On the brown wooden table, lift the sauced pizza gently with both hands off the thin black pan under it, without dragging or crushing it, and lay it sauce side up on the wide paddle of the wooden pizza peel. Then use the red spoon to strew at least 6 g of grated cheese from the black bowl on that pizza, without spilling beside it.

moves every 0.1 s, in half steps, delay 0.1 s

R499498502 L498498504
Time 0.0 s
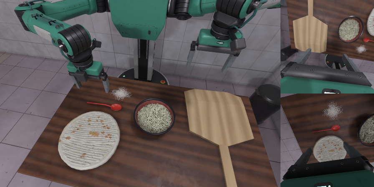C551 R452614348499600500598501480110e386571412 L558589349500600501402499519110e628546408

R496500500499498502500 L494500499
R490502498497492503500 L485506495499500502500
R482504492493484506500 L470514489500500504500
R472508485489478510500 L454520480501500507500
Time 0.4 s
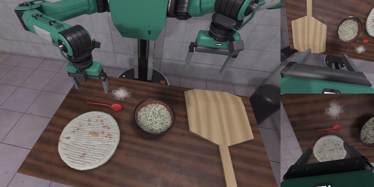C551 R450614347498600498599502484110e385571412 L555590348498600501402498519110e628546407

R462512477487468514500 L436530472500500509500
R456516472484460517500 L423538466502500510500
R454518471482458521500 L417542461501500512500e441506450
R454516471480458522500 L415542460501500512500e440510452
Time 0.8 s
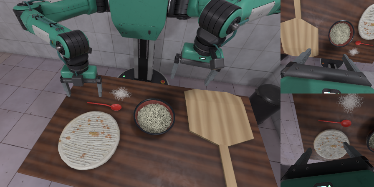C551 R441618340486598484598516513110e382571415 L539599340490599503402490519110e616547397

R457514473480456520500 L417542461501500513500e439518451
R459514473482456521500 L417542461501500513500e438524453
R461516474482456521500 L417542461501500513500e435528454
R463514475480456520500 L417544461501500513500e433528458
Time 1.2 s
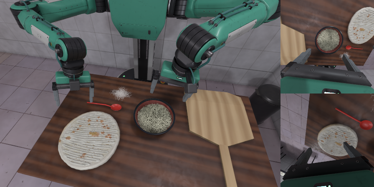C551 R433621334480592467587532538110e378572417 L523607332482598505404482519110e607550389

R466514478480458520500 L417542461501502513500
R468514479480458520500e472508523 L417540461501502513500
R468514479480456520500e467506529 L417544459501500513500
R469514482483456519500 L417544459501500512500
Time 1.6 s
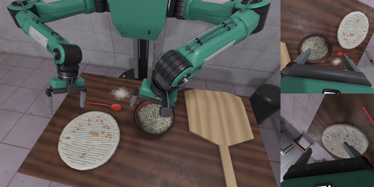C551 R424626328482582445561553559110e369573425 L502619321472596507406471519110e588559379

R470516484483456519500 L417542459501500512500
R472516485480458520500 L419542460501500513500
R473518488480458520500 L419542460501500513500e409550479
R474518491480456520500 L421542461501500513500e403546486
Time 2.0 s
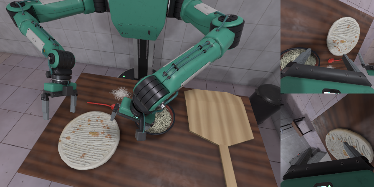C551 R418630324491571430530569566110e362577432 L484629312463593509409462519110e570570373

R473518492483458519500 L425542462501500512500
R476522494484462517500 L430544465500500511500
R482524496485470513500 L443542471500498509500
R487522499490478509500 L461536479499498506500
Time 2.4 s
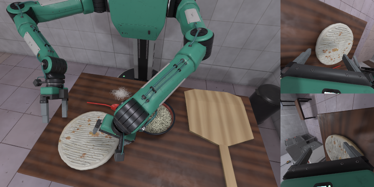C551 R412635322504562421501579562110e356581439 L468639304456589510412455518110e549580373

R494516499495486507500 L479526488498500504500
R500514500498494504500 L493516497
R502508501 L500508500499500502500
L501502503
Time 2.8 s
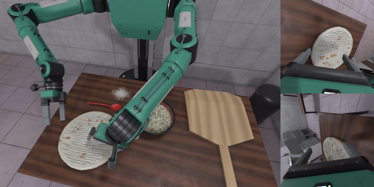C551 R411639322507560420495580560110e355583440 L465644302455589510413454518110e543584374

L503498503
hold
hold
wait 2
R505494504 L506496507
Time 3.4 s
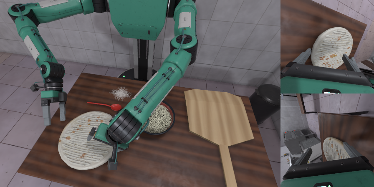C551 R411639322507560420495580560110e355583440 L464644302454588510413453518110e542585374

L506494507
R504496502
hold
L503498503
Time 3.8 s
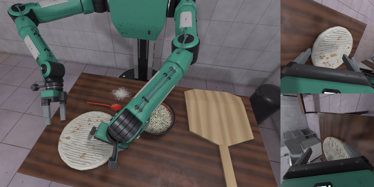C551 R411638322507560420495580560110e355583440 L465643302454588510413453518110e544584373

hold
R502500501 L503500503
R503502499 L503504503
R501506498 L500508504
R501508498497498501500 L500508504
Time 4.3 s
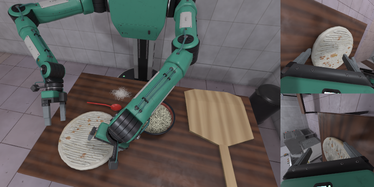C551 R411639322507560420495580560110e355583440 L465645302454588510413453518110e544585373

R501508498 L500508504
R501506498500500500500 L500508504
R502506496 L500508504
R502508496 L500508504
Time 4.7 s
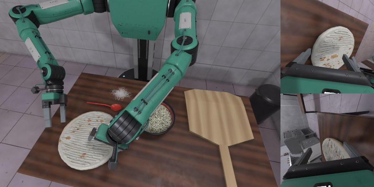C551 R411641321507560420495580559110e356585440 L464647303454588510413453518110e543586373

R502506496 L498508504
R501504498 L498508504
R502502501 L500508504
R502500501 L500508504
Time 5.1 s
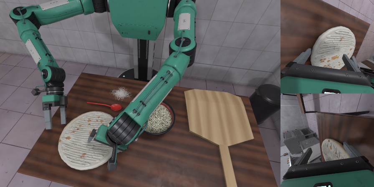C551 R411643320507560420495580559110e356586439 L463649303454588510413453518110e542588374

L500508504
L503508503
L503506503
L503506503
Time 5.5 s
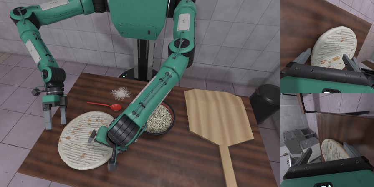C551 R411643320507560420495580559110e356586439 L463651303454588510413453518110e541589374

L503506503
L503506503
L503498503
hold
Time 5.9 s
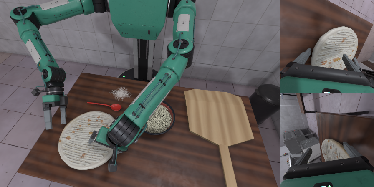C551 R411643320507560420495580559110e356586439 L463652303454588510413453518110e540590374

hold
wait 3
L502498505
R504498500 L499496506499498502500
R507498499 L494496508
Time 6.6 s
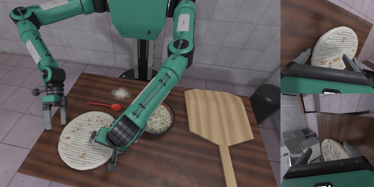C551 R411643320507560420495580559110e356586439 L463652303454588510413453518110e541590374

R509498500 L492494508
R509500500 L492492508499500502500
R509500500 L495488507500500504500
R510498498 L497482507501500507500
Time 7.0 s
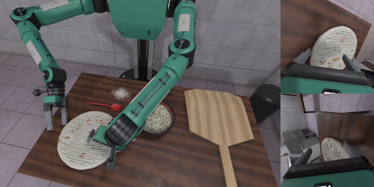C551 R412644319507560420494580560110e357586438 L461651304453588509414452517110e542590374

L497480507502500510500
L497478507502500514500
L499476508504500521500
R509500500499500497500 L501472507506500527500
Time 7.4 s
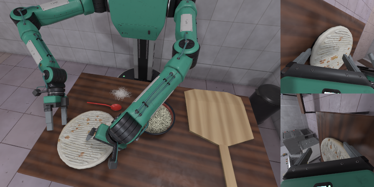C551 R412644319506560420494580560110e357586437 L461648304447584510418446517110e545589373

L504472506508500532500
L504472506508500536500
L504480506508502536500
R502502495498500499500 L502500501500500496500
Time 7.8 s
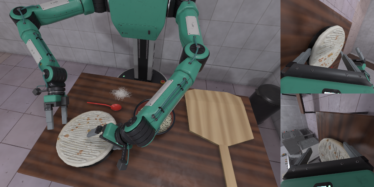C551 R412643320506561421493579560110e357585438 L462642305429569514433427514110e554594373

hold
R497498501 L497496503
hold
R504498502
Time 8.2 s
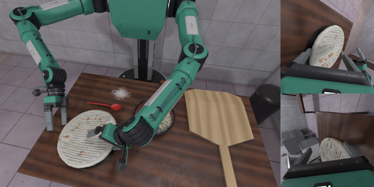C551 R412644319507561421493580560110e358585437 L462644304433573513429432514110e553594373

L503496503499500502500
L505494504501500507500
L507492503504500515500
L508490501505502524500
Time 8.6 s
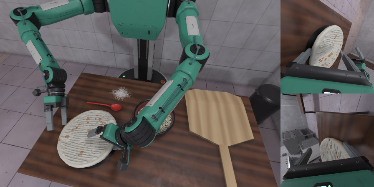C551 R412644319507560421493580560110e357586437 L463643304429569514433427514110e555595373

L511486500507502529500
L512486503506500531500
L512486503506500531500
L512488503506500531500
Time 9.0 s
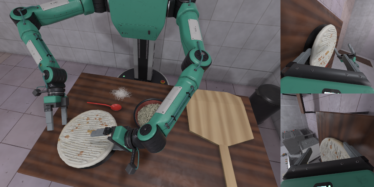C551 R412644319506560421493580560110e357586437 L465641304415550517451413510110e560603374

L508488501506500531500
L502492505506500527500
L493494510505500519500
L484496512
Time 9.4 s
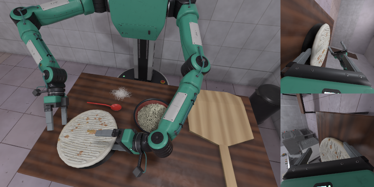C551 R412644319506561421493580560110e357586437 L466639304407533519468405507110e561610376

L476496514
L473496517
L474496515501500503500
L476498514
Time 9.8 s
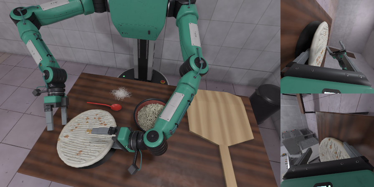C551 R412644319506561421493579560110e357586437 L461639306407531519469405507110e560611376

R502496501 L483498510
R500492504 L490494507503500499500
R500486509496502498500 L497490503504500500500
R507480523493508497500 L498484499507498499500
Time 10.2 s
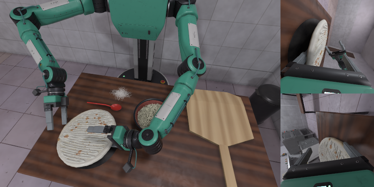C551 R412643320507560420493580560110e357585438 L458639307407531520470405505110e558611376

R518476539491514496500 L498478499512496497500
R538474552491518496500 L498474499515498496500
R556470557489522495500 L499476497514498498500
R563472561486524496500 L499482497512498499500
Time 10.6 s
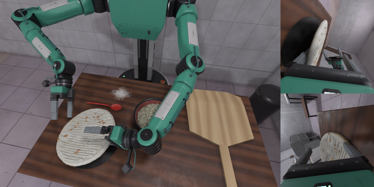C551 R418638329499555416502584555110e355589441 L457635306407531521468405496110e555609375

R567472562485524495500e519524476 L502488501507498499500
R567474562485524495500e529520465
R563476556486524496500e540520454
R560484537488522497500
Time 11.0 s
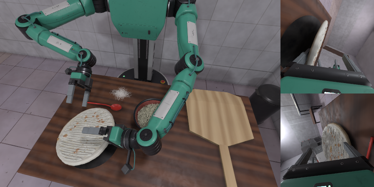C551 R434632344483544412516590542110e361595434 L456633306407530521467406491110e554607375

R556494516488522497500 L502496501
R552504497488520497500
R548508484488520497500
R546510479490520498500
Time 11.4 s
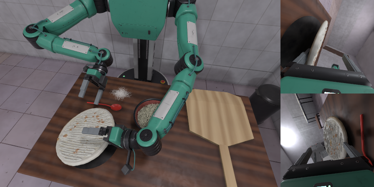C551 R445632344470537412525592530110e374602422 L456633306407530521467406491110e553607375

R549510478490518498500e572524451
R549510478488518497500e575522454
R549510478488518497500
R547510477488518497500
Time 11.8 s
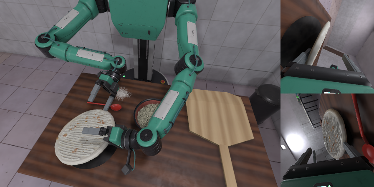C551 R456635338459530414530594518110e390607412 L456633305407530521467406491110e553607375

R542510479490518498500
R533508484492514499500
R523504493495508498500 L500498504501500498500
R510500498
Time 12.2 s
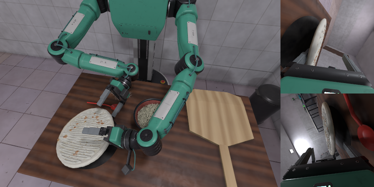C551 R463637335450526417533594510110e401611408 L457633305407530521467406491110e553607375

R502498501 L500496504
hold
hold
hold
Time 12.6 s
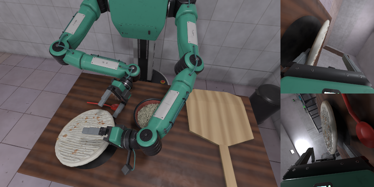C551 R464637334450526417533594509110e403612407 L457633306407531521467406491110e553607375

hold
R497498503
hold
hold
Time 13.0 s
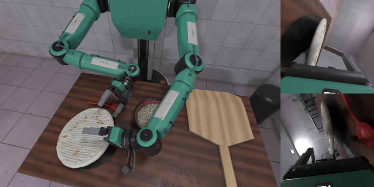C551 R463637335450526417533594509110e403612407 L457633306407531521467406491110e553607375

hold
hold
hold
hold
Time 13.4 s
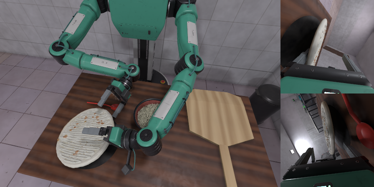C551 R463637335450526417533594509110e402612408 L457633306407531521467406491110e553607375

hold
R495500498
R488502493497500501500
R479502488
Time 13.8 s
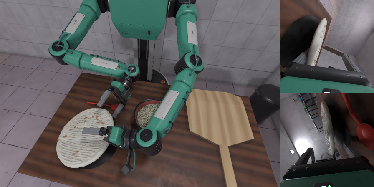C551 R462638334450525417533594509110e402612408 L457633306407531521467406491110e553607375

R472502485497502501500
R469502482496502500500e482492505
R470504483
R477502488
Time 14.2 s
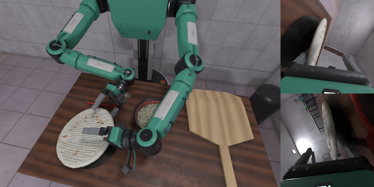C551 R456638330449523417533594506110e399611409 L457633306407531521467406491110e553607375

R484502493498500499482 L500498504500500500482
R495500498 L503502503
R504500502500500500467 L505508504499500502476
R509500504 L507512505497500501500
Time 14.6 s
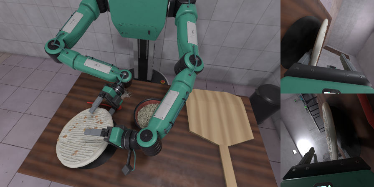C551 R454639328449523417533594506074e397611410 L457634306407530521467406491074e553607375

R509498504500500500481 L509514504498500499481
R507498503 L509512504
R507498503500500500482 L507512503498500499481
R507498503 L507512503497502501500
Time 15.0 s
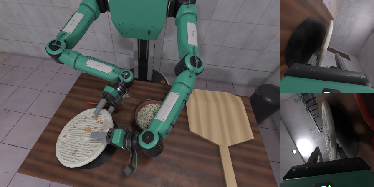C551 R456639329449523417533594506037e399611409 L458638306407531521467406492037e554609376

R507498503499500502482 L507512503499502502482
R507500503 L507510505500500500500
L507510505498500499500
R503496503
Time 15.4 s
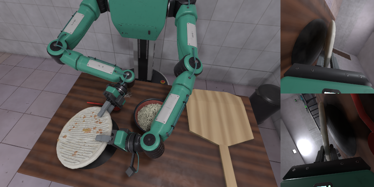C551 R457640329449523417532594506019e400612409 L460641306407531521467406493019e554611376

R503496503
hold
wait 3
L498498505
hold
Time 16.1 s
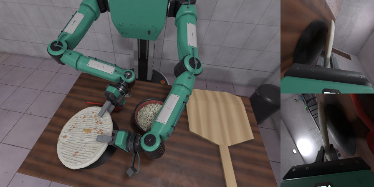C551 R457640329449523417532594506019e400612409 L460641306407531522467406494019e553611376

hold
hold
R499498502500500500497 L500496504500500500497
L500496504500500500497
R499498502500500500497 L500496504500500500497
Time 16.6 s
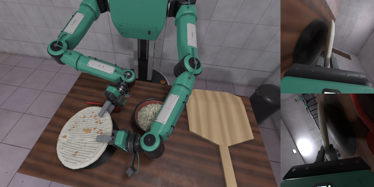C551 R457640329449523417532594506016e400612409 L460641306407531522467406494016e553611376

R499498502500500500497 L500496504500500500497
L500496504500500500497
R499498502500500500497 L500496504499500502497
R501498503500500500497
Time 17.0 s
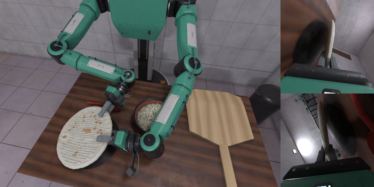C551 R457639329449522417532594506014e400612409 L460642306407531522467406494014e553611376

R502498501501500498497 L500494504500500500497
R502498501501500498497 L500494504500500500497
R499498502500500500497 L498494504499500502497
R499494502502498501497 L498490505499500502497
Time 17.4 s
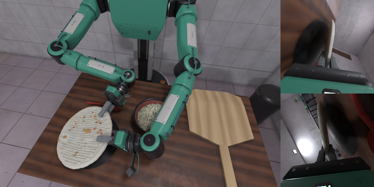C551 R457639329449522417533594505013e400612409 L460641306408531522467406494013e553611376

R501484503502498501497 L500480504499500502497
R501472503 L502468505499500502497
R501464503 L502460505499500502497
R501464503 L500462504499500502497
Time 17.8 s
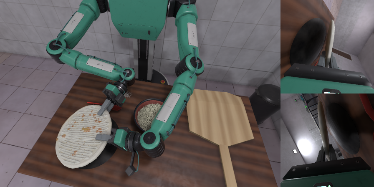C551 R457634329449523417533594506013e399610408 L460636306408532522466406494013e556609375

R500474500 L500470504
R500484500 L500480504e493488495
L498488504501500503497
hold
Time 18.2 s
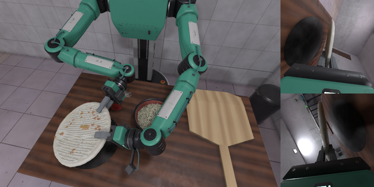C551 R457631329449523417533594505013e399608408 L460633306408532522466406494013e557607375

hold
R507494505500498500500 L508490508499498502500
R514488508500496500500e504490495 L517486512501496503500
R527480512502492501500 L535478515501492503500
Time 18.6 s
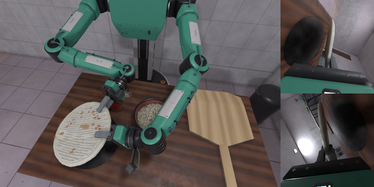C551 R458630329450522416533594505013e399607408 L461632306407532520466406493013e561607375

R539474515502488501500 L548470519501488503500
R550466520500484500500 L563462526501486503500
R558458523500480500500 L572454530501484503500e613494521
R563452526503480499500 L580450533501482503500e615486527
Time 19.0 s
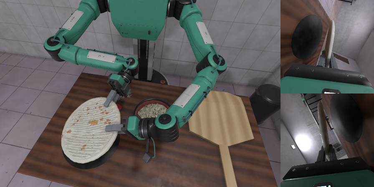C551 R467624333459523412532594509013e400605407 L472626310406532510467406490013e578608377

R565452526503480499500 L581450534501482503500e608482532
R564456524500478500500 L581454534501482503500
R564460524500478500500 L581458534501482503500
R566468525500478500497e520482489 L581468535501480503500
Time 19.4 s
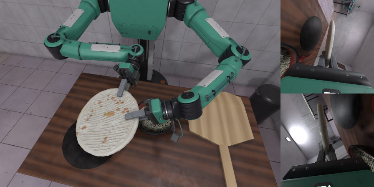C551 R482614338474523406531594515013e404600404 L490616316405532496469406484013e604603384

R568476525500478500497e525484489 L583474534499478502500
R569486526500476500497e521492492 L584484537499478502500
R568492525501476498500e520500494 L584492537499478502500
R568496524501476498497e523498493 L582496538499478502500
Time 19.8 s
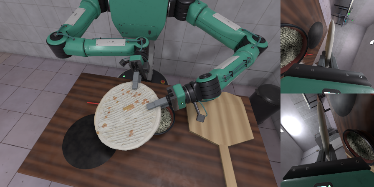C551 R499610344493524403528594521013e410597402 L512612325408532477473406478013e630597401

R570496524500474500497 L584496537499478502500
R570496524500474500497 L583496539499478502500
R568498524500476500500 L580498537499478502500
R567498521500476500500 L580498537499478502500
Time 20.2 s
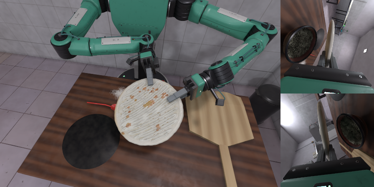C551 R512610348509524403523594526013e414597400 L528613331413532462477406473013e642593414

R567496521498476499500 L578498537499476502500
R565496520499476497500e522494494 L578496537499476502500
R565496520501476498500 L576498536499478502500
R566496518498476499500 L576498536499478502500
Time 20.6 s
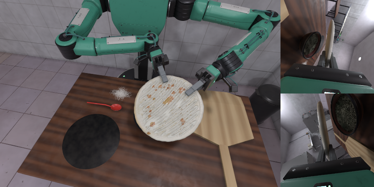C551 R530610353530525408517594530013e421596399 L549613340423532445483406469014e655586438

R566496518498476499500 L574498535499476502500
R564496517499476497500 L572496534498476499500
R564496517499478497500e530498496 L570498535498478499500
R563500515499478497500e530496496 L568502534497478501500e511486575
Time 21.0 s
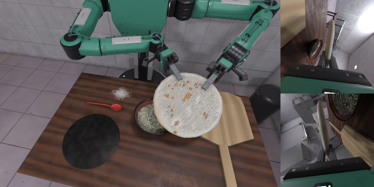C551 R543611356544524414512594533013e425597398 L564613346433532433488407466013e659582452

R560504513498478499500 L565506531497478501500e506492566
R556512512498480499500 L560514528497480501500
R552518512499482497500 L554522526497482501500
R548524510497484497500 L550528524497482501500
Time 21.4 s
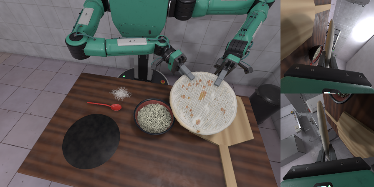C551 R558614359560524423506594534013e432597398 L581616353446532422495406465014e661581472

R546528509496484498500 L547530523496484500500
R546532509496484498500 L545534522496484498500
R543532510496486498500 L545534522498484499500
R544532509496486498500e529520504 L543536521497484501500
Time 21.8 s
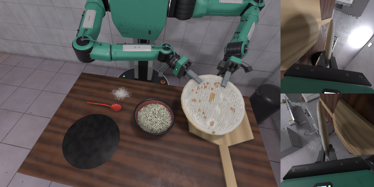C551 R568622360569523431501595532013e437602398 L592624357457530415500406466013e660591484

R544530509498486499500 L544536519496484500500
R542530508498486499500 L540534518496486498500
R538528508497488497500 L537532516496488498500
R528526506497490497500 L525530513498490499500
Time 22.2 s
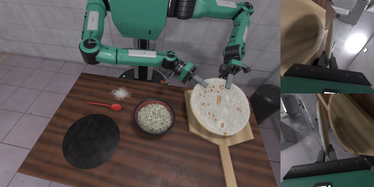C551 R577629361575522438498595531013e442604399 L600631361465529411503405468014e657599492

R520524504499494497500 L517528510498494499500
R512522503499496497500 L508526506498496499500
R505520502 L503524503
R503516503 L499520502
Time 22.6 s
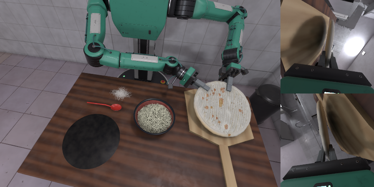C551 R580635362578522442496595530013e445610400 L604637362470528409505405469013e654607498

R501512503 L497514501
R499506502 L496508500
R499500502 L496504500
R501498503501500498497 L497502501499500497497
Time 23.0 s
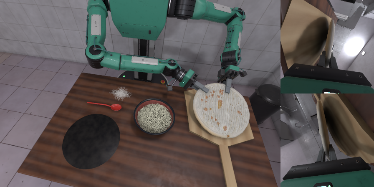C551 R581638362578521441497595530013e446613402 L604640362470528409505405469013e653611498

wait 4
R499494502501500498497
hold
hold
R499496502501500498540
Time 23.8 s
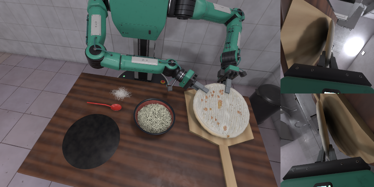C551 R581638362578521442496595530013e446613402 L604641362470528409505405470013e653611498

R499496502501500498540
R499498502501502498540
R497498501501502498540
R497498501500500500540
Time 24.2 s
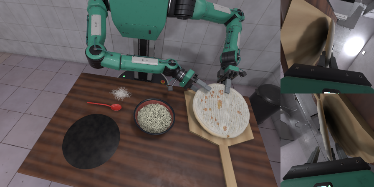C551 R581638362578521441497595531073e446614402 L604641362470528409504405470013e653611498

R497498501498500499527 L499498502502500501500
hold
R497498501500500500500
R495498507
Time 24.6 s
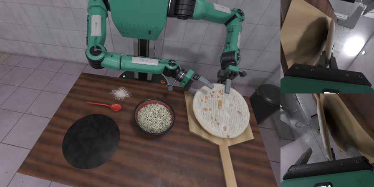C551 R581638362578520441498595530110e446615402 L604641362470528409504405470013e653611498

R487496514e490494498
R476494524e479496497 L497500501500500500540
R468492534e470504500
R464492541501500498500e467506501 L499498502503500499540
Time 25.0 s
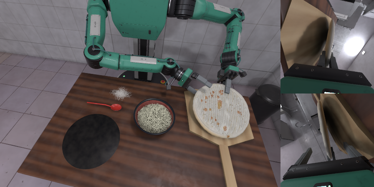C551 R577638365578521441497595530110e441614402 L604641362470527409504405470034e653612498

R464488541e470500500 L499496502503500499540
R466474537 L497496501500500500540
R470454533 L499496502500500500526
R477446527 L498496504500500500500
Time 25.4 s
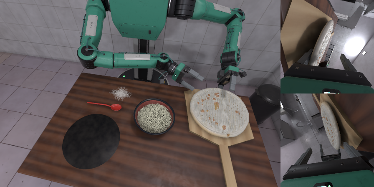C551 R571635373578520441498595531110e435613401 L604641362470528409504405469104e653611498

R483452519
R491470511
R496486505
L499498502
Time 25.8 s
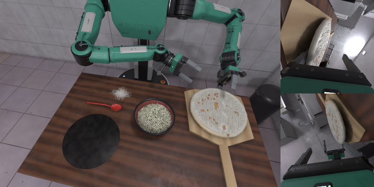C551 R567626377578521441498595531110e432607400 L604641362470528409504405469110e653611498

hold
hold
hold
L498496499504500495500
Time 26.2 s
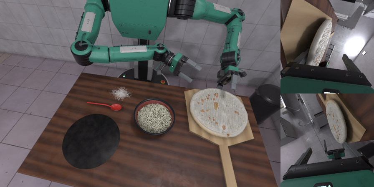C551 R567625377578520441498595531110e432607400 L604641362470528409504405469110e653611498

L496496498511502490500
L493494497516502483500e524438460
L492496494520502478500
L495498498521502481500
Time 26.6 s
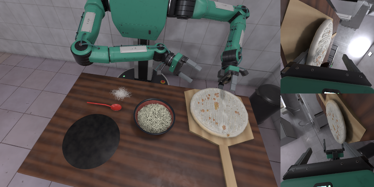C551 R567625377578520441498595531110e432607400 L603641362471537412496407462110e656603493

L498500505520502485500
L502498514516502489500
L506498520511502494500
L509500524511500496500
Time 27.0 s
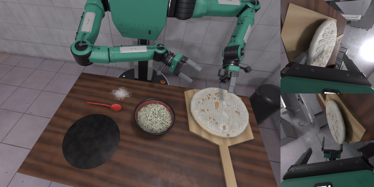C551 R567625377578520441498595531110e432607400 L603642363475554419484416448110e659590487

L509500524511500496500
L507490523510500498500
L507476523507500499500
L507452523505500498500
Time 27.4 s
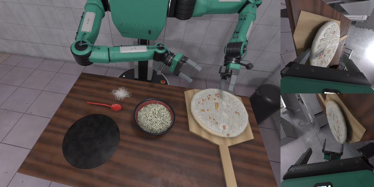C551 R567625377578520441498595531110e432607400 L605641367476560423483420443110e659586489

L508434521
L505440518
L503458512e495498517
L502478505
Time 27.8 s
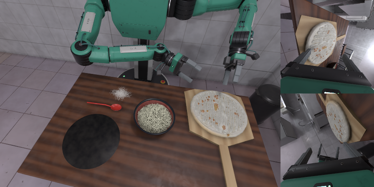C551 R567625377578520441498595531110e432607400 L607629371477562425482421441110e658582497

hold
hold
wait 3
L497498501
hold
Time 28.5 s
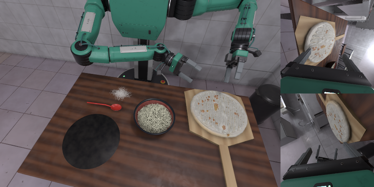C551 R567625377578520441498595531110e432607400 L607627371477562425482421441110e658582497

L497498501
hold
hold
R488498501500502500500 L488496497500500496500
R474498499500504500500 L476494490500502489496
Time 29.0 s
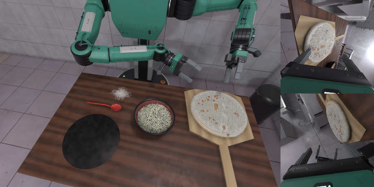C551 R567625377578520441498595531110e432607400 L607628371477562425482421441110e658582497

R455498498500504500500e466496503 L459494480502504481500
R436500496500506500500e447496505 L442492472503504473495
R414500493500510500500e427500512 L422488463504506462500
R397500492500510500500e412504520 L408486455505508454494
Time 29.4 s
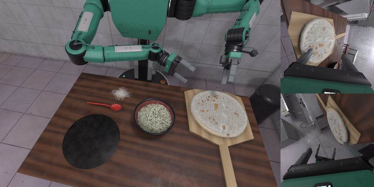C551 R558626376576521439499595531110e423607400 L599627367483566426470426440101e660583484

R388500490500510500500e403502527 L402486450504508451500
R387502489500512500500e403498532 L399486451504508451495
R384502490500512500500e402498540 L399484451504508451500
R381502491500512500500e403496547 L400484449505508450495
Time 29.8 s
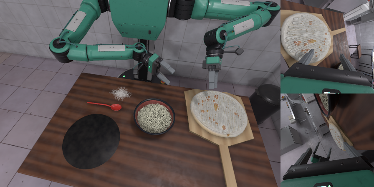C551 R534626374571521433502595531110e403607406 L578624356503571429442444441090e656583442

R381502491500514500500e402496553 L397482450505508450500
R384500490498514499500e407492557 L397482450505508450494
R384500490498512499500e407490566 L398482453506510452500
R384502490500512500500e411490572 L401482456508512453496
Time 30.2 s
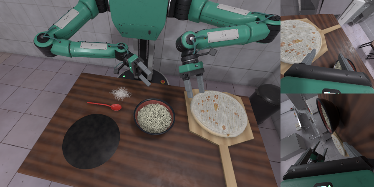C551 R505627371563520425505595530110e376605422 L554621342528567431420476444079e626579396

R381502491500512500500e414488580 L404486464509516456500
R383502492500512500500e420484583 L411492474512520462497
R386500491500512500500e427484586 L418500488517528466500
R386502491500512500500e434486589 L426506500521534472497
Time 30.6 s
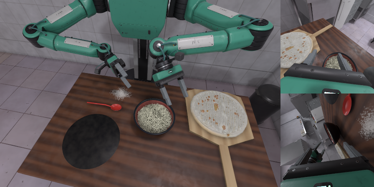C551 R482628369557521420508595530110e362603435 L535619335539562432412504453072e606574383

R384502490500512500500e442484592 L431510509526536476500e447482481
R384500490500512500500e449484591 L433514514529538480497e453484484
R387500489500512500500e459486587 L434514515530540481500
R385502489500512500500e465482585 L434516517531540479497
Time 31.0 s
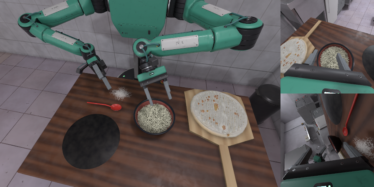C551 R453628366548521415511595529110e346598461 L517622337532569436406531486066e591570377

R384502490500512500500 L433516518530540481500
R384502490500514500500 L433518518530540481497
R384502490500514500500 L434518517531538479500
R388502490500512500500 L435516519530538481497
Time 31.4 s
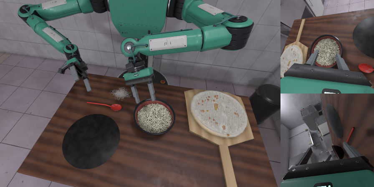C551 R430629364541521411513595528110e341596475 L504625340526578443412543519060e582569375

R390502491499512502500 L435516519530540481500
R395500491499512502500 L437518520530540481497
R411500494500510500500 L437518520529538480500e430500495
R430500495500508500500 L436518522529540480497
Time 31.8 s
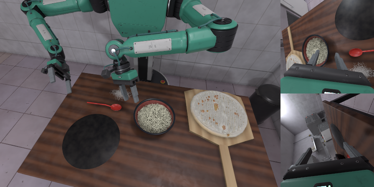C551 R405630362533521408516595527110e339594489 L489629344523587456430547554054e568570373

R451500496 L436516522529540480500
R473498497500504500500 L438516523531540479497
R487498499 L438518523531540479500
L437518525530540481497
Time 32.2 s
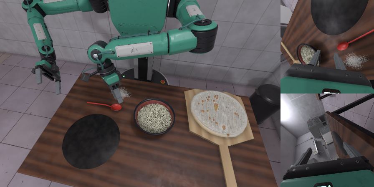C551 R392630361529521406517595526110e339593493 L473634349527592471462538585048e547572373

L439516525529538480500
L439518525529538480500
L441520524529538480500e410518526
L445520522528538482496e408520530
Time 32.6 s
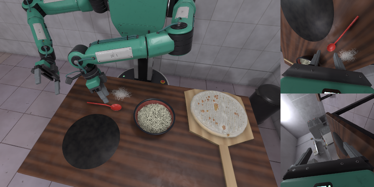C551 R392630361528521406517595526110e339593493 L460638353534592482490522597045e533575376

L454524519522532484500e421522531
L464532517518524488500
L478534510512516492500
L489532506506510496500
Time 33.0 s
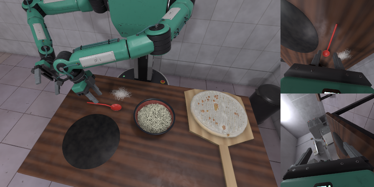C551 R392630361528521406517595526110e339593493 L449644357542590490516503599041e517580382

L497524503
L499516502
L501508503
L502500501500500500500
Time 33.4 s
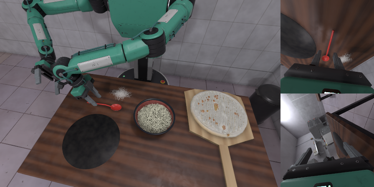C551 R392630361528521406517595526110e339593493 L447650358543590491520500598041e513584384

L504498502
hold
hold
hold
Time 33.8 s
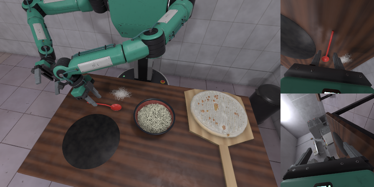C551 R392630361528521406517595526110e339593493 L447651358543590491520500598041e513584384

R504496502
L506496501
R504496502
L504498502
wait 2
L501500503500500500497
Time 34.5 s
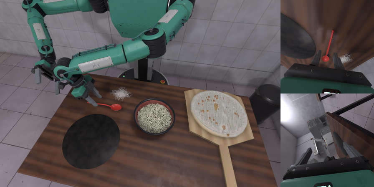C551 R392630361528521406517595526110e339593493 L448650358543590491520500598041e514584384

L501504503
L502506505500500500497
L502508505
L500508504500502500497
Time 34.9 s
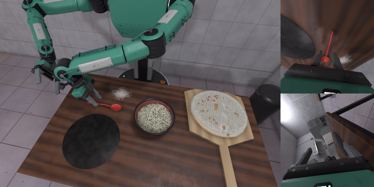C551 R392630361528521406517595526110e339593493 L447651358543590491520500598035e513585384

L499506506
L502506505
L503508503
L503510503
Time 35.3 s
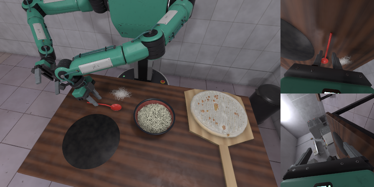C551 R392630361528521406517595526110e339593493 L447654359543590491521500598032e513586384

L501508503
L501508503
L502508501
L502508501
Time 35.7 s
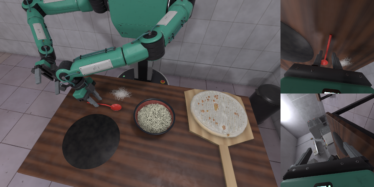C551 R392630361528521406517595526110e339593493 L447656360543590491521500598032e513588384

L502508501
L502508501
L504508502
L504508502
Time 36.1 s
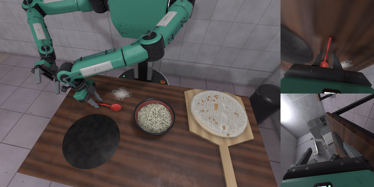C551 R392630361528521406517595526110e339593493 L447658359543590491521500598032e512589384

L502508501
L502498501500500500497
hold
L504498502
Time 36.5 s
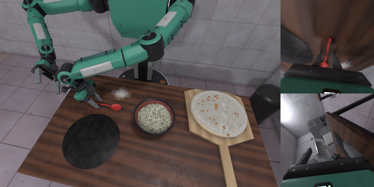C551 R392630361528521406517595526110e339593493 L447659359543590491521500598029e512589385

hold
hold
hold
hold
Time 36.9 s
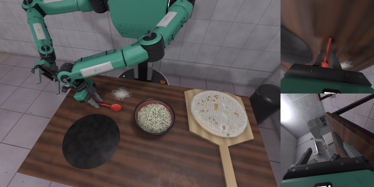C551 R392630361528521406517595526110e339593493 L447659359543590491521500598029e513589384

L501496503499500502471
hold
L502496501500500500500
hold
hold
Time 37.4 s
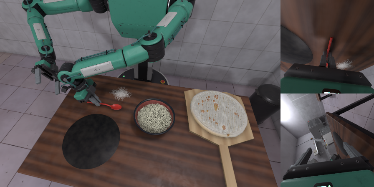C551 R392630361528521406517595526110e339593493 L447658359543590491521500598006e513589384

hold
L504492502
L504484502
L503472499500498500500
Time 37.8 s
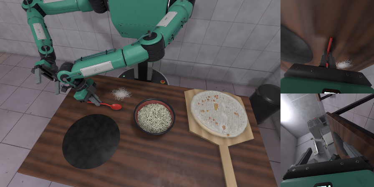C551 R392630361528521406517595526110e339593493 L447657359543590491521500598006e513588384

L503462497499496502500
L507450488498486505500
L515444476499476508500
L523440462497466512500
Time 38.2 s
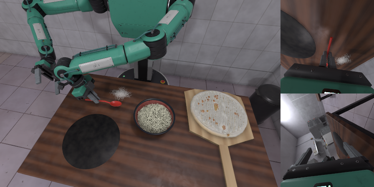C551 R392630361528521406517595526110e339593493 L448649357541591493514501599006e515585383

L529438454495456515500e535472485
L535438450495450517500e542470484
L540436450494450519500
L544436449494452519500
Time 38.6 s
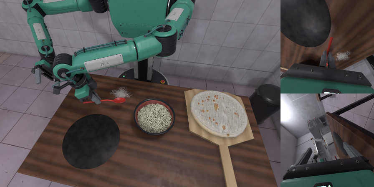C551 R392630361528521406517595526110e339593493 L455634345529596503474505597006e526577378

L549436449495450517500
L551438453495450517500
L556440453495450517500
L560450452491450516500e566476490
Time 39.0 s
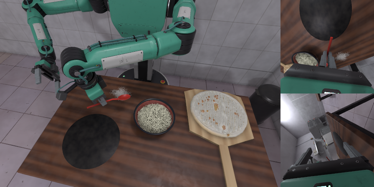C551 R392630361528521406517595526110e339593493 L465622335516598507444503583006e537574375

L566462450487450514500
L570474450483452510500
L575486450480452506500
L576492451478452506500
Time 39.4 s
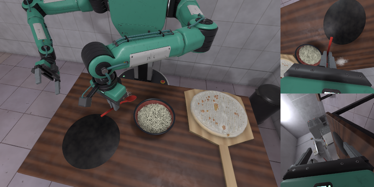C551 R393630361528521406517595526110e339593493 L481615322505600498414505551006e557569373

L577494453476452505500e565494500
L578494458477452503500e561490505
L580494463477452503500
L580494467476452505500
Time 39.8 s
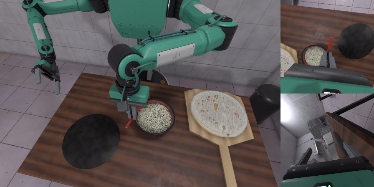C551 R392630361528521406517595526110e338594494 L498614312506598482401509514006e572568374

L580496472478452506500
L578496477479452504500
L576498481477452503500e546498509
L567498486479456504500e542498510
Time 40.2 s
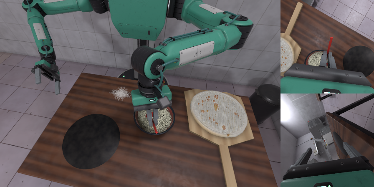C551 R393630361528521406517595526110e338593494 L515613307513594469403505476006e585568376

L558498493481464503500e535496511
L541500496487474501500
L527498499493482501500
L513498499
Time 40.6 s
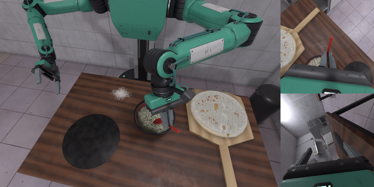C551 R393630361528521406517595526110e338594494 L524613305519591462410500456006e591567378

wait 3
L501498503
hold
L501498503
hold
hold
L500504504499500502500
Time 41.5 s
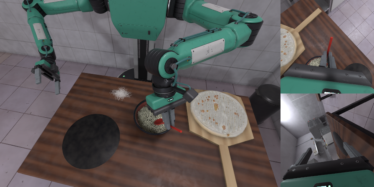C551 R393630361528521406517595526110e338594493 L525614305519591463411500455006e591567378

L499512506498502504500
L499522508497506507500
L495532511498508510500
L495538515498510510500
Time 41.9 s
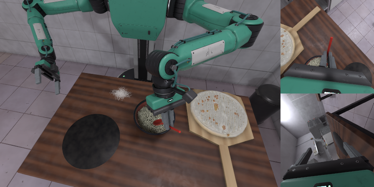C551 R393630361528521406517595526110e338594494 L524617306514591461409496458006e595571379

L495542517500510511500
L494542515499510513500
L494542515499510513500
L494538515501508512500e515524505
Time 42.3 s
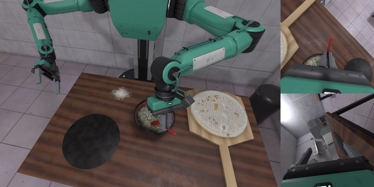C551 R393630361528521406517595526110e338594494 L522627310504591459407488465006e601577380

L494532513504506511500e515514506
L495528511507504510500e509514504
L496522509511502509500
L498518510514502508500
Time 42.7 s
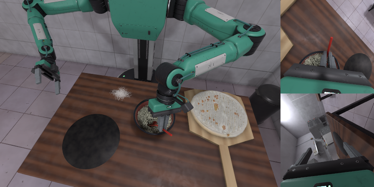C551 R393630361528521406517595526110e338594493 L520633312494593463407482468006e603580381

L497516512514502508500
L497516512516500507500
L499512508516500507500
L498506505516500507500
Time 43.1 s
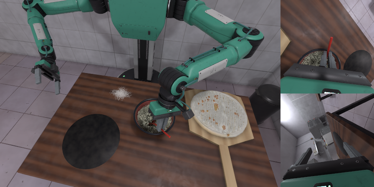C551 R393630361528521406517595526110e338594493 L519637314488596475408480466006e602583381

L500502504517500510500
L500498504517500510500
L501494503516500509500
L502492501516500509500
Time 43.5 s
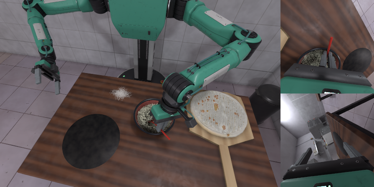C551 R393630361528521406517595526110e338594494 L519638315482598487409478464006e601585381

L502494501517500510500
L502496501517502512500
L503496499516502514500
L505496498516502518500
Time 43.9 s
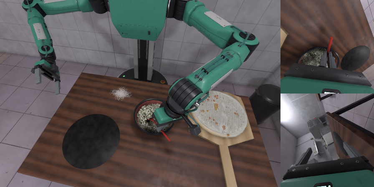C551 R393630361528521406517595526110e338594494 L519637314475597498411476462006e600586380

L505496498515502520500
L503498497515502520500
L503496499516502518500
L504498502519502513500
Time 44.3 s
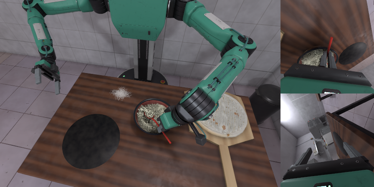C551 R393630361528521406517595526110e338594494 L520636313462592510414469460006e600590380

L508498501520502504500
L512500503523500493500e457492483
L513502506524498484500e453482484
L513498506520500485500e457486488
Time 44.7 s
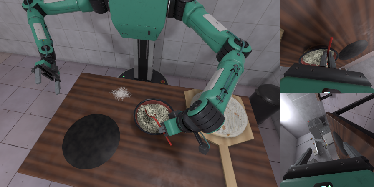C551 R393630361528521406517595526110e339593493 L522637314460588527414475455006e592590377

L515494506512500488500
L519488506503500497500
L524486504495502507500
L540486503492506509500
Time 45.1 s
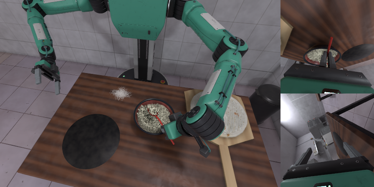C551 R392630361528521406517595526110e339593493 L524636314466588533413484453006e591589377

L553488504492508508500
L566492505497510503500
L575494504500512500500
L577496503500512500500
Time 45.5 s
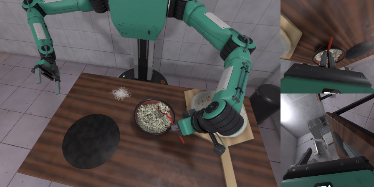C551 R393630361528521406517595526110e339593494 L537633315463588532411477460006e601589381

L579496504500512500500e524494510
L580498507500512500500e524494510
L577500508500510500500e525496513
L577506510501510498500e521500512
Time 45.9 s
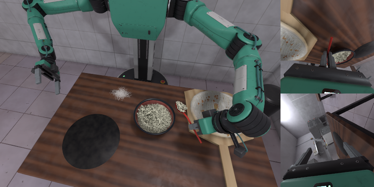C551 R393630361528521406517595526110e339593493 L554633316466587534408477468006e608588384

L577510510501512498500e517504510
L577514510500512500500e520502513
L576516512500510500500
L576514512500510500500
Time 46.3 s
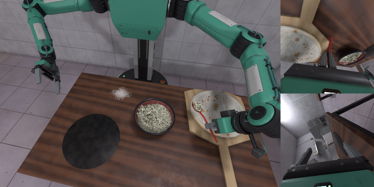C551 R393630361528521406517595526110e339594493 L569636317469588537406477475006e612588386

L578514512500510500500
L571514512501510498500
L563514510501510498500
L544510509
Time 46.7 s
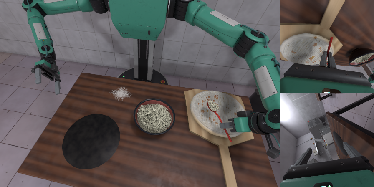C551 R393630361528521406517595526110e338594494 L586639319472587539404477482006e617589390

L527504508500504500500
L513500506
hold
hold
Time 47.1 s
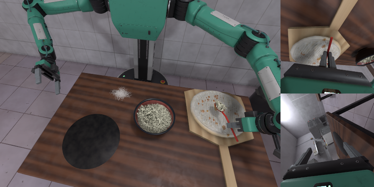C551 R393630361528521406517595526110e338594493 L593641321473587541404477486006e619590391

hold
hold
hold
L497496501
hold
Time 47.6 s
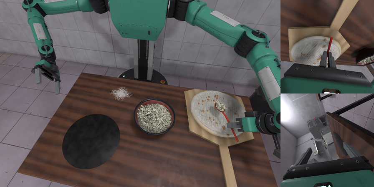C551 R393630361528521406517595526110e338594493 L593641321473587540404477486006e619590391

hold
hold
L501494503493500497500
L501488503484500493500
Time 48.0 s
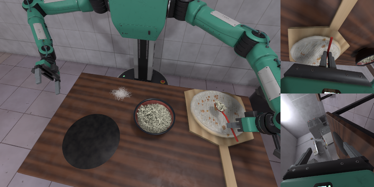C551 R393630360528521406517595526110e338594493 L592641320474589539403478486006e620590392

L499478506473500488500e544482535
L498470510462500483500e558474547
L496466514453500482500
L495464517450500480500
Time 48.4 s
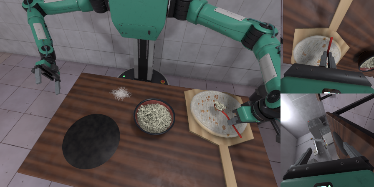C551 R393630361528521406517595526110e339594493 L592635322486598513401487491006e632585402

L493464521447500477500
L490466524449500477500
L488470527451500478500
L488472527450500480500
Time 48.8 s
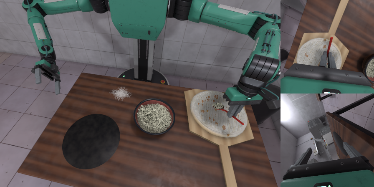C551 R393630361528521406517595526110e339594493 L590629326502598478400500493006e641583413

L489476526453500482500
L490480522460500482500
L492484518463500484500
L495486517467500485500
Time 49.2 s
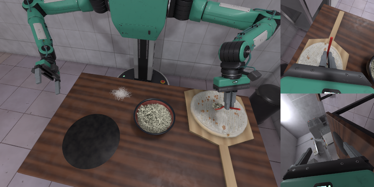C551 R393630361528521406517595526110e339594493 L588624331515583447401512491006e648584422

L495488517467500485500
L493488516467500485500
L495490517467500485500
L495492517467500485500
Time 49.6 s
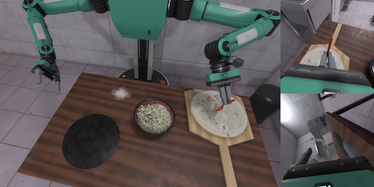C551 R393630361528521406517595526110e339594493 L586622335524563426403521487006e650585427

L492496518467500485500
L492496518467500485500e497506497
L494498519467500485500
L495498517467500485500
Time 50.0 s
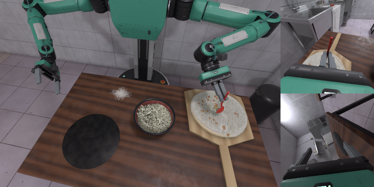C551 R393630361528521406517595526110e339594493 L585621338530539413406528480006e651587428

L493502516467500485500
L493502516469500486500
L494502513476500490500
L498500510485500494500
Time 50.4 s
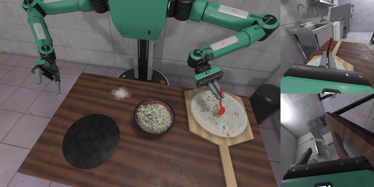C551 R393630361528521406517595526110e339594493 L583622342532516407409532474006e649591426

L501496503498500499500
L505490493513500506500
L510486483529500513500
L513484475542500519500
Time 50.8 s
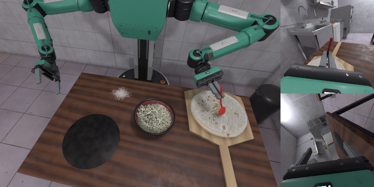C551 R393630361528521406517595526110e339594493 L584621340532526409408531477006e650589427

L515484472548500521500
L513486471551500523500
L513490471553500523500
L512494473553500523500
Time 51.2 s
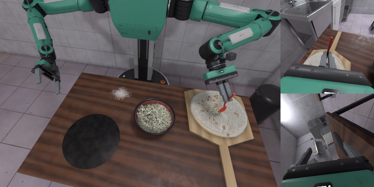C551 R393630361528521406517595526110e339594493 L587618333524562426403522487006e650585427

L513500475553500523500e482482470
L512504477553500523500e478482462
Re500498496 L505508478551500523500e472486455
L498510479549498522500
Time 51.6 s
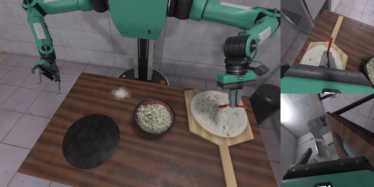C551 R393630361528521406517595526110e339593493 L589618328512587453401510492006e647582422

L479506482541496520500
L457502483535494520500
L437500485527490518500
L421498485523488517500
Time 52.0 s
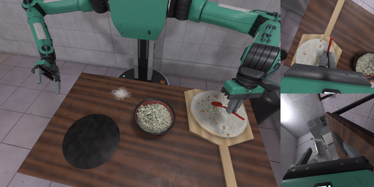C551 R393630361528521406517595526110e338593493 L581620323497599484401495488006e636580406

L414496486520488515500
L414496486515490515500
L418494483506490511500e449496456
L421490481495488507500e455490463
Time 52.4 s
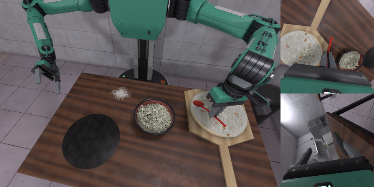C551 R393630360528521406517595526110e338593493 L564620319488599494403487480006e627581397

L425484478482488501500
L428482475474490495500
L432482476468490493500
L431482478466490492500
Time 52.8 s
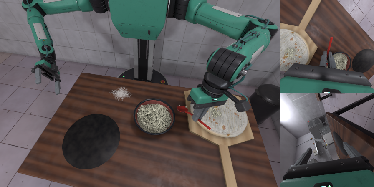C551 R393630361528521406517595526110e338593493 L545616313491597476405485473006e617578389

L435484480468492493500
L442488483470492493500
L457492490478494495500
L474492495488496497500e479492488
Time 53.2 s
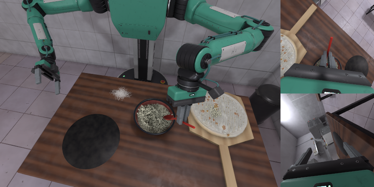C551 R393630361528521406517595526110e338593493 L534614309498590457406484471006e611577386

L490496498494498499500e491490496
Le498498499
hold
hold
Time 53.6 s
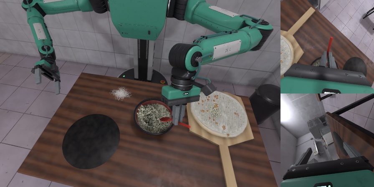C551 R393630361528521406517595526110e338593493 L531614309499589454406484470006e609576385

hold
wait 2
L504498502
hold
hold
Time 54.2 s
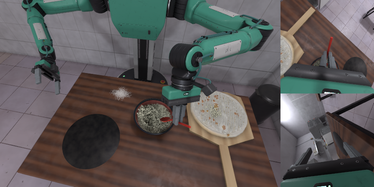C551 R393630361528521406517595526110e338593493 L531614309499589454406484470006e609576385

L502498501
hold
L501502503
L500506504
L499516508502500501500
L497528512504500502500
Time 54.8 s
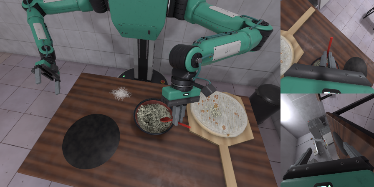C551 R393630361528521406517595526110e338593493 L531616309499589454406484470006e609577385

L494538515504500502500
L493542516504500502500
L495542517504500502500
L495542517504500502500
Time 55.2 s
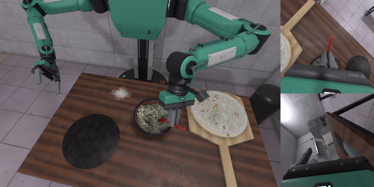C551 R393630361528521406517595526110e338593493 L530625312498590457406484470006e610581385

L493540516505500502500
L494536515507500503500
L496528514509500504500e500510500
L497522512513502506500e498506499
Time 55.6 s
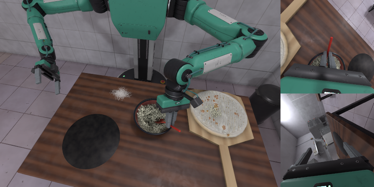C551 R393630361528521406517595526110e338593493 L528633315496593462407483469006e610585385

L498518510514502508500
L497518512516500509500
L498514510516500507500
L496510509515500506500
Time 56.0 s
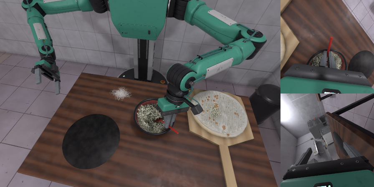C551 R393630361528521406517595526110e338593493 L527636317490596472408481467006e610586385

L497508507516500507500
L499504506516500507500
L501498503516500509500
L502494501516500509500
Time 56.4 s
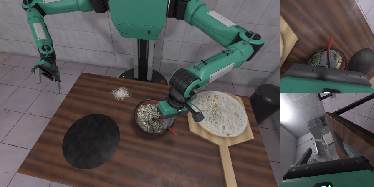C551 R393630361528521406517595526110e338593493 L526638318484598485409480464006e608588384

L501494503518500508500
L501496503518500508500
L502496501518500508500
L503496499520498504500
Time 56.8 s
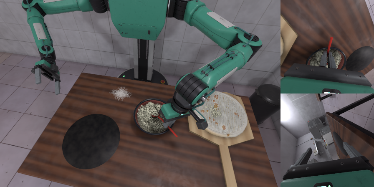C551 R393630361528521406517595526110e338593493 L526637318478598497410479462006e607589383

L503496499523498503500
L503496497523498502500
L503496497526498501500
L504496500525498502500
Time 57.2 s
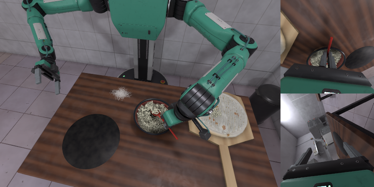C551 R393630361528521406517595526110e338593493 L527637317476596514411484457006e601590381

L503498499522498505500
L499500497516498509500
L495500496509500519500e492510499
L492500494503500528500
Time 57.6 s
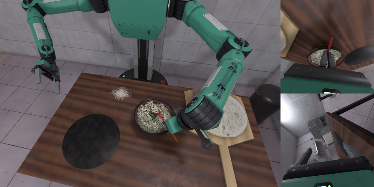C551 R393630361528521406517595526110e338593493 L527637316471591528412486454006e595591378

L491498492501500527500
L492496494500500520500
L497490497
L511486500502502496500
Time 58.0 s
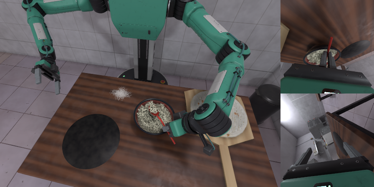C551 R393630361528521406517595526110e338593493 L525636315456585529416472454006e596594379

L529484504502504490500
L547488508500506489500
L564492509501508494500
L576494512502510496500
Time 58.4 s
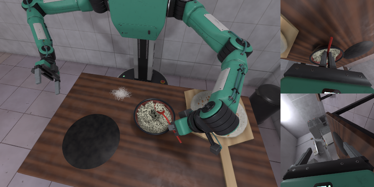C551 R393630361528521406517595526110e338593493 L534633315462587531412477457006e599592380

L579496513501510498500e537490516
L579496513500510500500
L582494512500510500500
L580494511500508500500
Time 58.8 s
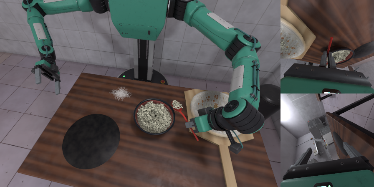C551 R393630361528521406517595526110e338593493 L549633318465587534410478463006e606591383

L580498511500508500500
L578502512500510500500
L578504512501510498500
L576508512501510498500
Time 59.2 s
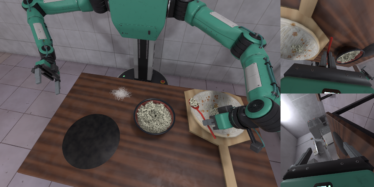C551 R393630361528521406517595526110e338593493 L569633320468587536407478471006e616591389

L576512512500510500500e520496513
L578514512500510500500
L575514513500510500500
L575516513500512500500
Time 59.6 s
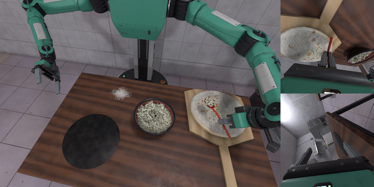C551 R393630361528521406517595526110e338593493 L586637323470587539405478478006e621591392

L571514512500510500500
L567512512501508498500
L554508511501508498500
L536506507
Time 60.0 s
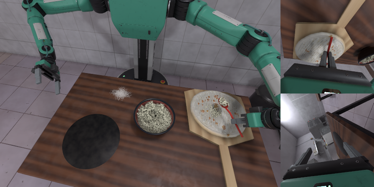C551 R393630361528521406517595526110e338593493 L600640325473587541404478485006e624591395

L520502504500502500500
L507500503
hold
hold
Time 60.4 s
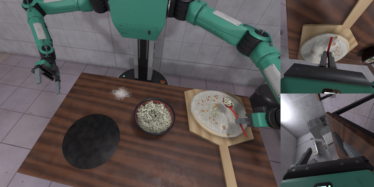C551 R393630361528521406517595526110e338593493 L603640325474587542404478486006e624591395

hold
hold
hold
L497496503
hold
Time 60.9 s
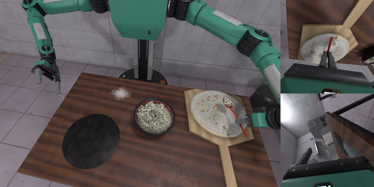C551 R393630361528521406517595526110e338593493 L603640325474587542404478485006e624591395

L499498502
hold
hold
L501494503493500497500
L500488504484500493500
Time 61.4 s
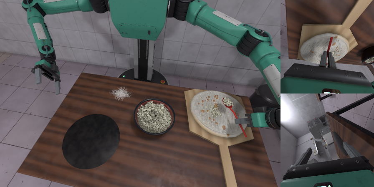C551 R393630361528521406517595526110e338593493 L602640325474587542404478485006e624591395

L499478506471500487500e544482539
L498470510459500484500e559474554
L496466514453500482500e561482566
L493466516450500480500e556486566
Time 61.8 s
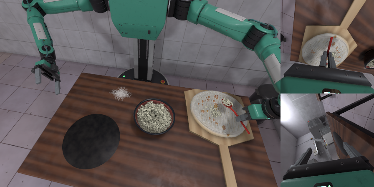C551 R393630360528521406517595526110e338593493 L602636326483596522402484490006e634588404

L491464520446500478500e551488568
L490468524448500479500e546494568
L488472527451502478500
L488474527451502478500
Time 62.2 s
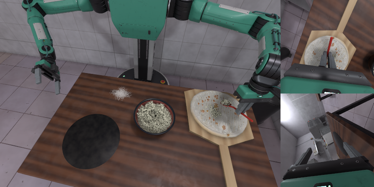C551 R393630361528521406517595526110e338593493 L600629331501598478400500493006e648585424

L491476526453500482500
L491480525459500484500
L491482520463500484500
L493486516467500485500
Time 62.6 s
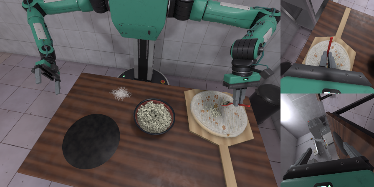C551 R393630361528521406517595526110e338593493 L598625335513585449401511492006e653585433

L494488515467500485500
L495490517467500485500
L495492517467500485500
L495492517467500485500
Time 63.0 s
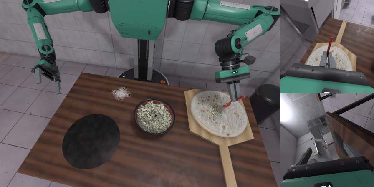C551 R393630361528521406517595526110e338593493 L597622339522568430403519488006e655585438

L492494518467500485500
L492496518465500485500
L494498519465500485500
L494498519467500485500
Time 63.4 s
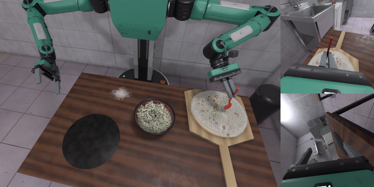C551 R393630361528521406517595526110e338593493 L595621342528545415405527482006e656586441

L493500516469500486500
L494502515471500487500
L494502513476500490500
L496500509485500495500
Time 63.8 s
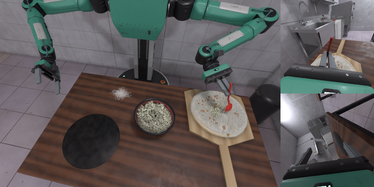C551 R393630361528521406517595526110e338593493 L594622346532518407409532475006e655589440

L502494501500500500500
L507490490516500507500
L511486481533500515500
L514482473545500518500
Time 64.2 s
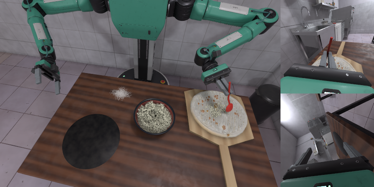C551 R393630361528521406517595526110e338593493 L594621346532520407408531475006e655588440

L515484472549500522500
L513488471551500523500
L513492471553500523500
L512496473555500524500e485490459
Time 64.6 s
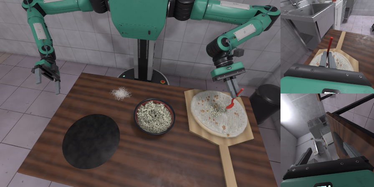C551 R393630361528521406517595526110e338593493 L597618339526556421404524485006e655585440

L511502474555500524500e482490451
L510504476553500523500e478494445
L509508480549500522500e475500443
L506508485542500519500e475500447
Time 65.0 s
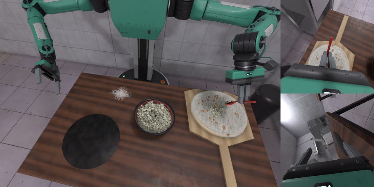C551 R393630361528521406517595526110e339593493 L600618333513586451401510492006e652584430

L506508492531500514500e479498458
L504504495520500509500
L503500499509500504500
hold
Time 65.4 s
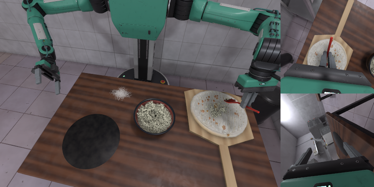C551 R393630361528521406517595526110e338593493 L601620330502597474400501494006e647583422

hold
hold
hold
L497498503
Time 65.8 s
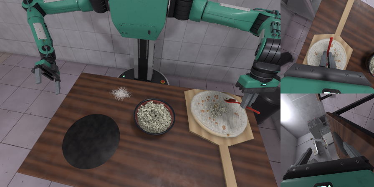C551 R393630361528521406517595526110e338593493 L601620330502597475400500494006e647583422

L484496502503504499500
L466494503505510498500
L438492501507518494500
L411488503508526492500
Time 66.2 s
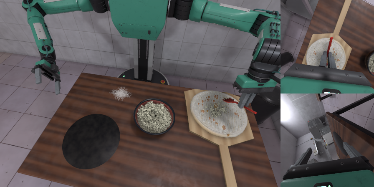C551 R393630361528521406517595526110e338593493 L596620330502597478400502499006e644583416

L394486503510530491500
L388484505513532490500e438488427
L385484508513532490500e432484426
L384486510512534492500e427488428
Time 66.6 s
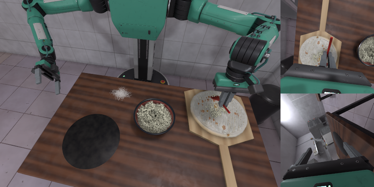C551 R393630360528521406517595526110e338593493 L575617330504599484402507520006e635582405

L386488511512534492500e422488433
L385486513512534492500
L388486516513532490500e411480439
L388488516513532490500e408460446
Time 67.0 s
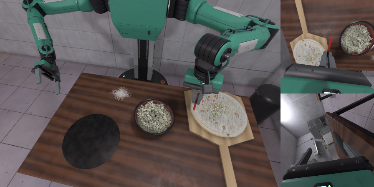C551 R393630361528521406517595526110e338593493 L547614332508599494413510548006e614578387

L387490518512534492500e406446454
L392492522512534492500e407450463
L393502525510536491500e401456467
L395514526509536489500e397476470
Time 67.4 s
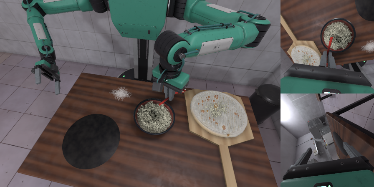C551 R393630361528521406517595526110e338593493 L525613336514599500426510567006e598569380

L396526528507536488500e390494471
L399540532507538488500e391488480
L400542533507538488500e390490487
L400540534507538490500e387506489
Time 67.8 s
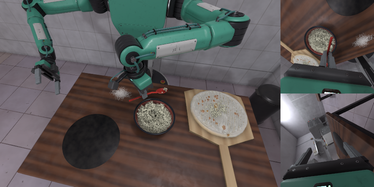C551 R392630360528521406517595526110e338593493 L501619342523597502450511586006e575564375

L400544534507538488500
L400544533507538488500
L400542534507538488500
L401542535507538488500e380524519
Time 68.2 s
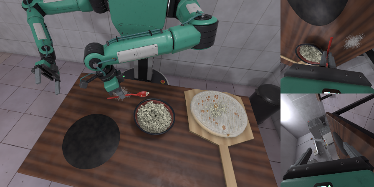C551 R392630361528521406517595526110e338593493 L478629349533595500477508597006e550568374

L403542536507538488500
L407542533507538490500
L420546528506534492500
L438546523503526493500
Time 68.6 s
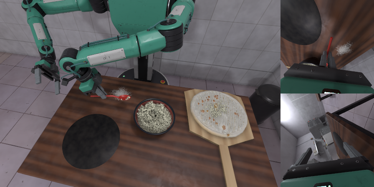C551 R392630361528521406517595526110e338593493 L454640357541591494510502599006e519576381

L463550514502516496500
L484554506
L497550501500502500500e483528510
L501542503
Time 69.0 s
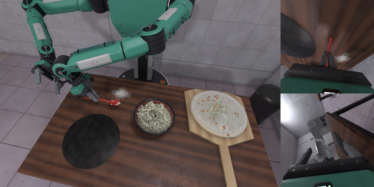C551 R392630361528521406517595526110e338593493 L447652359543590492520500598006e512583385

L503530503
L504520502
L503510499
L502504501
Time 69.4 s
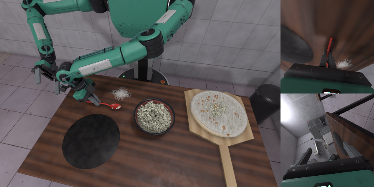C551 R392630361528521406517595526110e338593493 L447658359543590491521500598006e511586385

hold
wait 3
L504500502
L505500502
hold
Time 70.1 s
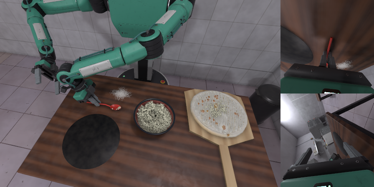C551 R392630361528521406517595526110e338593493 L446658359543590491521500598006e511586385

hold
L504498502500500500530
hold
hold
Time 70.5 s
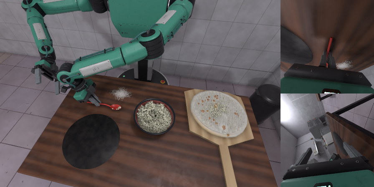C551 R392630361528521406517595526110e338593493 L447658359543590491521500598018e512586385

hold
L504498502500500500504
hold
hold
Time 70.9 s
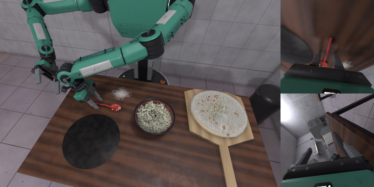C551 R392630361528521406517595526110e338593493 L447658359543590491521500598040e512586385

L502498501
L502496501
L502486501
L502470501
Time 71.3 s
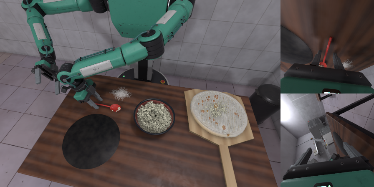C551 R392630361528521406517595526110e338593493 L447658359543590491521500598040e512586385

L502448501
L501426503e502456501
L503408503
L503400503
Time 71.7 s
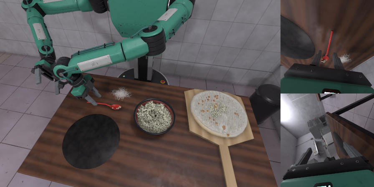C551 R392630361528521406517595526110e338593493 L447648359543590491521500598040e513580384

L503414503
L502436501
L502466501
L504488502
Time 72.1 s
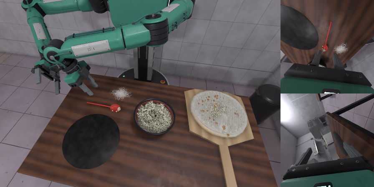C551 R392630361528521406517595526110e338593493 L447630359543590491521500598040e514570384

hold
hold
hold
hold
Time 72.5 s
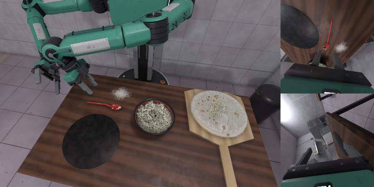C551 R392630361528521406517595526110e338593493 L447628359543590491521500598040e514570384

hold
hold
hold
hold
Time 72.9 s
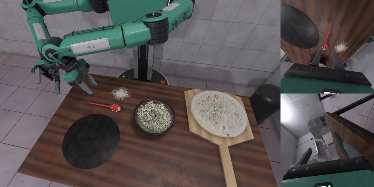C551 R392630361528521406517595526110e338593493 L447629359543590491521500598040e514570384

hold
hold
hold
hold
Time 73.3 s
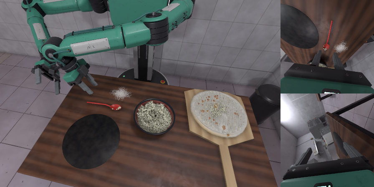C551 R392630361528521406517595526110e338593493 L447629359543590491521500598040e514570384

hold
hold
hold
hold
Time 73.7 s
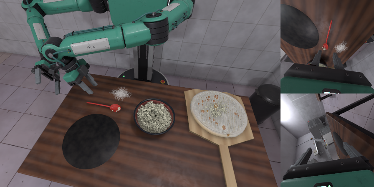C551 R392630361528521406517595526110e338593493 L447629359543590491521500598040e514570384

hold
hold
hold
hold
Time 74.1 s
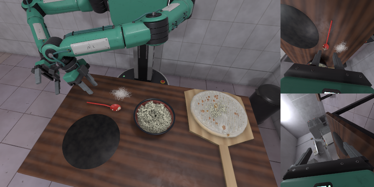C551 R392630361528521406517595526110e338593493 L447629359543590491521500598040e514570384

hold
hold
hold
hold
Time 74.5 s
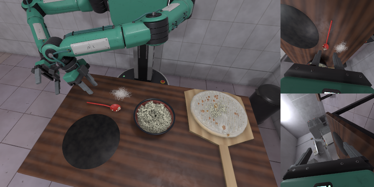C551 R392630361528521406517595526110e338593493 L447629359543590491521500598040e514570384

hold
hold
hold
hold
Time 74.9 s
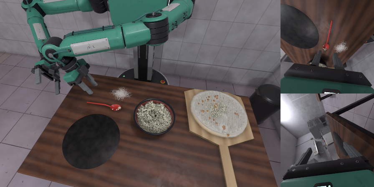C551 R392630361528521406517595526110e338593493 L447629359543590491521500598040e514570384

hold
hold
hold
hold
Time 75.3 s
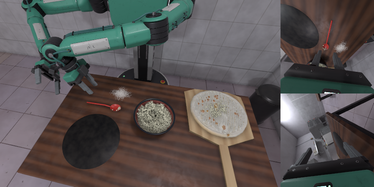C551 R392630361528521406517595526110e338593493 L447629359543590491521500598040e514570384

hold
hold
hold
hold
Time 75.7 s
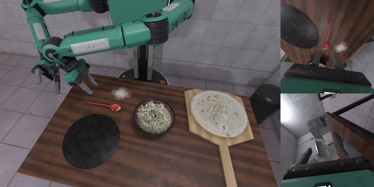C551 R392630361528521406517595526110e338593493 L447629359543590491521500598040e514570384

hold
hold
hold
hold
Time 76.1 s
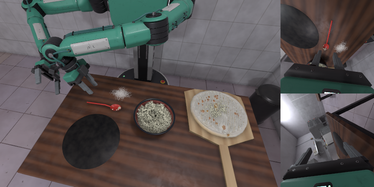C551 R392630361528521406517595526110e338593493 L447629359543590491521500598040e514570384

done
